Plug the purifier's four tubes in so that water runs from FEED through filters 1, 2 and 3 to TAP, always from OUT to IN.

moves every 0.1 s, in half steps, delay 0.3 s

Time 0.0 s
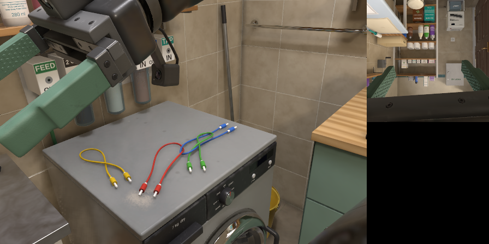C525 R461518298433543439570508429110e546472254

hold
B501498502
B504491506
B507482512
B511473518
B515465524
B518458529
R501500504 B520453533
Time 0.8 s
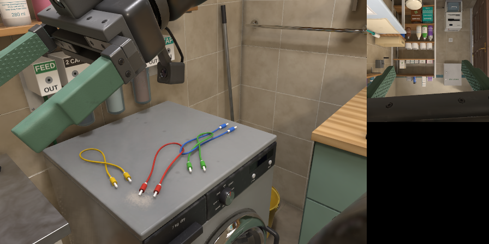C525 R465518300435543438572508431110e549472257

B523448537
B525444540
B527441542
B527439543
B527439543
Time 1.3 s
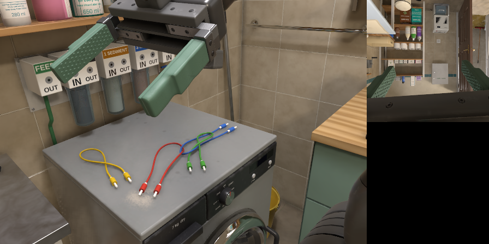C525 R482518310443543430580508440110e570472277

B527440542
B526442541
B524445539
B522450535
B519456531
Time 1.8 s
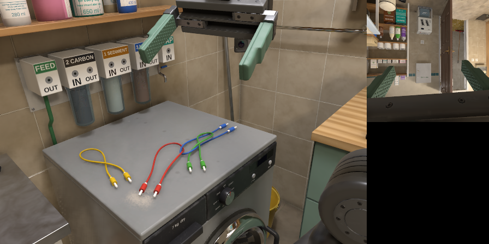C525 R504518330456543421589508455110e598472316

B516462526
B513469521
R497500499 B510478516
B506487510
B502495504
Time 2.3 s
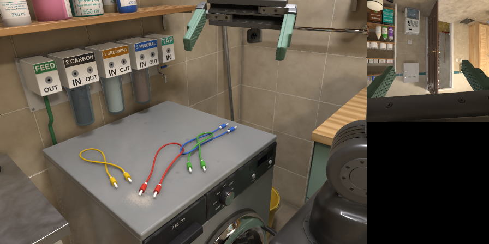C525 R517518345466542416594508466110e611472341

hold
hold
hold
hold
R489516498499492496460
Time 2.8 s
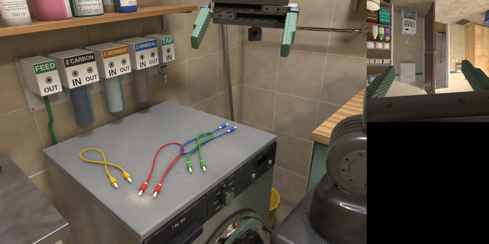C525 R518518346467543416594508467110e613472344

R476534498500482494460
R464550519507476495460
R465558540517474500500
R473556550524474506460
R482550551527476510460
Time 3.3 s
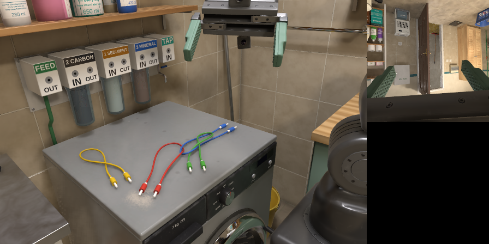C525 R514523347476544413597506476102e607470349

R486542550525476510500
R488538549523474511500
R486536550523474511500
R485532548522472513500
R487530547522472513500
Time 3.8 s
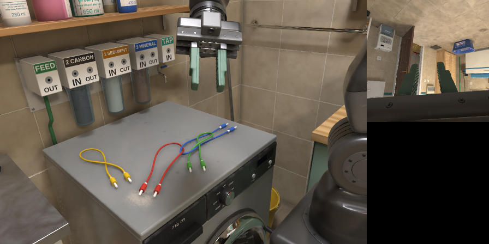C525 R508537360493561421599515503030e587466360

R487528547519472512500
R485526546517470513500
R482524545515470514500
R484522544515470514500
R482520545515468514500
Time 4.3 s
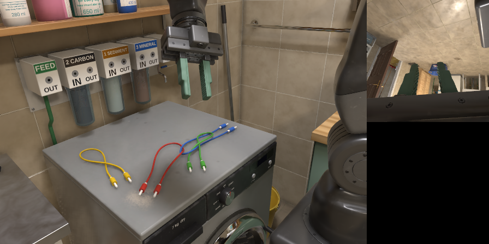C525 R504546374504575434592523533030e575466365

R481518541513468512500
R478518540511468513500
R478518540509468514500
R477516538507468514500
R477516536507466514500
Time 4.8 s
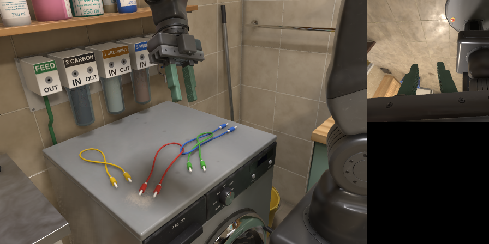C525 R498552387513585449571528564030e563467371

R477514536507466514500
R474514535505466515500
R474514533503468514500
R473514531503468514500
R474516528501466515500
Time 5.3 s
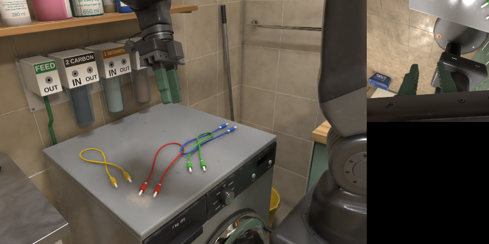C525 R491557397516590459542532585030e554469374

R473516527501466515500
R473514527499466515500
R473514525499466515500
R472516523497468516500
R471516521497468514500
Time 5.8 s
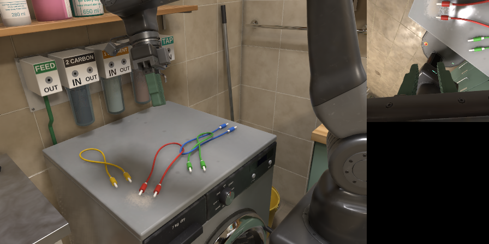C525 R482561405516592464508535593030e545473378

R474516522495466515500
R473516520495466515500
R474518518495468515500
R474518518493468517500
R474518518492468518500
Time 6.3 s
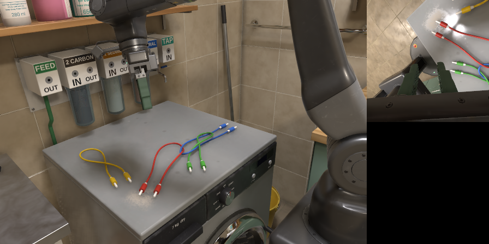C525 R475566411515593465476537590030e538476382

R476520517491468516500
R476520515491468516500
R478522514491470516500
R478522514491470516500
R479522514489470517500
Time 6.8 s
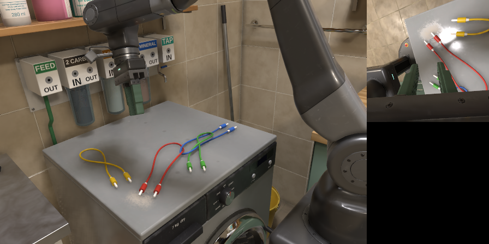C525 R467571416512592462444538574030e531481387

R481524513487470517500
R482524515488470519500
R481526513490470519500
R483528512489470517500
R485528512487472517500
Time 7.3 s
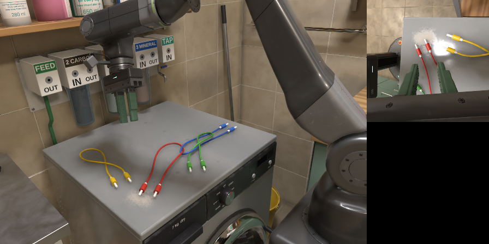C525 R461578421509589456420533550030e523487393

R488530513485472518500
R490532512485472518500
R491534512485472518500
R493536511486472520500
R495540510485472518500
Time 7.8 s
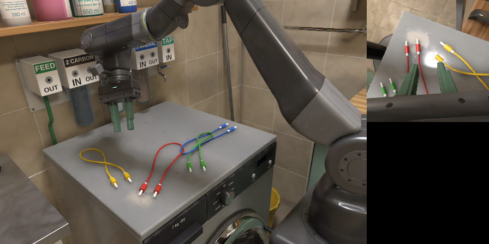C525 R456586424508584447405523521030e516495400

R496544508483474519500
R497550503481476518500
R499554496482478515500
R499552485488486508500
R501542480494494502500
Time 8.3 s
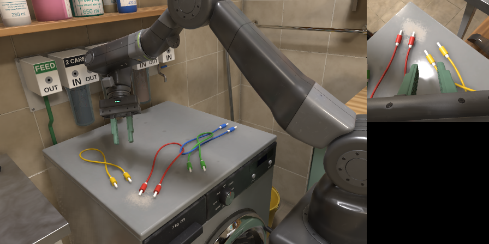C525 R454598427509577437400506493030e509506408

R503522486
hold
R502498499
hold
hold
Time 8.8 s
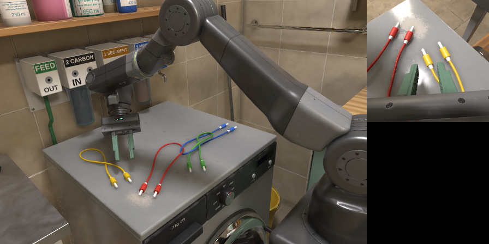C525 R453609424512572432401500483030e504514411

hold
hold
R504496499
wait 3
R503512490
R506526481
R506530476
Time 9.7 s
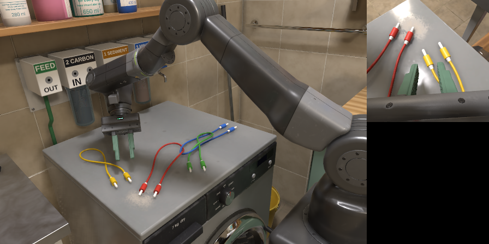C525 R454609424512572432401500483030e504514411

R506530476
R505526479498500501500
R505520483
R503510490
hold
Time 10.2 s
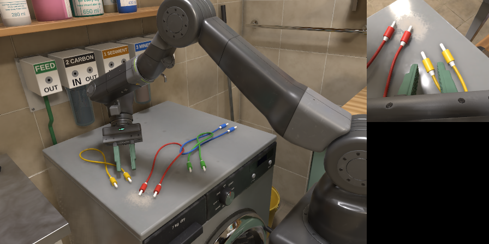C525 R454617418512572432401500483030e502515410

R502498499
R502498499501500502470
hold
R502498499500500500500
hold
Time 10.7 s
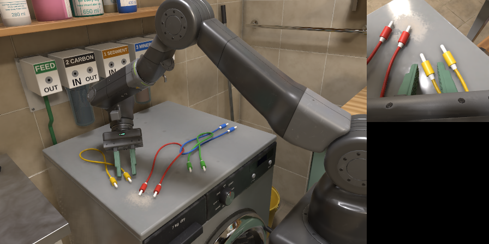C525 R455618417511572431401499483030e502515410

hold
hold
R502494499
R503474501503504501500
R503452503505510502500
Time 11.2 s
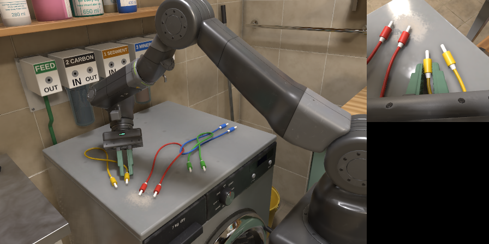C525 R455618417511572431401499483014e502515410

R500444511508520499500
R496448518509528497500
R492456526511534496500
R494462530511536496500
R494466530511536496500
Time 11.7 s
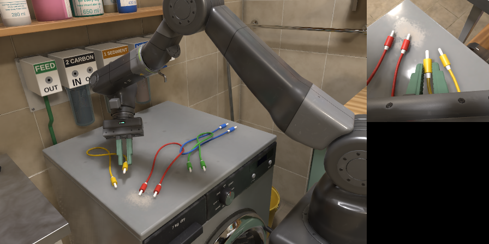C525 R454607420502576435400501498014e509506407

R494470530509536497500
R496472531509534495500
R497474533509536495500
R498474535509536495500
R499474534507536495500
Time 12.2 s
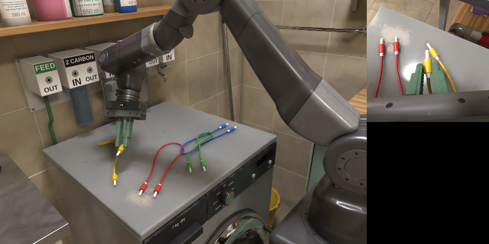C525 R452598428485582445405504532014e517498406

R498474535505536496500
R499476534505536496500
R499476534506538498500
R502478535506538498500
R502478535505536496500
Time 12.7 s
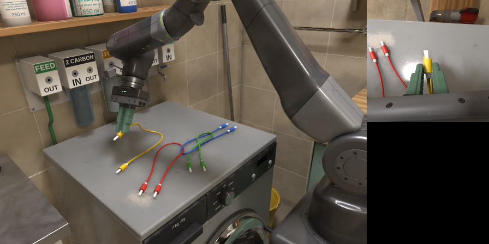C525 R451592438471586458422505563014e523492405

R503478537503536497500
R505476537504536499500
R505476538504538501500
R505476537503538501500
R505476537501536502500
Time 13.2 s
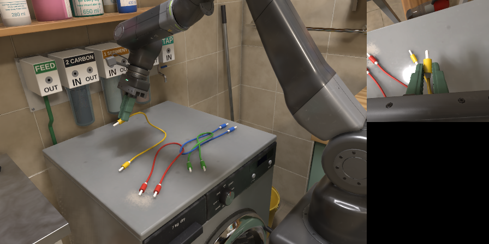C525 R451586447462588472447504585014e528489404

R507476538503536501500
R508478540503538501500
R508476540501538504500
R508476540502536506500
R510476539500536506500
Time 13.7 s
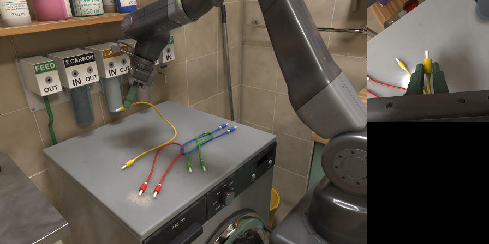C525 R452579459453588491484502599014e534484402

R510474539500536506500
R510472541501536508500
R510472541501538508500
R510472541501538508500
R510472541501536510500
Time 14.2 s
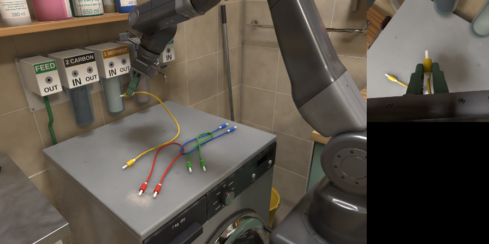C525 R454573471448585508519502598014e538482400

R509470542502534512500
R509470542500534513500
R507470542501534515500
R505468545503534514500
R498470547508532510500
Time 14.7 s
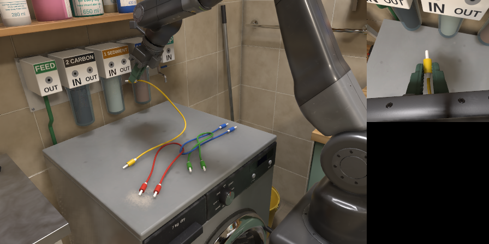C525 R457565483446579527551506586014e540480399

R488476549511526507500
R481486541513516502500
R481494530513506495500
R490496514509500495500
R499498503
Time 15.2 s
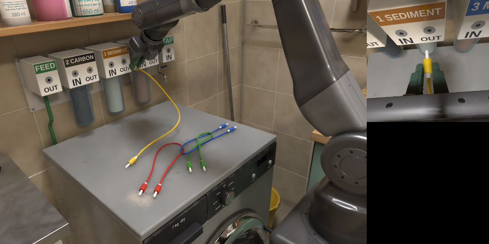C525 R455559495448573545570506571014e539481400

hold
hold
hold
hold
hold
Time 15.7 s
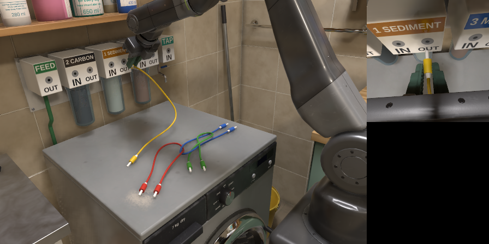C525 R453559498451572549571500571014e536483401

hold
hold
hold
R499488504499502498500
R497480510
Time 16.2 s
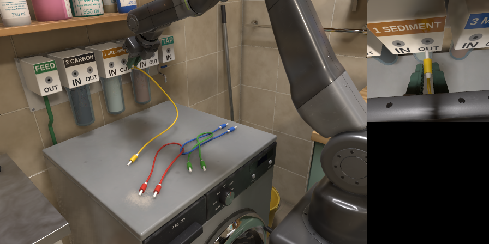C525 R453559498451572549571500571014e536483401

R491486512
R490496512
R486498515
R485498518
R483498517
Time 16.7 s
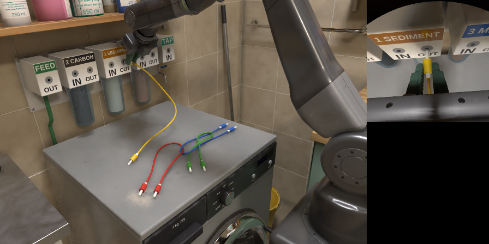C525 R452556500452572549571500570014e535484402

R481498519
R481500519501500502500
R480500520
R485500516
R485500516
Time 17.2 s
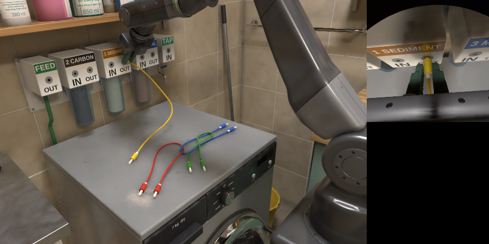C525 R448556504453574548571500570014e531488406

hold
hold
R489500510
R495498504
R500498500
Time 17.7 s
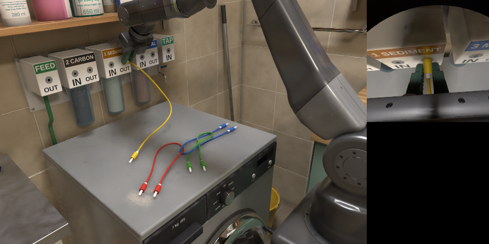C525 R448556504453574547571500570014e530489407

R505498496
R504498494
hold
hold
R503496497
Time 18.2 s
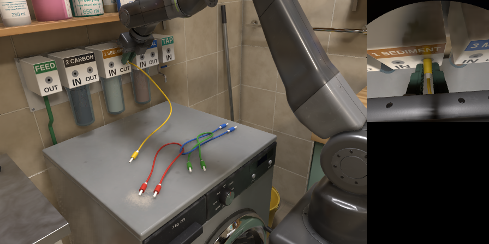C525 R448556504452573549571501570014e532487406

hold
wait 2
R503496497500500500517
hold
hold
R503498497
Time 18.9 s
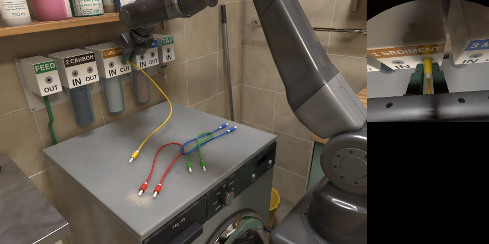C525 R448556504452573549572500570014e532487406

R508494493500498500500
R524482479497496499500
R542476468496492495500
R555492463497482486500
R556510467499474479500
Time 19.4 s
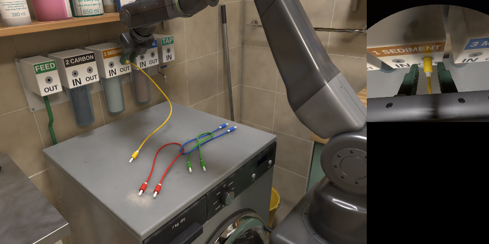C525 R449555503451573548571500571031e534485404

R549520470498470477500
R542526470499470479500
R536528470500468481500
R529530468498468484500
R523532468499468485500
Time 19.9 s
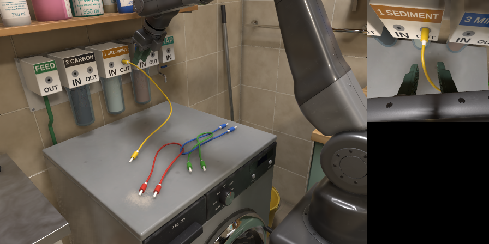C525 R463556494454581537554492584031e542480400

R519534465497466486500
R514534463498464488500
R511532464499464490500
R506532464497466492500
R504534463498464494500
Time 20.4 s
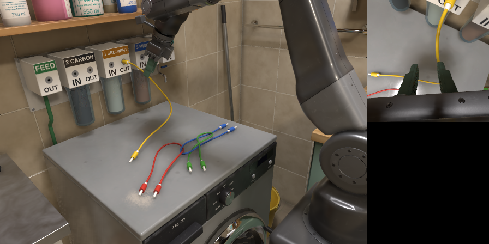C525 R469565486457587523526488596031e543479401

R502534463499464496500
R499532462499464496500
R497532461499464498500
R495532462498464501500
R493530462499464503500
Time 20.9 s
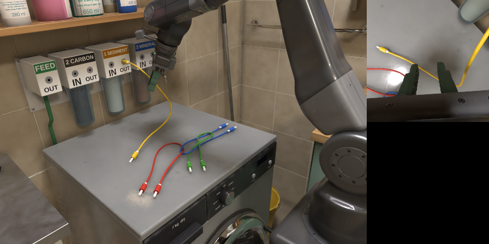C525 R470574476458590507492488599031e542480402

R492530460499464503500
R491532458499464504500
R492532460501464504500
R492532460501464504500
R489536457500464506500
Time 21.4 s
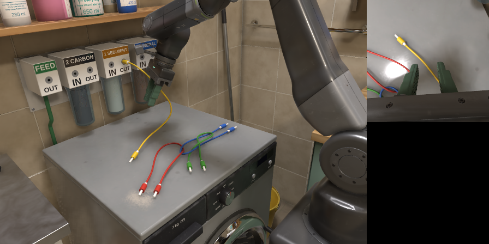C525 R468583466458590491458489590031e539483404

R487538458499464509500
R484542457499464509500
R482550455501466510500
R481554460501474510500
R482550473500486506500
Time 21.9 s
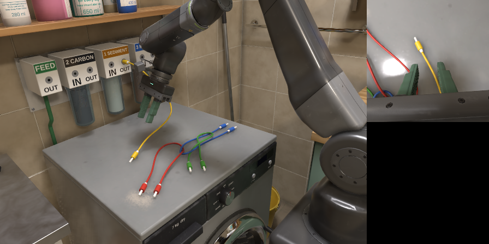C525 R465595453458588476428484568031e533487408

R486538486501494504500
R494516494
hold
hold
hold
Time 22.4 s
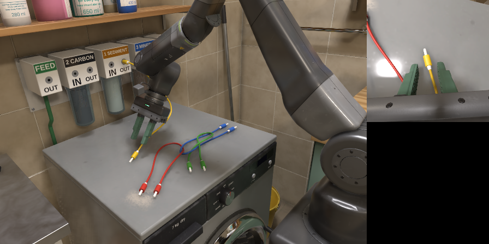C525 R460608446458585469419479554031e527493410

R494522494
R486544490498500501500
R485546488
R488536490
R494518494501500502500
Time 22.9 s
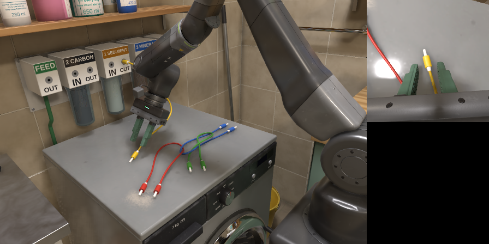C525 R459611445458585469419479554031e524495412

R499504498
hold
R502498499500502500470
hold
hold
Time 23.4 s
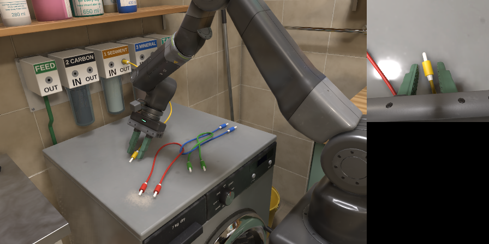C525 R456618444457585469419479554031e521498413

hold
hold
hold
R502494499
R508474504502502499500
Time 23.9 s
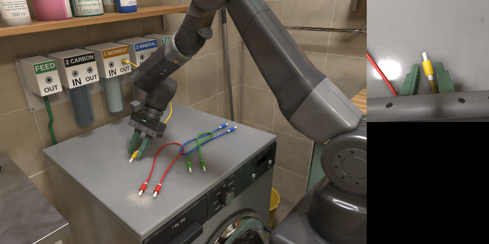C525 R456618444457585469419479555014e521498413

R510452509503506497500
R504440511502518493500
R491440512501530491500
R483446511500534494500
R482452509499536496500
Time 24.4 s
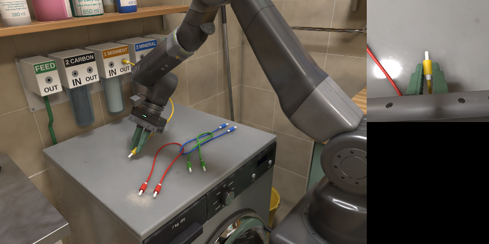C525 R457612445457586471420479557014e524495411

R482458509499536496500
R481460507497536497500
R480462509497536499500
R482462509497536499500
R482464509496536499500
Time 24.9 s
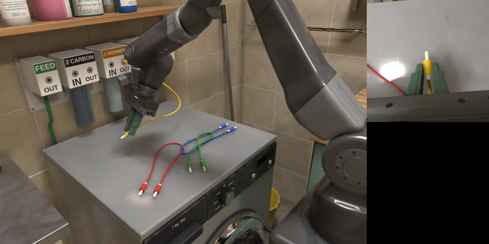C525 R453598448455588484441484579014e528488403

R482466509496536501500
R482464509497538503500
R484464508497538503500
R484466508497536503500
R482466509498536505500
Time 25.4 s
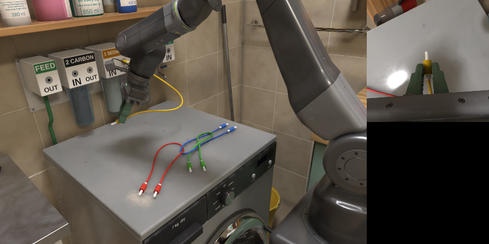C525 R447587451452588499475488596014e530484396

R482464509498536507500
R482464509496536508500
R481464511496536508500
R481464511497536510500
R480464509498534511500
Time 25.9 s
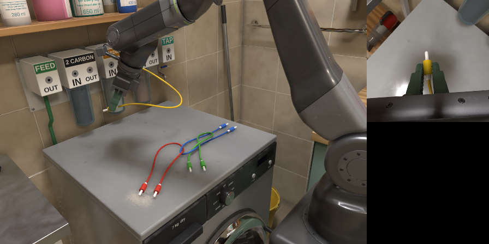C525 R441578453451586513510490599014e531482391

R478462510497534514500
R476460511497534514500
R476462511497534514500
R472460512497534516500
R469460513500532517500
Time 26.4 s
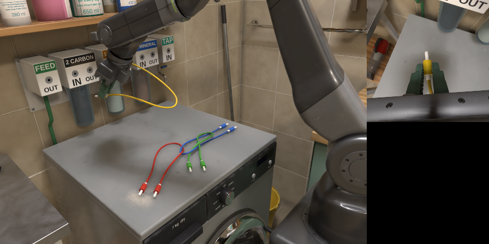C525 R435568457449581527543497590014e531481388

R462464520504530516500
R459468527507526513500
R464480530510516505500
R474492528510506499500
R487498517
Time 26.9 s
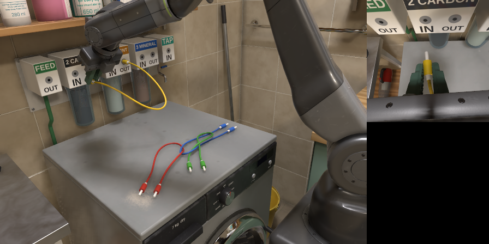C525 R427559461448575541566504575014e528482387

R498498505502500499500
hold
hold
hold
hold
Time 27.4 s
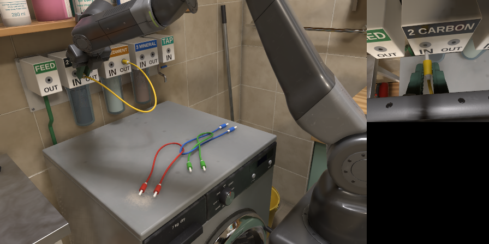C525 R420556466451572550572501570014e522486389

hold
hold
R497498503499502498500
R490498508497502497500
R487498511
R488498515
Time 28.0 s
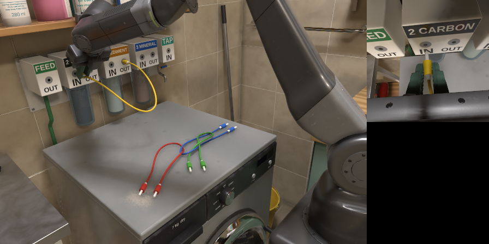C525 R420556466451572550572500570014e522486389

R487498517
R485498518
R483498519
R478500523
R480500522
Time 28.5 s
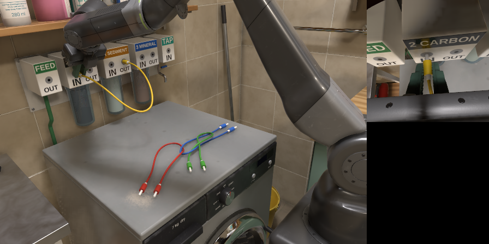C525 R416556470453574549572500569014e517491392

R476502528
hold
R480502522
R491500512
R499498504
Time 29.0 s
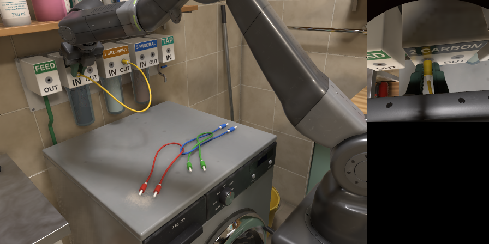C525 R414556472454575548572500569014e514494393

R504498499
R509498495
R509498495
hold
hold
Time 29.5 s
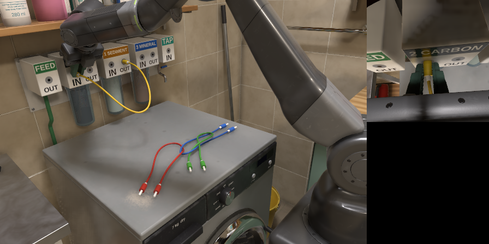C525 R414557472452573549572501569014e516492393

R504496499500500500500 B500500500
hold
hold
hold
R504498499
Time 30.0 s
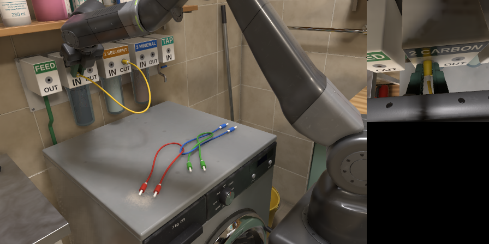C525 R414557472452573549572501569014e516492393

hold
hold
hold
R504498499500500500517
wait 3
R505494496
R522482484497498499500
R542474468494494496500
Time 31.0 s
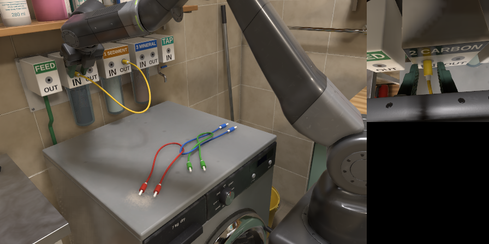C525 R414557472452573549572501569031e516492393

R556482467490484491500
R562500471489474487500
R561510480488470485500
R557514482490468484500
R552520484493466486500
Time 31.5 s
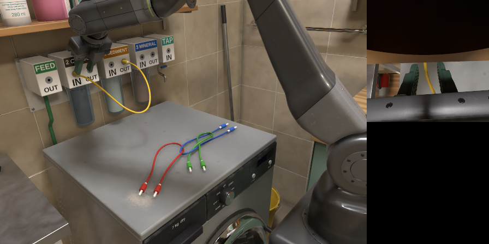C525 R423553466452578541566501576031e523486390

R549520482493466487500
R547522483494466489500
R545522484495466491500
R543524484495464491500
R543524483495464493500
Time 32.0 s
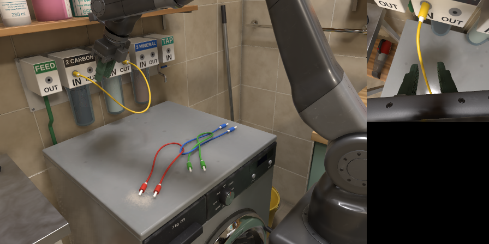C525 R438559461453586519539500592031e532481391

R541524483496464495500
R541522483496464495500
R541524485497464497500
R541522483497464499500
R541522483496464499500
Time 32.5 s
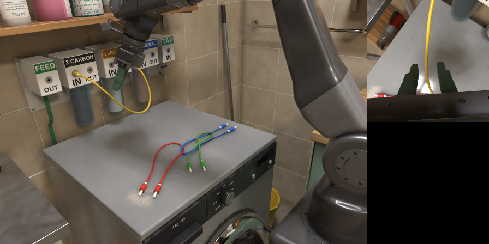C525 R450566456456590498502503600031e537480395

R541522483496464499500
R541522483496464501500
R541522483497464503500
R541522485497464503500
R543522484495464504500
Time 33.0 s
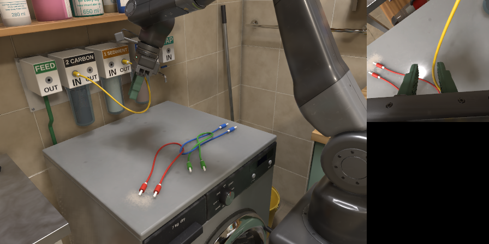C525 R460572452459590482471506595031e538480398

R543522484495464504500
R546524486497464503500
R548526487496466506500
R550526486496466506500
R553528487495464504500
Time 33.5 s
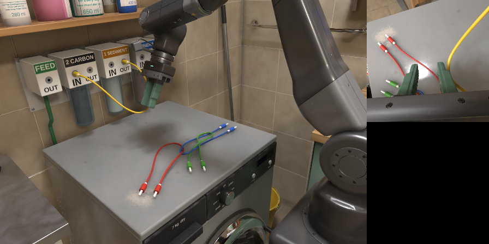C525 R473580448466587464437508577031e540482403

R553530487495464504500
R555530487493464505500
R558530484493464505500
R560532485491466505500
R560532485491466505500
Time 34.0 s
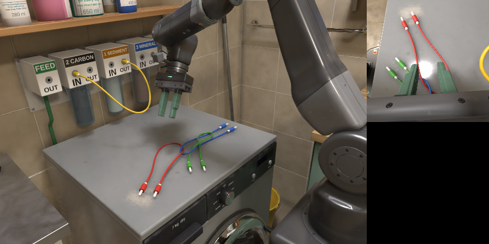C525 R485587445475584451416507554031e540484408

R562536482491466503500
R562538478489466504500
R558546471486470507500
R548550468486476509500
R527546469492486507500
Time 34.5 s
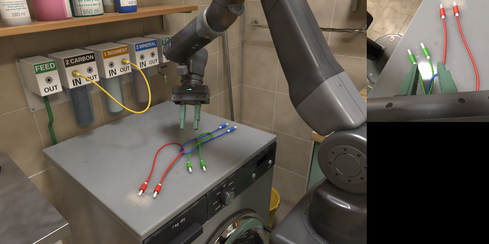C525 R504598440492577436402506520031e539489416

R508538474498494505500
R498520484
R498504494501500502500
hold
hold
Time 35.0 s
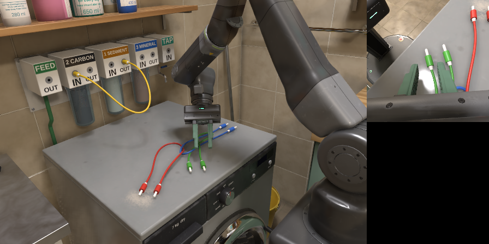C525 R510609433495572430400501507031e536493420

R501512491
R500526481
R498530477
R498528477498500501500
R499524479
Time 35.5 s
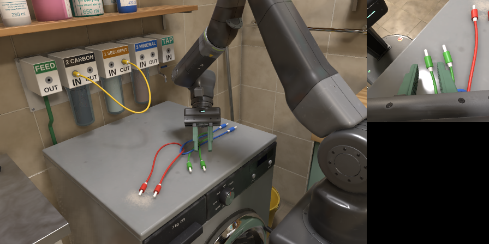C525 R510612431495572431400500508031e535494421

R500518483
R501510491
hold
hold
R501500497500500500470
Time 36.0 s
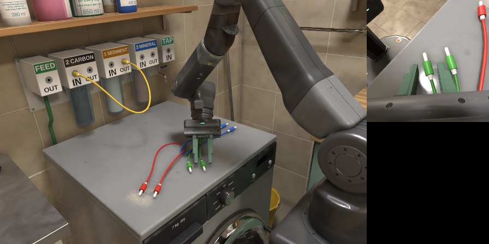C525 R509618427495571430400500508031e532497422

hold
hold
hold
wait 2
R502494499
R502472499502502499500
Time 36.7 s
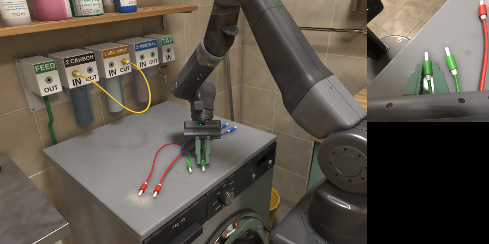C525 R509618426495571430400500508014e532497422

R502446499
R505420502502502499500
R509402507504506501500
R511394513506510500500
R512394515506514498500
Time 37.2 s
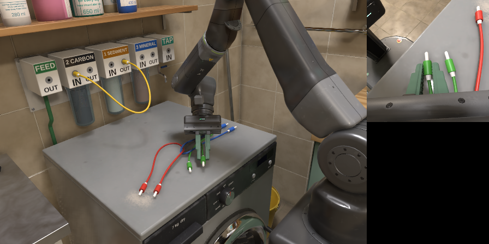C525 R510612427494572430400500508014e535493419

R509396518506520498500
R508398523506526498500
R506402530507530495500
R505410537507534495500
R500422540508536497500
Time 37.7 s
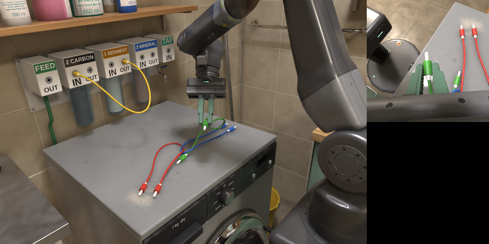C525 R512581431485576437403500523014e553476401

R498434541506536498500
R497442544506536498500
R495448546506536498500
R493452545504536499500
R491456546504538501500
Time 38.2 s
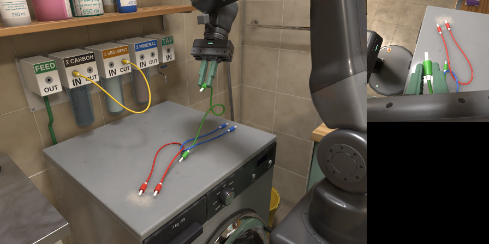C525 R513559442469580449416501554014e563471393

R492460548504538501500
R492462548503536501500
R489466546503536501500
R489468546503538501500
R487472547501538502500
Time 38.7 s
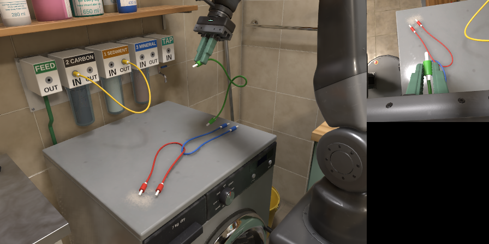C525 R510547456454582466440500580014e566470391

R486476550501536504500
R484480550501536504500
R484486550501538504500
R483492553499538504500
R481498554499536504500
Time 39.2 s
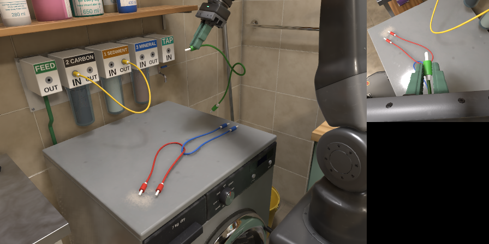C525 R507539470444581485471498596014e567470392

R478506552499536504500
R476510551499538504500
R477516553499538504500
R475524554497536503500
R473530554498536505500
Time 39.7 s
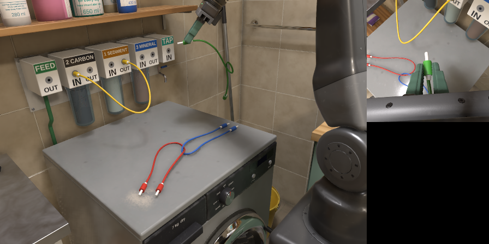C525 R501539485439579505507499600014e564472395

R473532554499538504500
R472532552499538504500
R470534553500536506500
R466534555501536508500
R461530552501536508500
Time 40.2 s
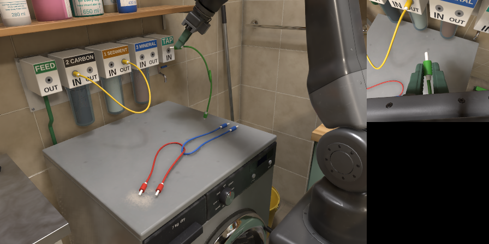C525 R494546500441577523538502592014e560475401

R457524552503532508500
R454520550506526504500
R462512541508514499500
R472502529509504495500
R486496515507502495500
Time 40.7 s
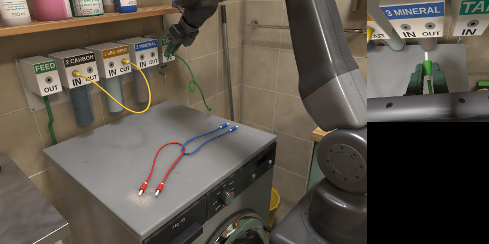C525 R483555517447573544568506573014e548482411

hold
hold
hold
hold
hold
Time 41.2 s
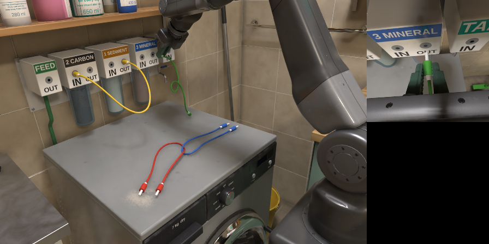C525 R477556523451572550572500570014e544485414

hold
hold
hold
hold
hold
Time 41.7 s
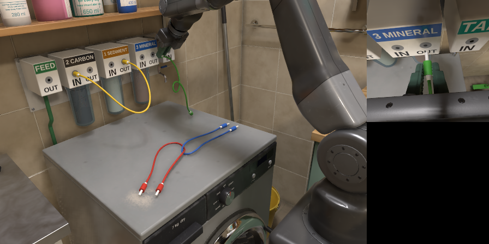C525 R477556523451572550572500570014e544485413

hold
R496498501499502498500
R489496506499504498500
R486498509
R488498513
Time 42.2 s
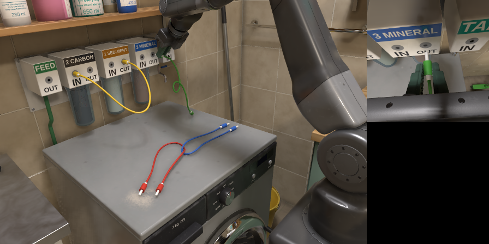C525 R477556523452572550572500570014e544485414

R486498515
R484498514
R483500517
R480500520
R480500520
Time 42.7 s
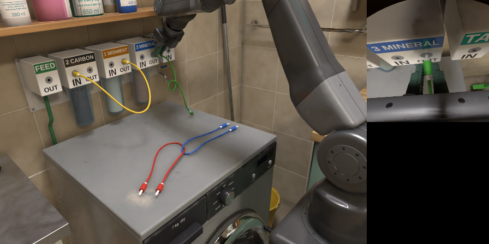C525 R473556527453573550573500569014e540489417

R478502523
R481502519
hold
R491500510
R499498503
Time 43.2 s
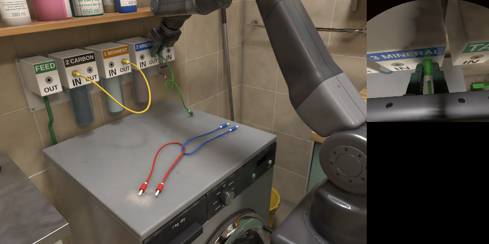C525 R471556528454574548572500569014e538492420

R503498497
R506498494
R506498494
hold
R506496494
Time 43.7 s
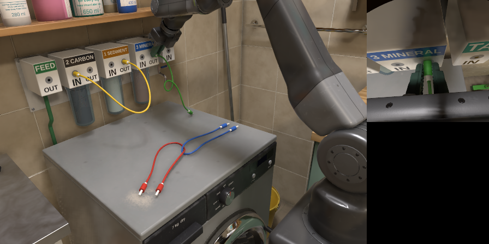C525 R471556528453573550573500569014e539490418

hold
R503496497500500500500
hold
hold
hold
R501498497
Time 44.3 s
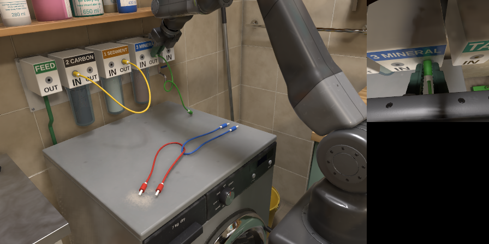C525 R471556528453572550573500569014e540490418

hold
hold
hold
R501498497500500500517
hold
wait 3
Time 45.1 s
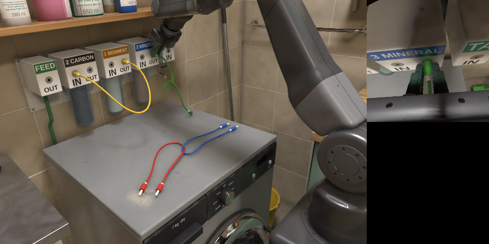C525 R471556528453572550573500569014e539490418

R513490489500502500500
R534476475498504501500
R553474477494512500500
R569490490490524501500
R568508501486530503500
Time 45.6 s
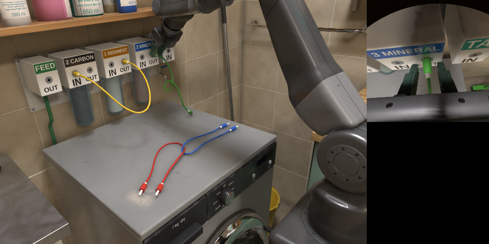C525 R475554526453573550574500568031e542487415

R563516503485532505500
R556524503485532505500
R549528501484532508500
R544530499484530508500
R541532496484530510500
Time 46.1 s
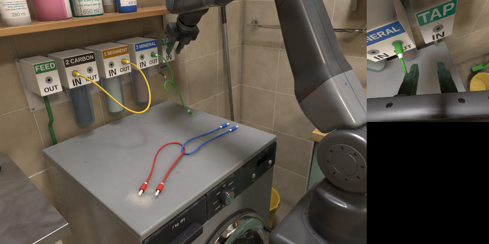C525 R491556526463577552587510548031e547484413

R536532494484530510500
R531534493484530510500
R527536492485530512500
R524536489485530512500
R521538486483530512500
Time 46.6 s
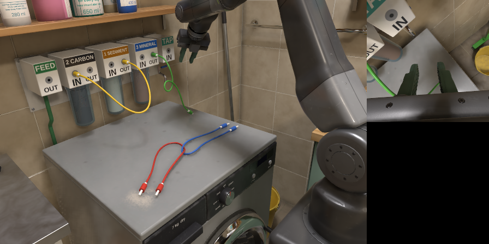C525 R503566525472582549596524515031e549484415

R518538485484528514500
R515540482484528514500
R510540481484528514500
R506544481483528512500
R503546480484528514500
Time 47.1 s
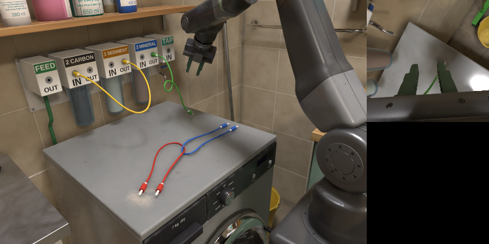C525 R508577522474586543591537483031e550485417

R500548477486528514500
R500548477486528514500
R494554479486528515500
R490564484488528515500
R487562494494522513500
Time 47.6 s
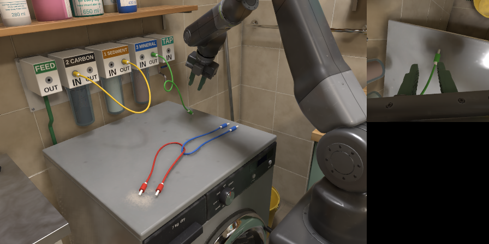C525 R509589517473589538579543456031e548487420

R487550505501512510500
R491530505503506508500
R496510501501502502500
hold
hold
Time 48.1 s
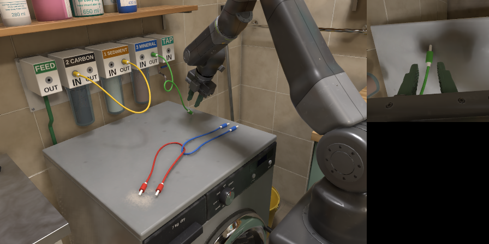C525 R506605516470587538563548439031e544493425

R501498497
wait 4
R494512502
R490526508503500501500
R489534510
R489532510502498499500
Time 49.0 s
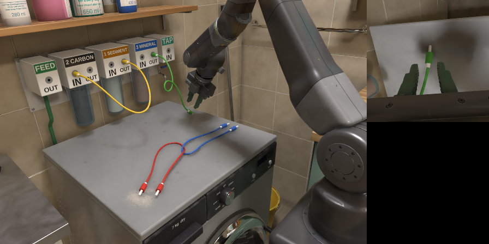C525 R505606516470587538563548439031e543494427

R490528508
R493522505
R498512501
R500502500
hold
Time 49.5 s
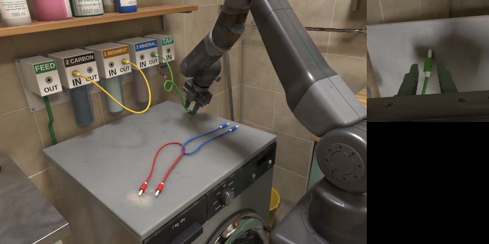C525 R502615519470587539563549440031e540499431

R501496497501500502470
hold
hold
hold
hold
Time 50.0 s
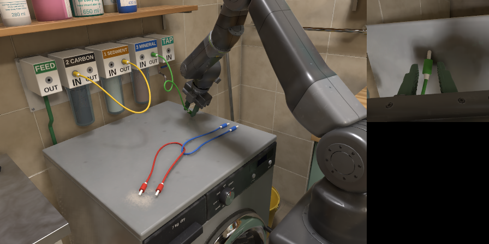C525 R502616519469587539563550440031e540500432

hold
R501494497
R506474492499498498500
R510450486499494498500
R510438488502482493500
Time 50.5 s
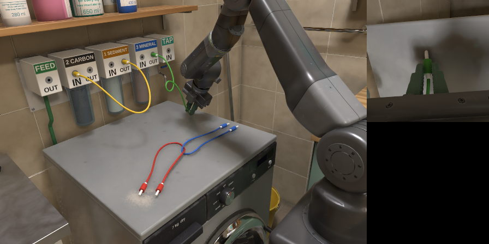C525 R502615519469587539563550440013e540500432

R509436495506472487500
R504442501510468486500
R505450502512468487500
R503454503514468486500
R504456505514468486500
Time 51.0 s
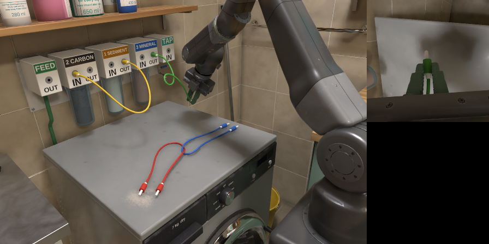C525 R505600518469588537577546456013e545492425

R502458506514470486500
R502460506514470486500
R498460507516468486500
R499460509517468488500
R499460509515470488500
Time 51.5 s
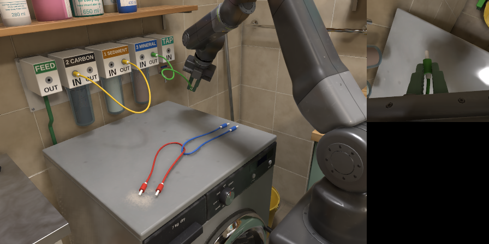C525 R505589520469587539591538487012e548488421

R497460510517470488500
R495460510517470489500
R493460511517470489500
R494460513517470489500
R491460512519470489500
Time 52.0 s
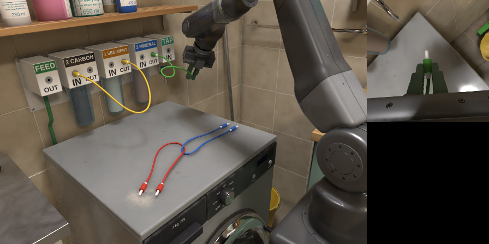C525 R504579523467584543594528518012e549487419

R490458512520470491500
R488456515520470491500
R485456518521470493500
R481454519521472494500
R476458523522474496500
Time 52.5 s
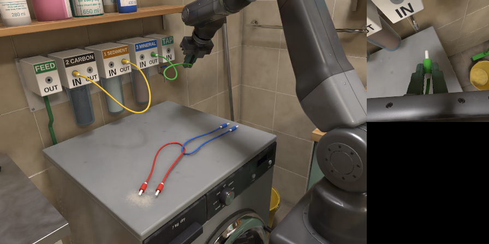C525 R502567527462579548585510551012e551485417

R469464526519476500500
R468478529510484503500
R471490525501494504500
R484498514
hold
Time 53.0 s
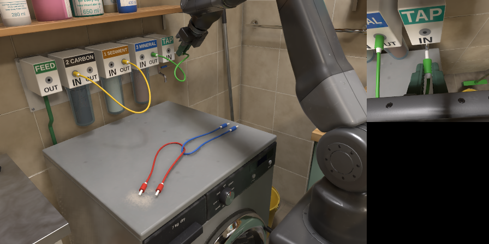C525 R495557534453572551572498569012e551486419

hold
hold
hold
R496496501
R492492503498500501500
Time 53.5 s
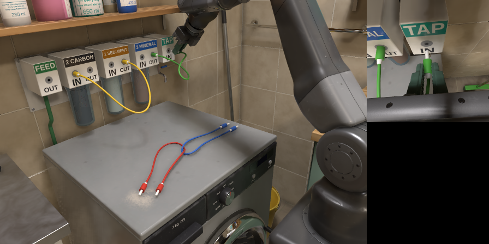C525 R492557537451572550571499570012e549489422

R494494502
R498496501
R494498506
R485498512
R480500516
R482498515
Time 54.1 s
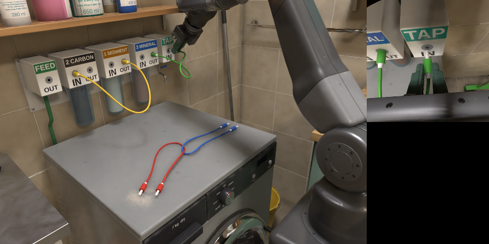C525 R491556538451572549571500570012e548490424

R482498515
R480498516
R485498512
R488496508
R494496502
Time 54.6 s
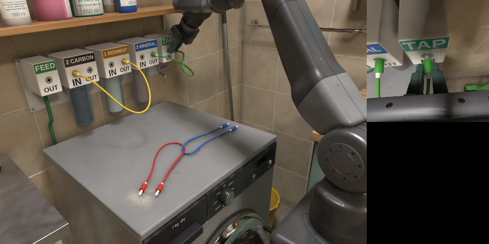C525 R488557542452573549571500570012e545494427

R502496495
R507494489
R509494484
R511494483500498500500
hold
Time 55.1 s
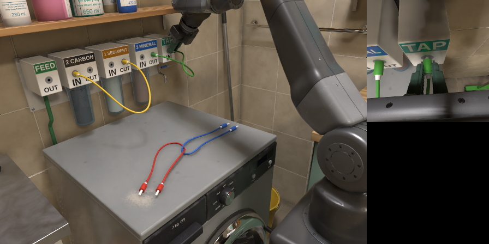C525 R488557542452572549572500570012e546493426

hold
hold
R497496497
R489496506
R483498512
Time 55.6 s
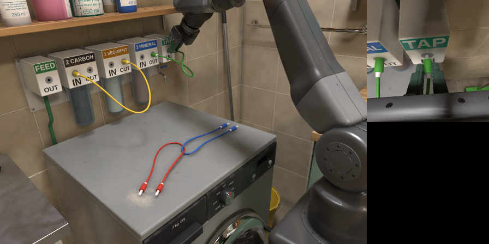C525 R489557541451572550571500570013e547492425

R479498518
R480498516
R480498516
hold
hold
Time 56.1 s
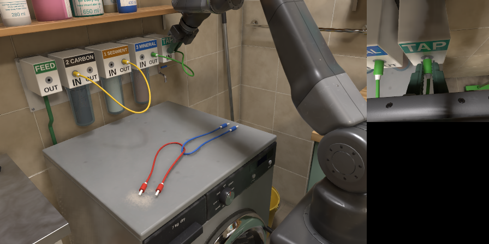C525 R488557542452574548571500570013e545494428

hold
R484498510
R491496505
R494496500
R497496497
hold
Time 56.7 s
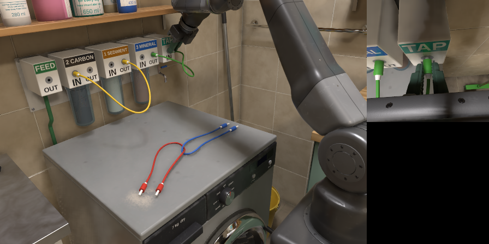C525 R488557542452574548571500570013e545495428

hold
hold
R495496498503500501510
R495496498503500501508
hold
R497494499501498502500
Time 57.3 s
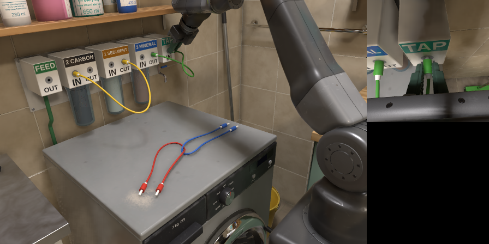C525 R488557542452573549572500570013e545493427

R501496497
R510502488
R519506481
R522504477
R519506481
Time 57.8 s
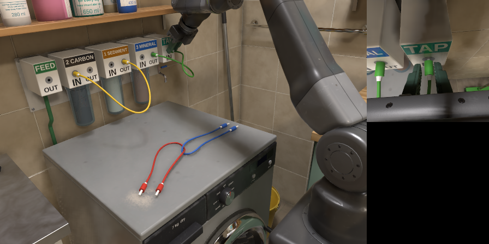C525 R487557542451572549571500570021e545493427

R510502488
hold
hold
R499498496500500500479
hold
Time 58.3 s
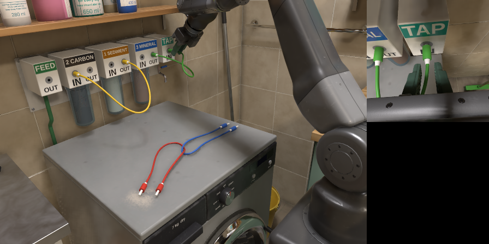C525 R492558538451572549571500570021e548490423

hold
hold
hold
hold
R499498498
R495498504
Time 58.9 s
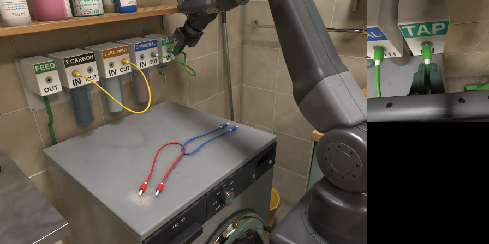C525 R491558538451572549571500570006e548490423

R489498510
R483498517
R476498523
R472498527
R467500531
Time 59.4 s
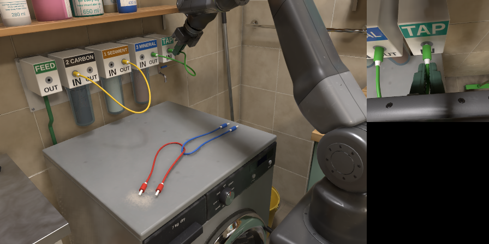C525 R491558538452573549571500570006e548491424

hold
R471498525
R482496515
R490496508
R496496499
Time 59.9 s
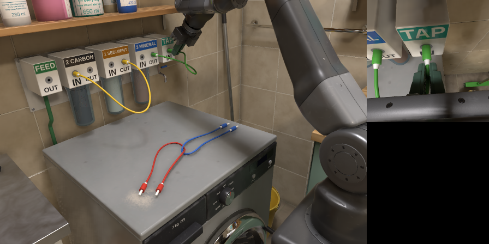C525 R491559539453575547571500570006e546493426

R499496496
R500496494
hold
hold
R500494494500500500524
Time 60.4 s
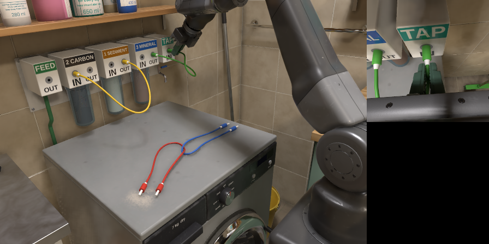C525 R491559539452573549571500570006e547491425

hold
hold
hold
hold
hold
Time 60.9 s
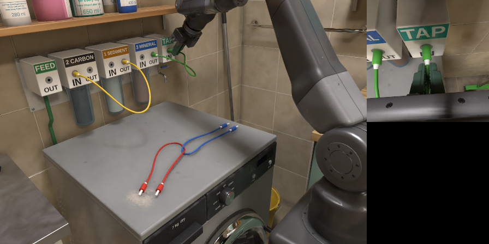C525 R491559539452572549572500570013e547491424

R506492492
R518476479502502499500
R536464457501510497500
R550462438499520496500
R555470429494528494500
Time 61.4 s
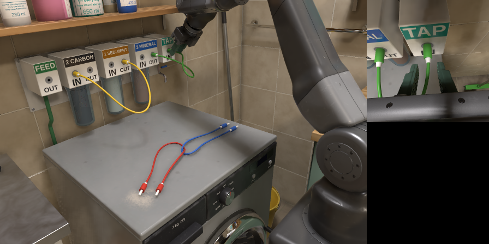C525 R492556536452572550572500569030e549488421

R555482429489532493500
R551492435488534496500
R546500439490534495500
R542504440490534495500
R539506443490534497500
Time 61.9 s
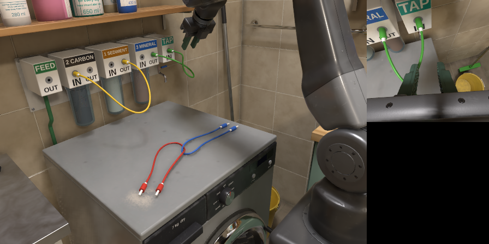C525 R507550519469577555587500549030e556476404

R539508448492534496500
R535510449494534496500
R532516452497536497500
R529520456497536499500
R523524458497536499500
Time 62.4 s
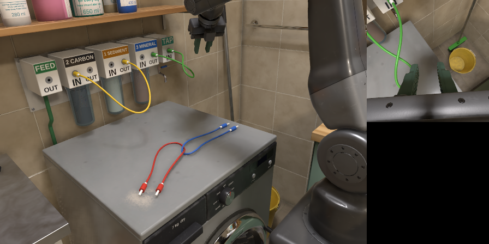C525 R518552504490582556598499518030e559472393

R519528459499536498500
R516536462499536498500
R515540465500536500500
R512544468502536499500
R506550470504534499500
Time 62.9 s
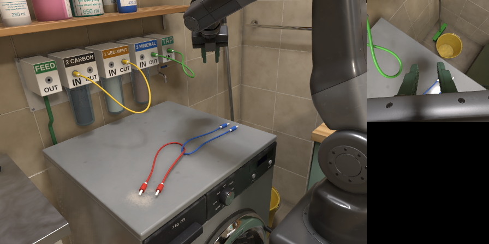C525 R523559494509583555599498487030e559471390

R503554473506534498500
R502558476508536497500
R500564477508536497500
R500568481508534497500
R501572485510534499500
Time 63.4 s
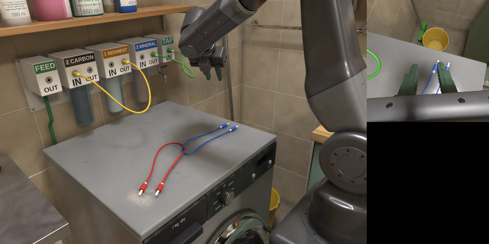C525 R525573486528581551589498455030e553473393

R504578488512534498500
R506584494509532497500
R510588505509528495500
R514576514507518495500
R513554519501508496500
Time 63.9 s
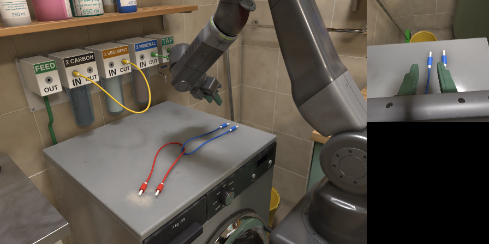C525 R526596482549575545567501426030e535485406

R512530515
R506512506
R502502499500500500500
hold
hold
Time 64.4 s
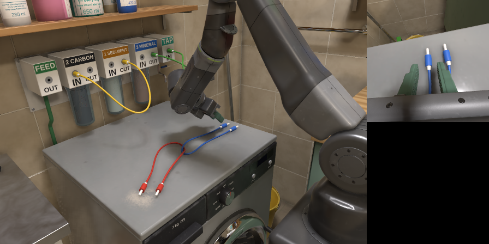C525 R528609486555572542560500420030e528495415

hold
R513516508
R525536517498498501500
R526540518
R520532514
R513516506
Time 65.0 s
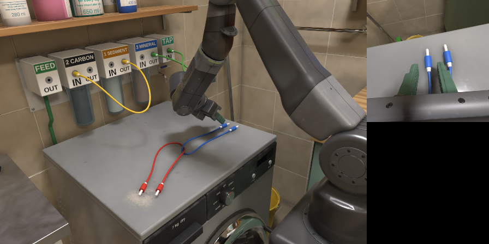C525 R530612487555572542560500420030e528496417

R504504501
hold
R501498497501500502470
hold
R501498497500500500500
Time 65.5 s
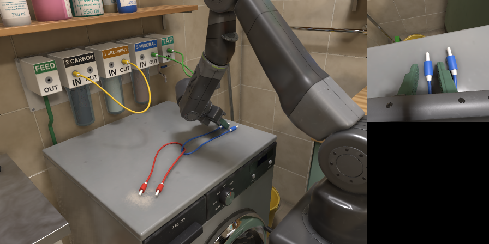C525 R533618490555572542561499421030e528500422

hold
R500500500
hold
R502494499
R503474497
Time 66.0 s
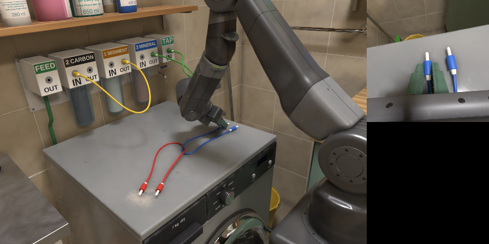C525 R533618489555573542561500421013e528499422

R504448494502500499500
R509420488502498499500
R514404485
R520400478500496500500
R524400472499494498500
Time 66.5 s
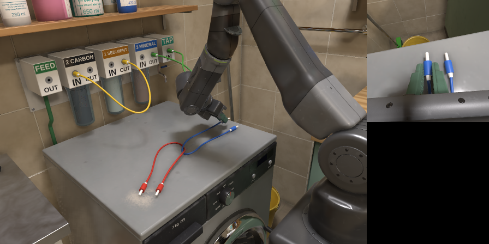C525 R534607488554572543562500421013e532493417

R525402468499494498500
R524404466499490498500
R516402469500484500500
R506406470500478500500
R491422474502472499500
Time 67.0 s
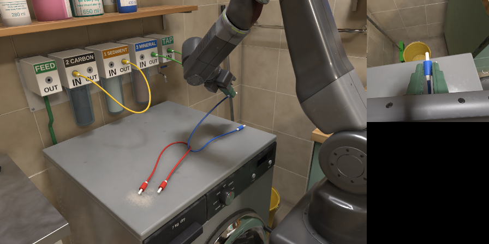C525 R540583482552572545566500425013e544479402

R477440478502466499500
R467454480500464500500
R467464478498464501500
R464470477500464500500
R461472476500464500500
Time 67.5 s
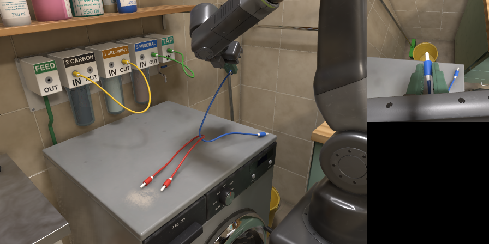C525 R537561475539572558583500444013e560469383

R458476477500464500500
R457478475501464502500
R452478473498462501500
R449480470498462501500
R438482465500464500500
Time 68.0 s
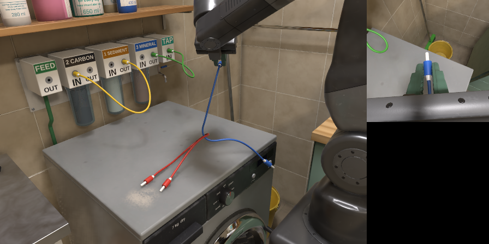C525 R526553468517572568597500476013e570466372

R428484460500466500500
R418488455500468500500
R410494450501472502500
R406500446499482503500
R408506444498490501500
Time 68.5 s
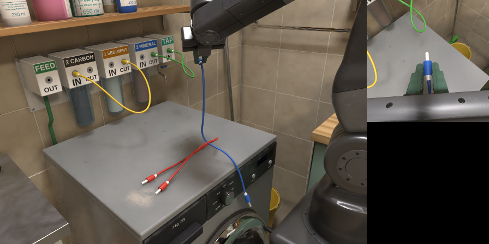C525 R507548457491572569599499514013e575466366

R410508443498492501500
R413510442
R414512444500498500500
R412514444500498500500
R413514446
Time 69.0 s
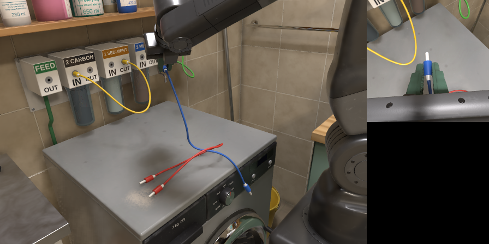C525 R483549443483572567597500524013e568466368

R412512449500496500500
R408514452
R407516459499494503500
R403514473499488503500
R401510491499482503500
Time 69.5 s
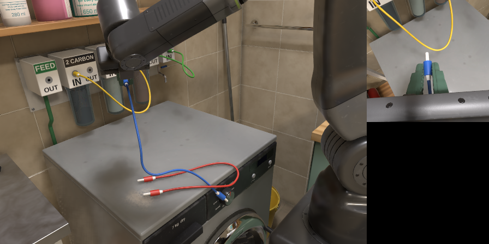C525 R458553428482572567597499526013e550470368

R410504515501474502500
R424498536500466500500
R438496548499462498500
R444496552500462500500
R442494557501466502500
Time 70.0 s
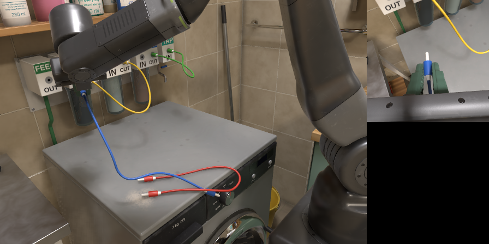C525 R432557426471572563591500542013e531478368

R436494565501470502500
R438498569501480502500
R444498564501490502500
R457496547501496502500
R473496531
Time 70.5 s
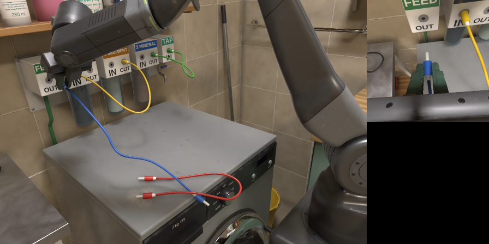C525 R414556442453572551573500568013e522483377

R489496517
hold
hold
hold
R502498499
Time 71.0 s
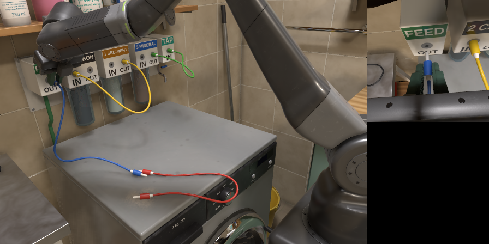C525 R404556452451572550571500570013e513491384

hold
hold
hold
hold
hold
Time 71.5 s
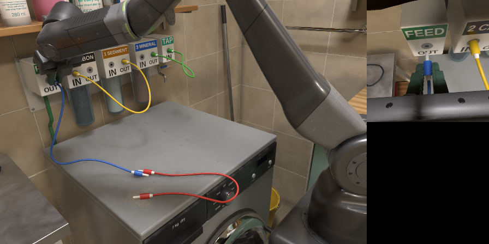C525 R404556451451572550571500570013e513491383

hold
R499498504497500499500
R495496510497500497500
R492498513
R490498514
R487496517
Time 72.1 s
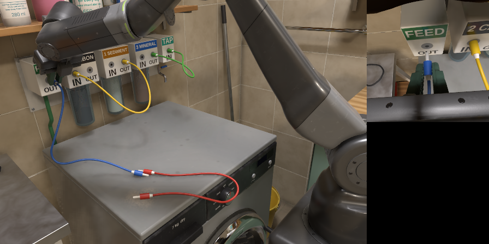C525 R404556452452573549571500570013e512493384

R485496518
R484498521
R477500525
R479500525
R475500526
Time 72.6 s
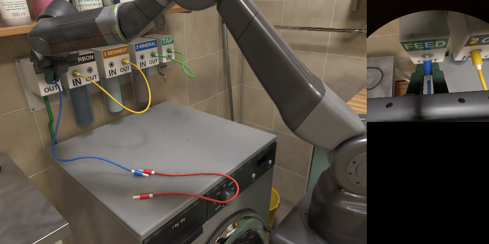C525 R401556455453574548572500570013e509496386

R477500525
hold
R490500512
R498498505
R504498499
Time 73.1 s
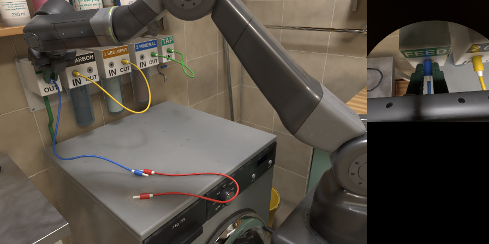C525 R399556457455575547572499570013e505500388

R507498495
R509498495
hold
hold
R506496498500500500500 B500500500
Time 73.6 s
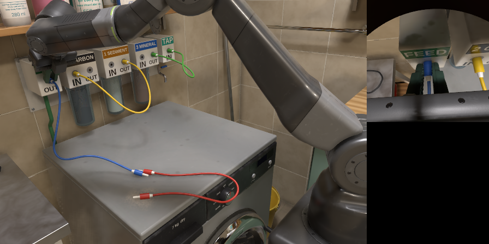C525 R399556457452573549571500570013e508497387

hold
hold
hold
R504498499
hold
hold
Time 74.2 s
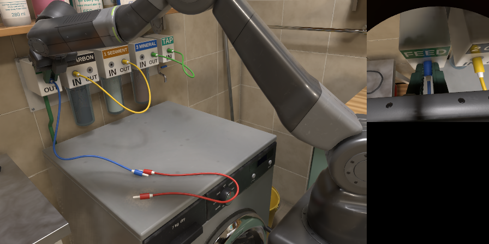C525 R399556457452573549571500570013e508497387

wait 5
R502498499500500500517
hold
hold
R504498501
R506496500
R521484486
R540474471501496502500
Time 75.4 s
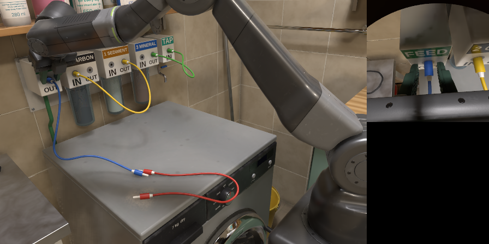C525 R399556457452573549571500570030e507497387

R566480466501492502500
R589500470499490498500
R596520478500488494500
R598534482499486492500
R596542483501486491500
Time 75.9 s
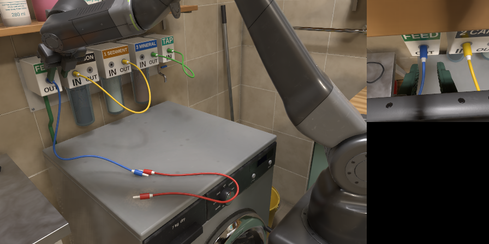C525 R412553451450573547568500574030e520486383

R595544481501484491500
R592546478501482491500
R589548475504482492500
R586550467505480496500
R582552462505478496500
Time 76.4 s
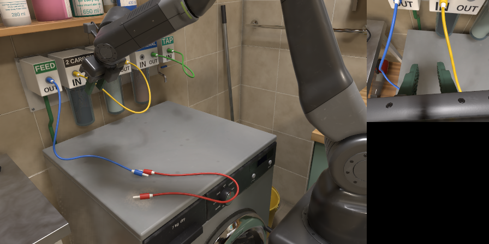C525 R438565445449576540556494583030e537476380

R577552453503476497500
R568552446502476499500
R553542451503480501500
R535530462503484501500
R525524470501488502500
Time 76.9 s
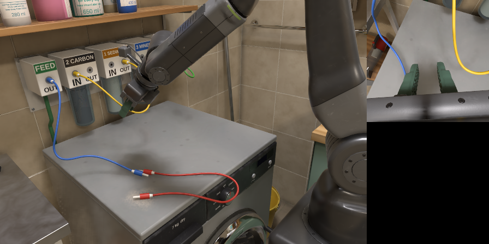C525 R460579434443576531536489593030e547472377

R522524467498488501500
R527528456498484501500
R537538436499476503500
R543546419497470503500
R543548412493468505500
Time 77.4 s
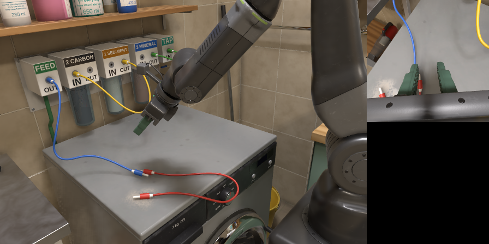C525 R467586425439575524525489596030e549471376

R539552412491468505500
R527556414489472506500
R513556429489478504500
R494548460490488501500
R485536486492496501500
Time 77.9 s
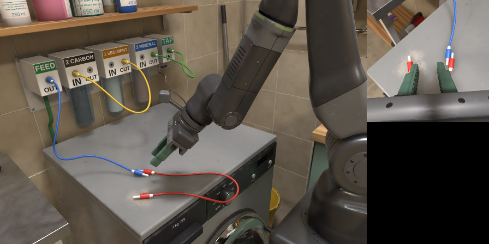C525 R477599403432573503497494600030e545472377

R489518498496500501500
hold
hold
hold
hold
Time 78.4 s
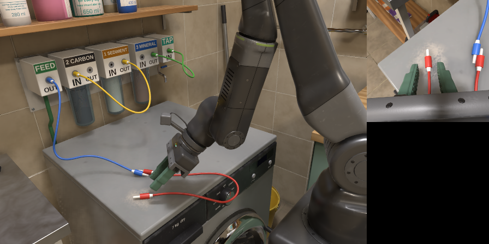C525 R476609395430571493490500600030e531479380

hold
R503500501
hold
R501498502
R501498502
hold
R502500499
R490516497
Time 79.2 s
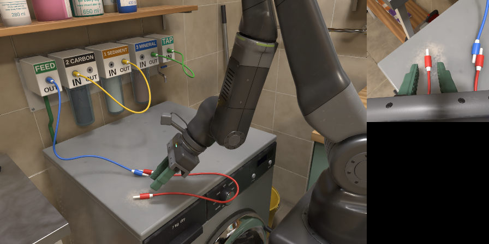C525 R476609396430571493490500600030e531479381

R477536495
R473542497
R478536497
R487520498
R497506499
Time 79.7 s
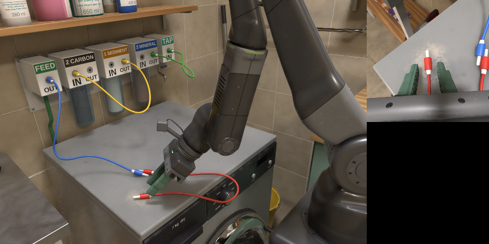C525 R472614395430571493490500600030e525482381

hold
R502498499501498502470
hold
hold
hold
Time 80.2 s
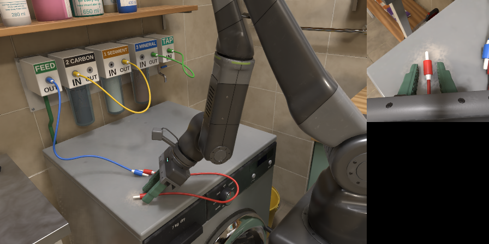C525 R470618395430571493490500599030e518487382

hold
hold
R502496499
R510478503500502500500
R518456508500504500500
R541448526498514501500
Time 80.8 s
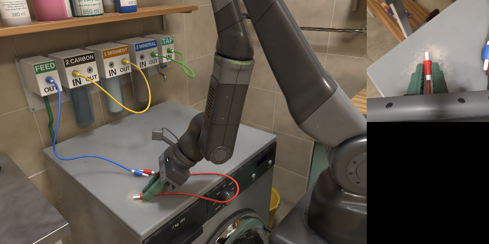C525 R470618395430571493489500599012e518487382

R563448545498526501500
R580458558499532498500
R588470562501534496500
R589478564502536493500
R589480564501536491500
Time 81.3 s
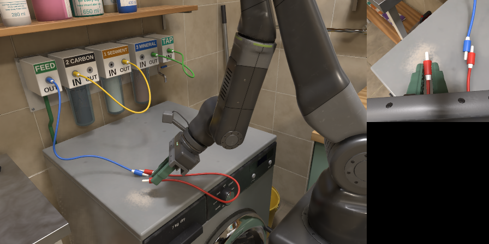C525 R480606402429571502503501600012e537476381

R585476565502536493500
R584470568502536495500
R576460570505536496500
R569448573506536498500
R559438575506534500500
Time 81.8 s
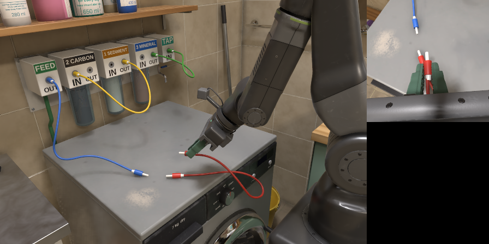C525 R502601418437574522533500594012e553470379

R554432574507532502500
R548428574505528502500
R544424576503526501500
R538422578503524501500
R534422577501524502500
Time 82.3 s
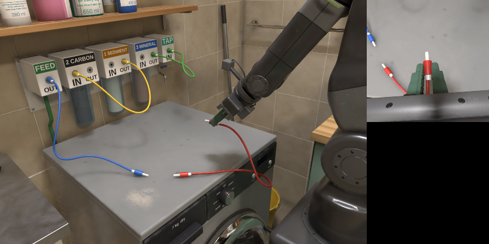C525 R521584439449573546563496577012e579466365

R530422578501522502500
R523424581501518502500
R506430583503514501500
R485440584503510501500
R456462578499504503500
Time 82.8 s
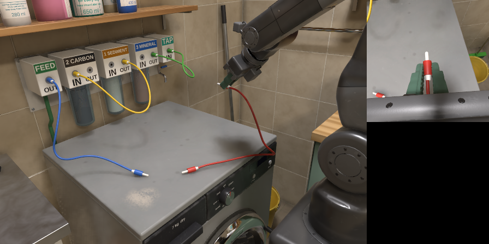C525 R531563459459571557578496562013e584466358

R429484568495498504500
R411500555494492502500
R405508544494488502500
R405512543496486501500
R405512543497486499500
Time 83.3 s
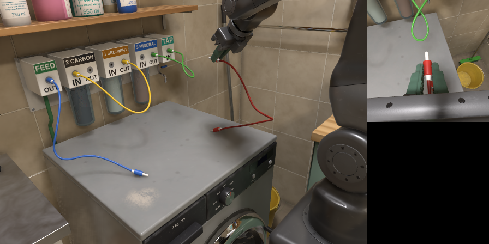C525 R522552479460571558582499558013e576466370

R405510544497488499500
R406508546498490501500
R411506553501492502500
R417504559504496501500
R424500561505498502500
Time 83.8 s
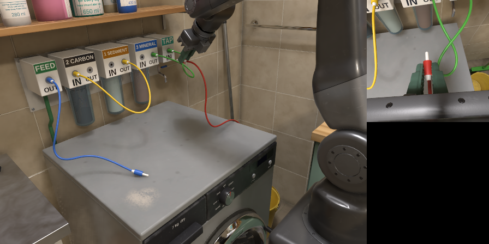C525 R493556493454574549574501568012e557472392

R432498560505498502500
R448496551
R463496534501500502500
R483496517
hold
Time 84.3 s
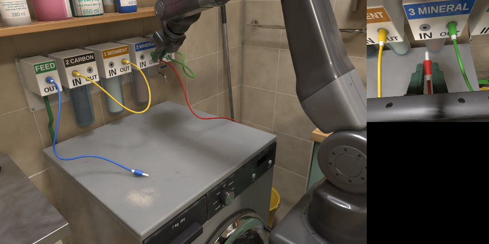C525 R471557510452573549571500570012e543482407

R502498499
hold
hold
hold
hold
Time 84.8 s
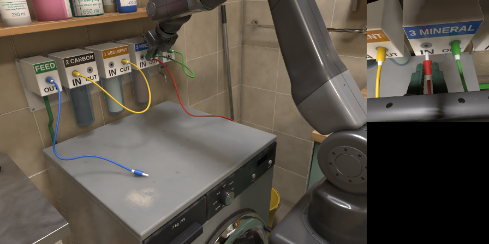C525 R468556514451572549571500570012e541484409

hold
hold
hold
hold
hold
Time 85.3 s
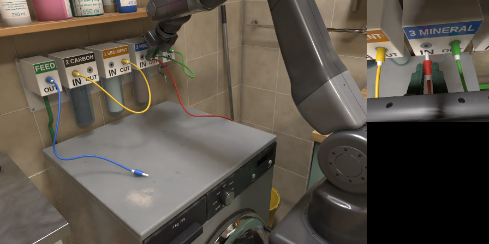C525 R468557514451572549571500570012e541484409

hold
R498496501499500498500
R493494505497502497500
R490496508
R489498510500500500500
R486498514
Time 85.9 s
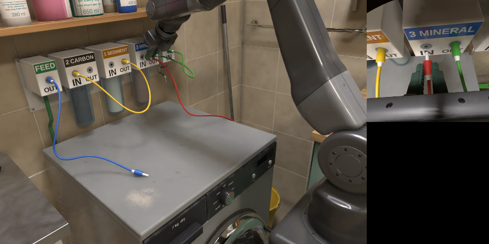C525 R467556514452573548572500570012e540485410

R485498516
R483498517
R480498520
R481498519
R478498523
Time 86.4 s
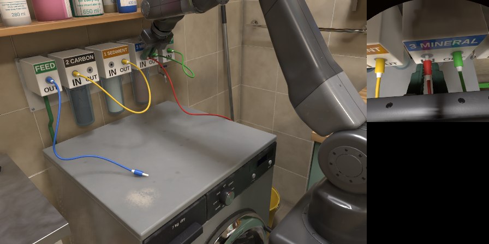C525 R464556518453574548571500570012e537487412

R478500523
R485500516
R492498507
R498498501
R504496494
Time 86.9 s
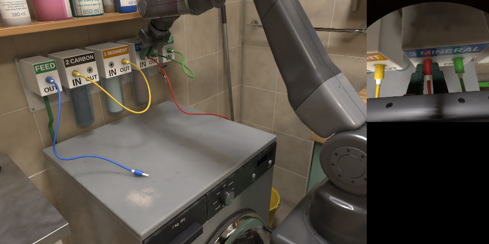C525 R462556519454575547571500570013e535490415

R507496491
R507496491
R507496491
hold
hold
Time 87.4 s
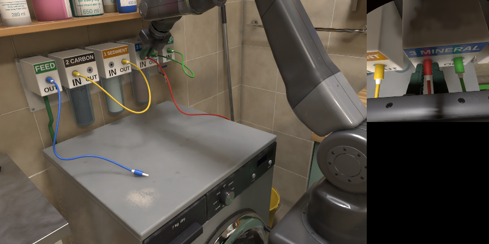C525 R462556519452573549572500570013e536488413

R503496497500500500500 B500500500
hold
hold
hold
R501498497
hold
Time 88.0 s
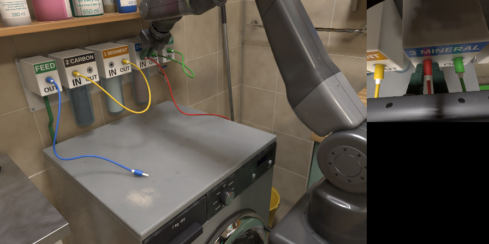C525 R462556519452573549572500570013e536488413

hold
hold
R501498497500500500517
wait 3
R507494495
R524482479
R547470464497506499500
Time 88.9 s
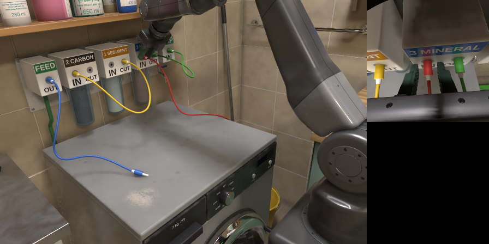C525 R462556519452573549572500570030e536488414

R574472465490516497500
R592482473485524495500
R598490482483530493500
R596492489483532495500
R591492493486534497500
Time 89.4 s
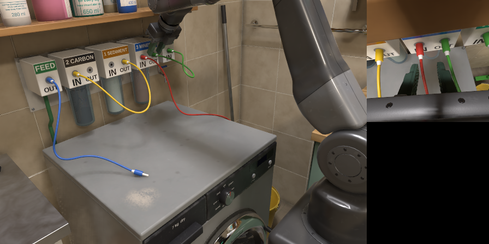C525 R478551512459577549579503562030e545480406

R589494494487536498500
R584496491487536500500
R580498493487534500500
R578498491487534500500
R576500492487536500500
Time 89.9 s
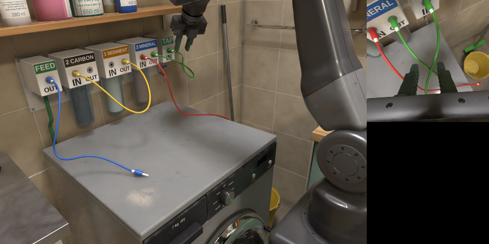C525 R503550510477585548594508532030e554476401

R573502489488536502500
R571506490491534503500
R566506489491534503500
R564508490491536503500
R561512491491536503500
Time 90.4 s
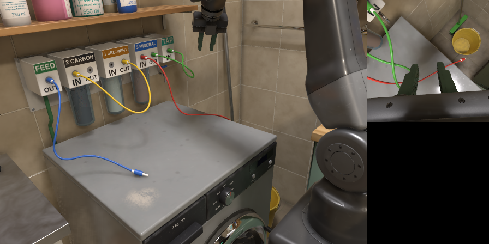C525 R523551508490589544599512498030e559473399

R558514490491534505500
R554518491492534507500
R552522492492536507500
R546526492492536507500
R540530494492534507500
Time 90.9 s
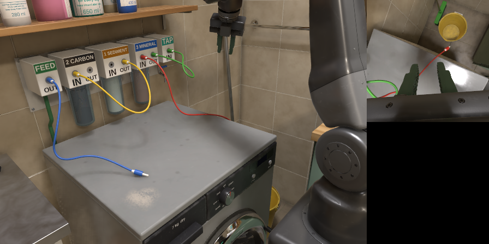C525 R540555506499593537592515464030e563473399

R537534495493534509500
R530538496493534511500
R524544496494534513500
R518550498494534513500
R513552500494534513500
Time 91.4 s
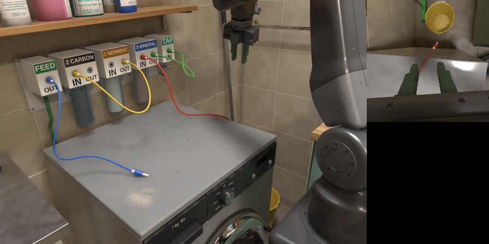C525 R551564505502595530573519434030e565474403

R509554501497534514500
R505560502497532516500
R501564502497532516500
R499570504497532514500
R498574505497534514500
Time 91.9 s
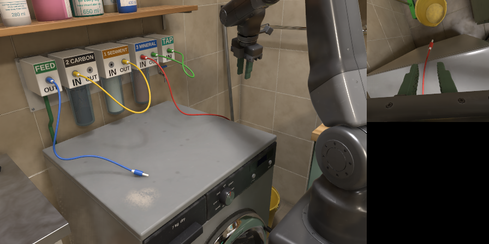C525 R554579506498597525545523414030e565478411

R494582506497534516500
R492588507499532515500
R493592511502530512500
R494590513505524509500
R494572513506516506500
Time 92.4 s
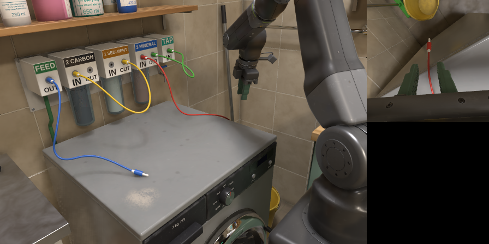C525 R553602508491597523512524404030e562485423

R495548510508508504500
R499522503504504501500
hold
hold
hold
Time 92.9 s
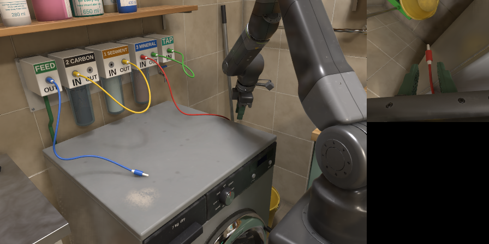C525 R552619511490595529497529404030e559494433

hold
R499496496
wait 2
R499502498500498500500
R495516504496494501500
R493530511492490501500
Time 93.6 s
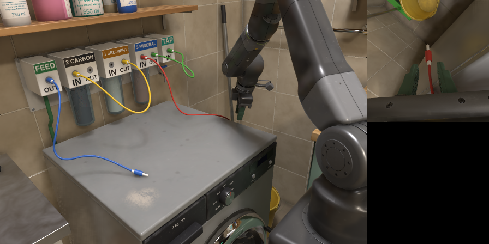C525 R551619511491595529497529404030e559493433

R492544513490486501500
R491548512492486501500
R494542508494490500500
R497530503
R500514500
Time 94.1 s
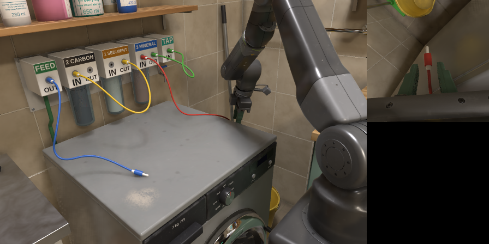C525 R550629514487597521506522403030e558501441

R499502498500500500500
hold
R499498498500500500470
hold
hold
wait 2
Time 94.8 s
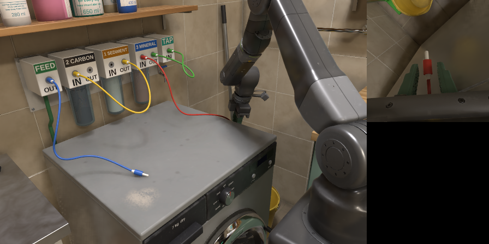C525 R549633515487597519508520402030e557505444

hold
R499494498
R502472493500498500500
R502446489
R503420484501492496500
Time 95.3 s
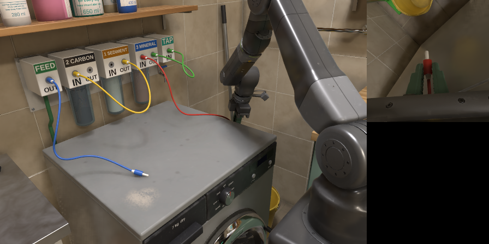C525 R549633515487597519508520402014e557505443

R501404478499484492500
R498396475500478489500
R498396475502476487500
R496398472501474485500
R494398470503472484500
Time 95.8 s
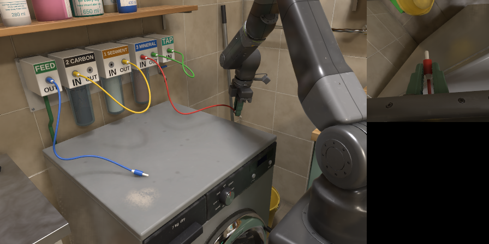C525 R549611511490598518520520404014e559491431

R493400469504470482500
R490404467504468482500
R486408467505468483500
R482414468505470483500
R478422468507470483500
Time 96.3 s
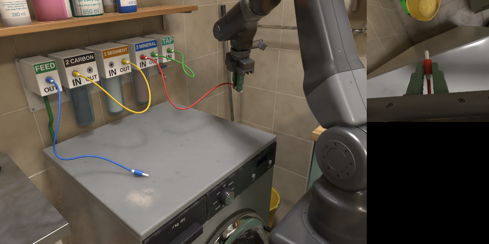C525 R548586504500598520546518413013e561481416

R471428468507468485500
R464436466506466487500
R458444466505466490500
R449454465506466492500
R443462465506466492500
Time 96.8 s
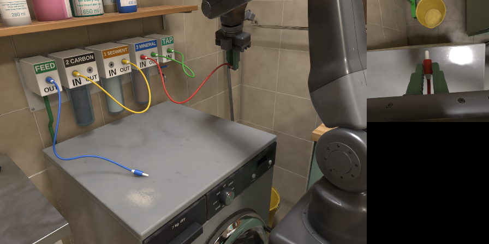C525 R541564495508596527573513432014e562473399

R437470465506464494500
R432476465504464494500
R430482465505464496500
R427486467506464498500
R423490468506464498500
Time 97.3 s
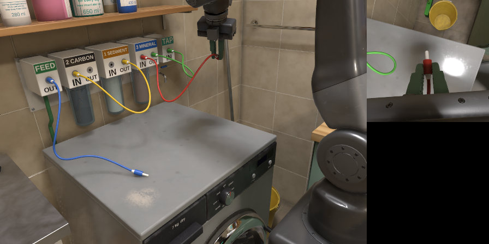C525 R526553486505594534592509461014e562470388

R421492469506464498500
R419496470508464499500
R417498470509466501500
R415500469509466501500
R413500470510464503500
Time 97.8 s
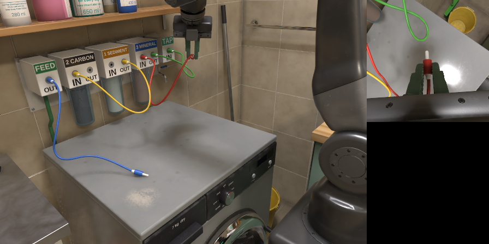C525 R504550477496592540600507495014e560469384

R411502472510464503500
R408502475510466505500
R405504477513466506500
R403504479515466505500
R403504484515466505500
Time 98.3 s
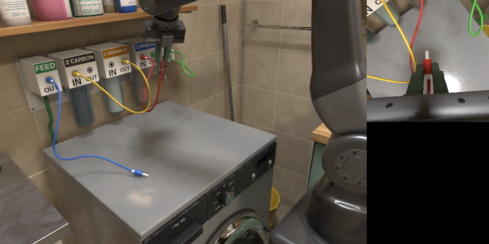C525 R479551470480588544595507529013e554470382

R400508489515468507500
R397510498518470508500
R399510509518472508500
R409512524515478507500
R423514534515484505500
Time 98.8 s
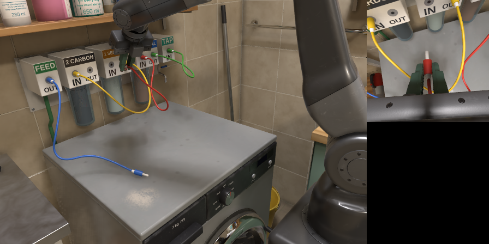C525 R448553466460578547580504561013e540476385

R447514536510492503500
R470510530
R489502517
hold
R504498501
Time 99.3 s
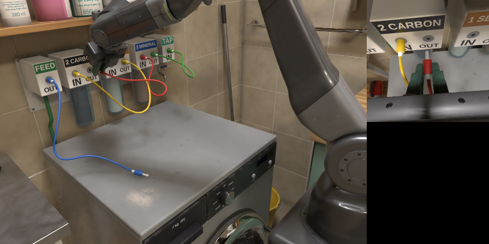C525 R430557473451572549571500570013e528483391

hold
hold
R502498499
hold
R504498501
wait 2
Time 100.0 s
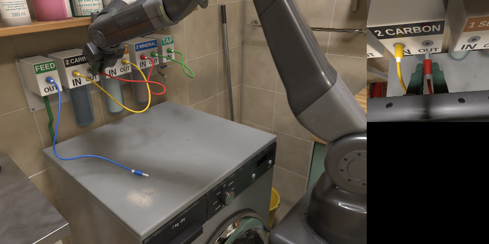C525 R429557474451572550571500570013e526484392

hold
R496498506
R491498512499500498500
R490500514
R488498515
R486498515
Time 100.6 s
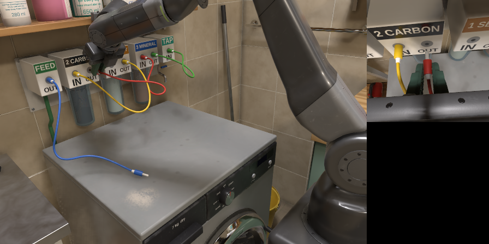C525 R428557476451572549571500570013e525485393

R485498516
R483498519
R478500523
R480500520
R476500523
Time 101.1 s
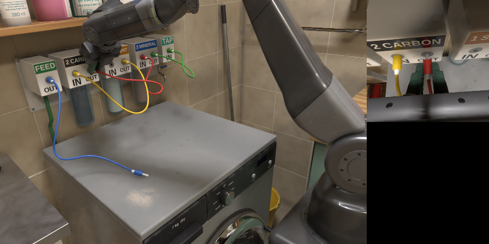C525 R425557479452573549571499570013e522488395

R476502523
R478502521
R485500516
R492500507
R500498500
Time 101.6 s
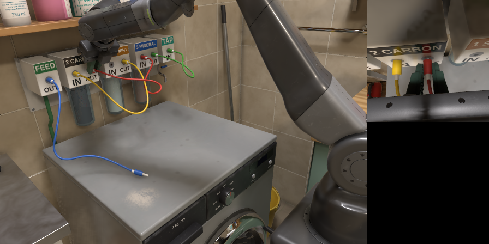C525 R424557480454575548572499570013e519491397

R502498495
R504498494
hold
hold
R503496497 B500500500
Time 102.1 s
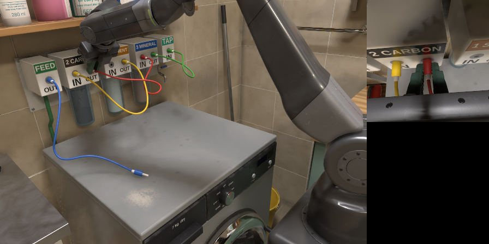C525 R424557481452573549571499570013e521489396

R503496497500500500500
hold
hold
R503496497500500500517
hold
hold
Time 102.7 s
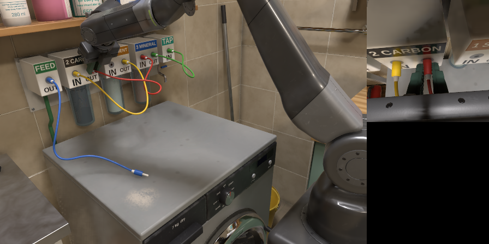C525 R424557481452573550571499570013e521489396

hold
R504498499
hold
R507494495
R520480478499504496500
R534472464495510493500
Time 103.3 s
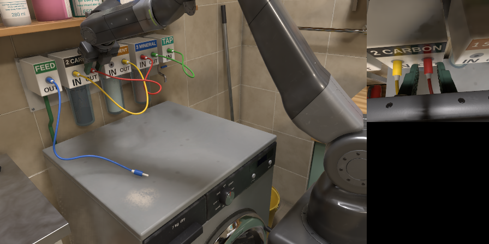C525 R424557480452573550571499570030e521489396

R543482461492518490500
R544496463490528489500
R541504466490532489500
R539506471488534491500
R535508475490534495500
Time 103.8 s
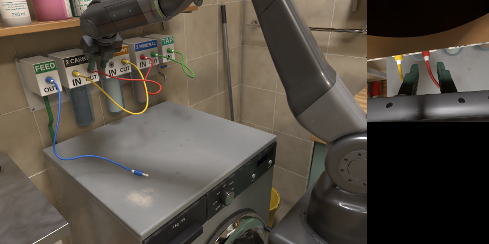C525 R432553472464578551580498559030e526484390

R534508475492534496500
R533506473492534496500
R531506474492536496500
R530508477493536498500
R526512478494534500500
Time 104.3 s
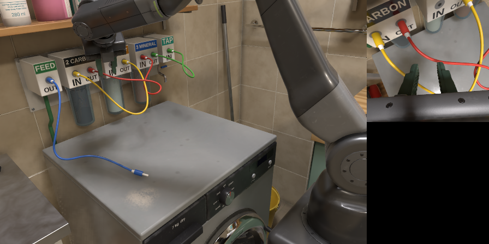C525 R441555465484584552594497534030e526483387

R525512476494534500500
R525512476496536499500
R523514475496536499500
R520516474496534501500
R520518474496534501500
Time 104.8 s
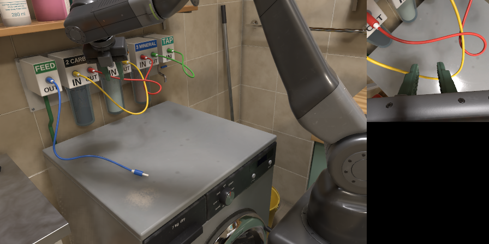C525 R449559458504587549600498497030e523484385

R520520472494536502500
R518522472494536502500
R515524471496536501500
R515526469496536501500
R513526470496534501500
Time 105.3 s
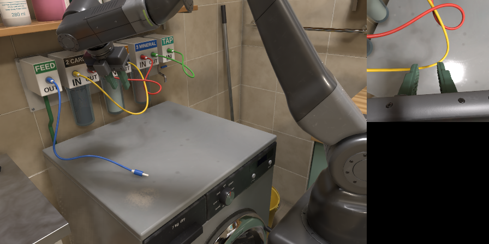C525 R453564451517589542594498467030e521486384

R513526470496534501500
R510530469496536501500
R508532468496536501500
R508532468496536501500
R508534468496536501500
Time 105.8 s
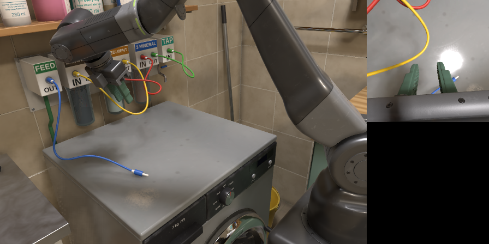C525 R456572443528591532578498437030e517488384

R505536466496534501500
R505536466496534501500
R505538466496536499500
R502540465496536499500
R501542466496534499500
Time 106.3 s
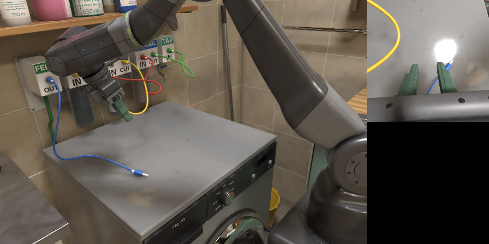C525 R457583433537592516549496413030e511493384

R501544468495534498500
R504548469495536498500
R505556473497534497500
R509558478499526496500
R512554487497514497500
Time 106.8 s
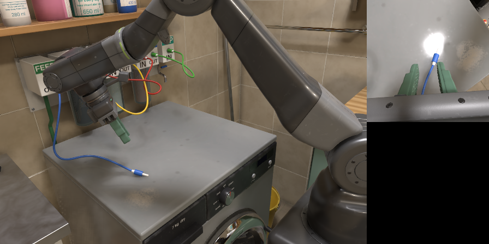C525 R457596424541591498516491402030e505499386

R513538495
R508518499
hold
hold
hold
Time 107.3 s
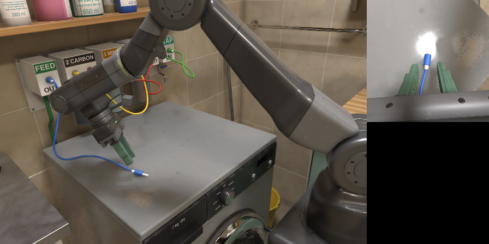C525 R459608420543590491503489401030e501503388

hold
R513520500499500498500
R521542499499500496500
R520546497
R514538497
R510520499
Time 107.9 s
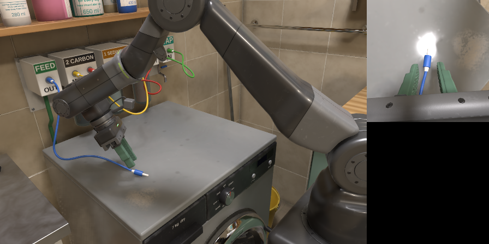C525 R461613420544589491503489401030e500505388

hold
hold
R503498501500500500470
hold
hold
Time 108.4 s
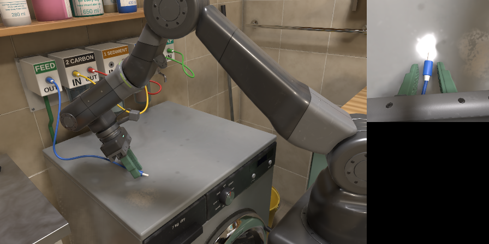C525 R463618420544589491503488401030e499507389

R502498499
hold
hold
R502494499
R498472501501498502500
R494446502501494502500
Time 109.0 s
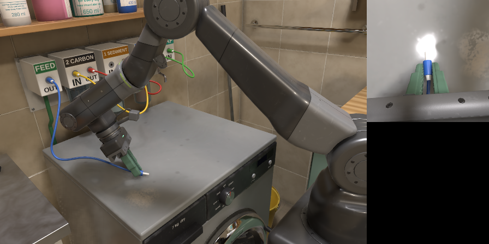C525 R463618420544589491503488401014e499507389

R501424508501482502500
R507414514503470503500
R512414517503466501500
R517422517502464499500
R518430521500464500500
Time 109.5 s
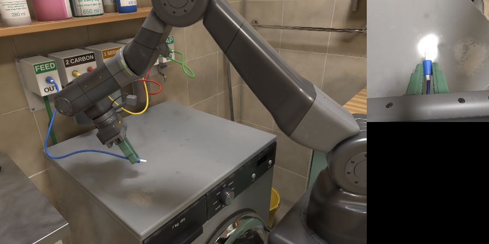C525 R462605421543590496513489401014e503502387

R519434523500464500500
R518438526502464499500
R515440524502464499500
R516444526502464499500
R515448529502462499500
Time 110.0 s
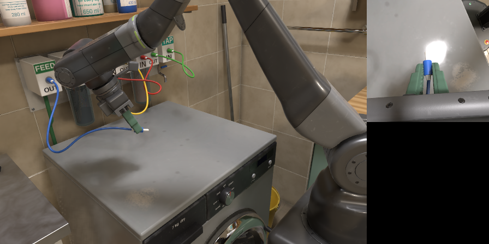C525 R466585427541590512546491412014e514490383

R511450530502462499500
R509454531502464499500
R510458533502464499500
R506460534503464501500
R504462535503464501500
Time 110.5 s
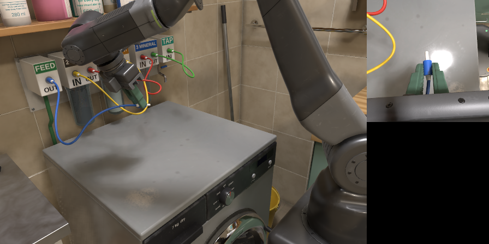C525 R469569436534590528576491436014e525482380

R502466535504464501500
R500468536504464501500
R498472537503464501500
R496476537503464501500
R495478538504464501500
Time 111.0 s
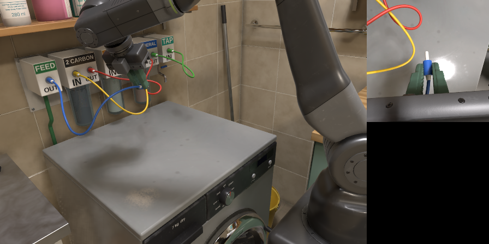C525 R469560446522589541594493466014e533478380

R492482537504464501500
R490484538505464502500
R486486539505464502500
R484490538507464502500
R482492538507464502500
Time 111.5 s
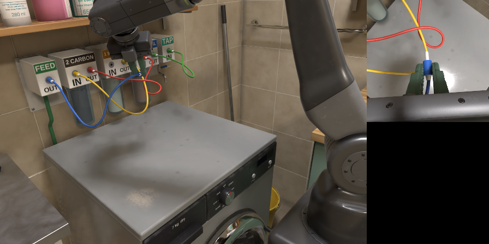C525 R467555455507588548600493497014e537476381

R482494538507464502500
R480496539508464504500
R477498538508464506500
R476498540508466506500
R474500541510466505500
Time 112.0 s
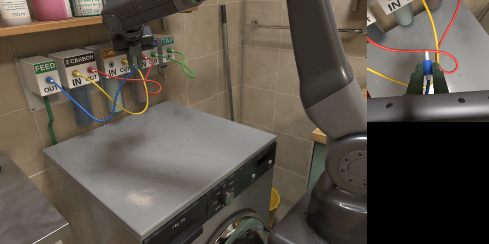C525 R462553466488584552595494531014e539476384

R471502544513466506500
R467504546514468510500
R463508550511472513500
R461510550507478514500
R466512542502486512500
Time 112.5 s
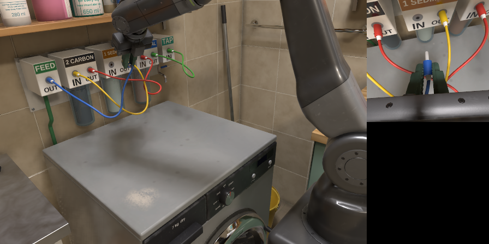C525 R454554479466578553580494560014e538477389

R474510528497496510500
R486504514
hold
hold
hold
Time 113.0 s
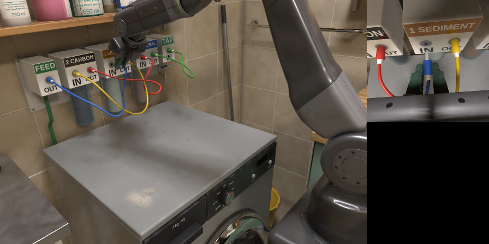C525 R444557490452572550571500570014e533482398

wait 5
R497498503497500497500
R492496507494500494500
R489498510494500496500
R489498510
R488498513
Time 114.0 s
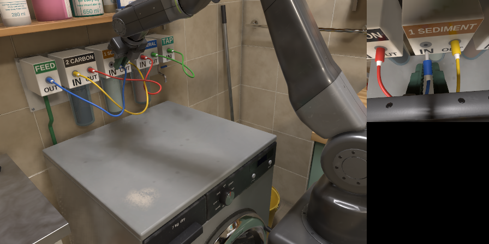C525 R444557490452573549571500570014e532483399

R485498516
R483498519
R481498519
R481500519
R480500522
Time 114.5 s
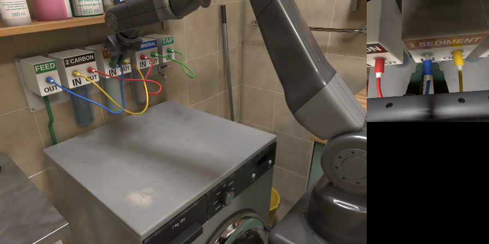C525 R440557494454576547572500570014e527488403

R480500520
R485500516
R493500509
R499498503
R503498497
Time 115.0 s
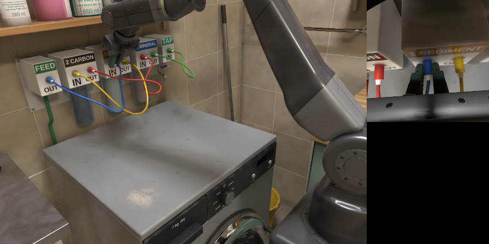C525 R438557496455577546572500570014e525490404

R508498493
R508498493
R508496493
hold
hold
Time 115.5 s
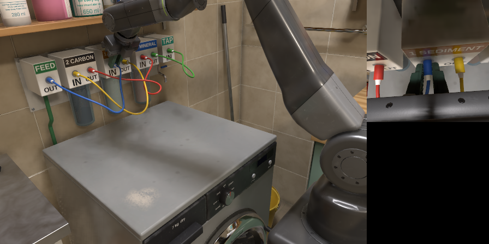C525 R438557496454575547571500570014e527488403

R503496497500500500500 B500500500
hold
hold
hold
R502498499
hold
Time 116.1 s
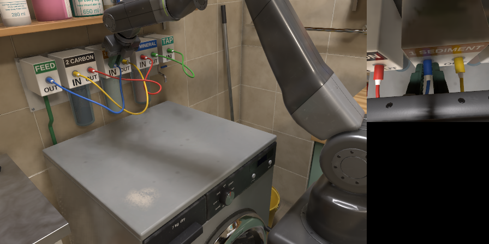C525 R438557496453575547571500570014e527488403

hold
hold
R502498499500500500517
hold
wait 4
R506496494
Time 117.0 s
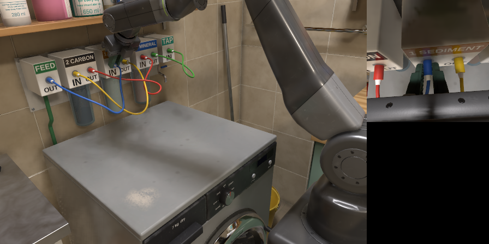C525 R438557496454575547571500570022e527488403

R520484480
R536470464
R552462449497500499500
R563462444496500495540
R566462442496500495540
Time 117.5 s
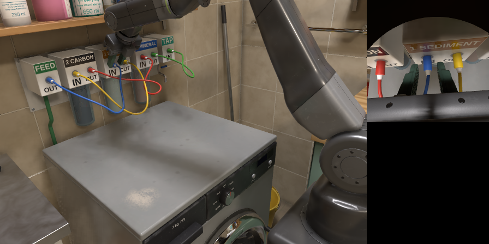C525 R441555493453575547571500570031e528486401

R568460442494500496540
R570460441494500496540
R568462442496500495537
R566466442
R562470448
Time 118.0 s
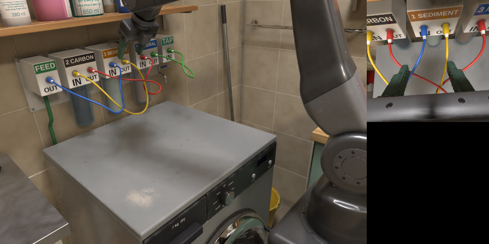C525 R460543476456578544571501570081e548473386

R551476458497500499500
R534484471
R516494486
hold
hold
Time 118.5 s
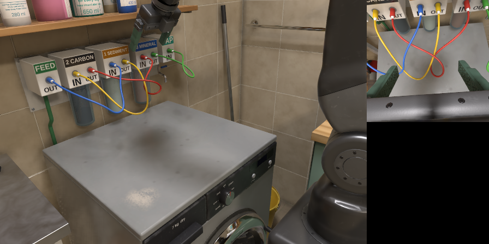C525 R474536464457580543571500570100e562468376

hold
hold
hold
hold
hold
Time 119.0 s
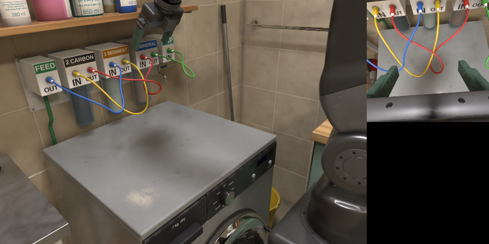C525 R475536463458580543571500570100e564467375

hold
hold
hold
hold
hold
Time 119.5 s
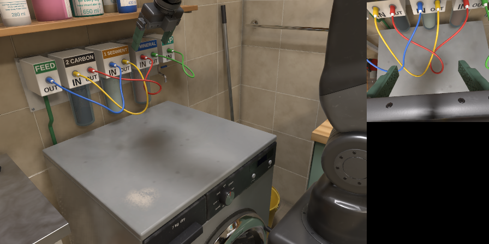C525 R475536463458580543571500570100e564467375

done
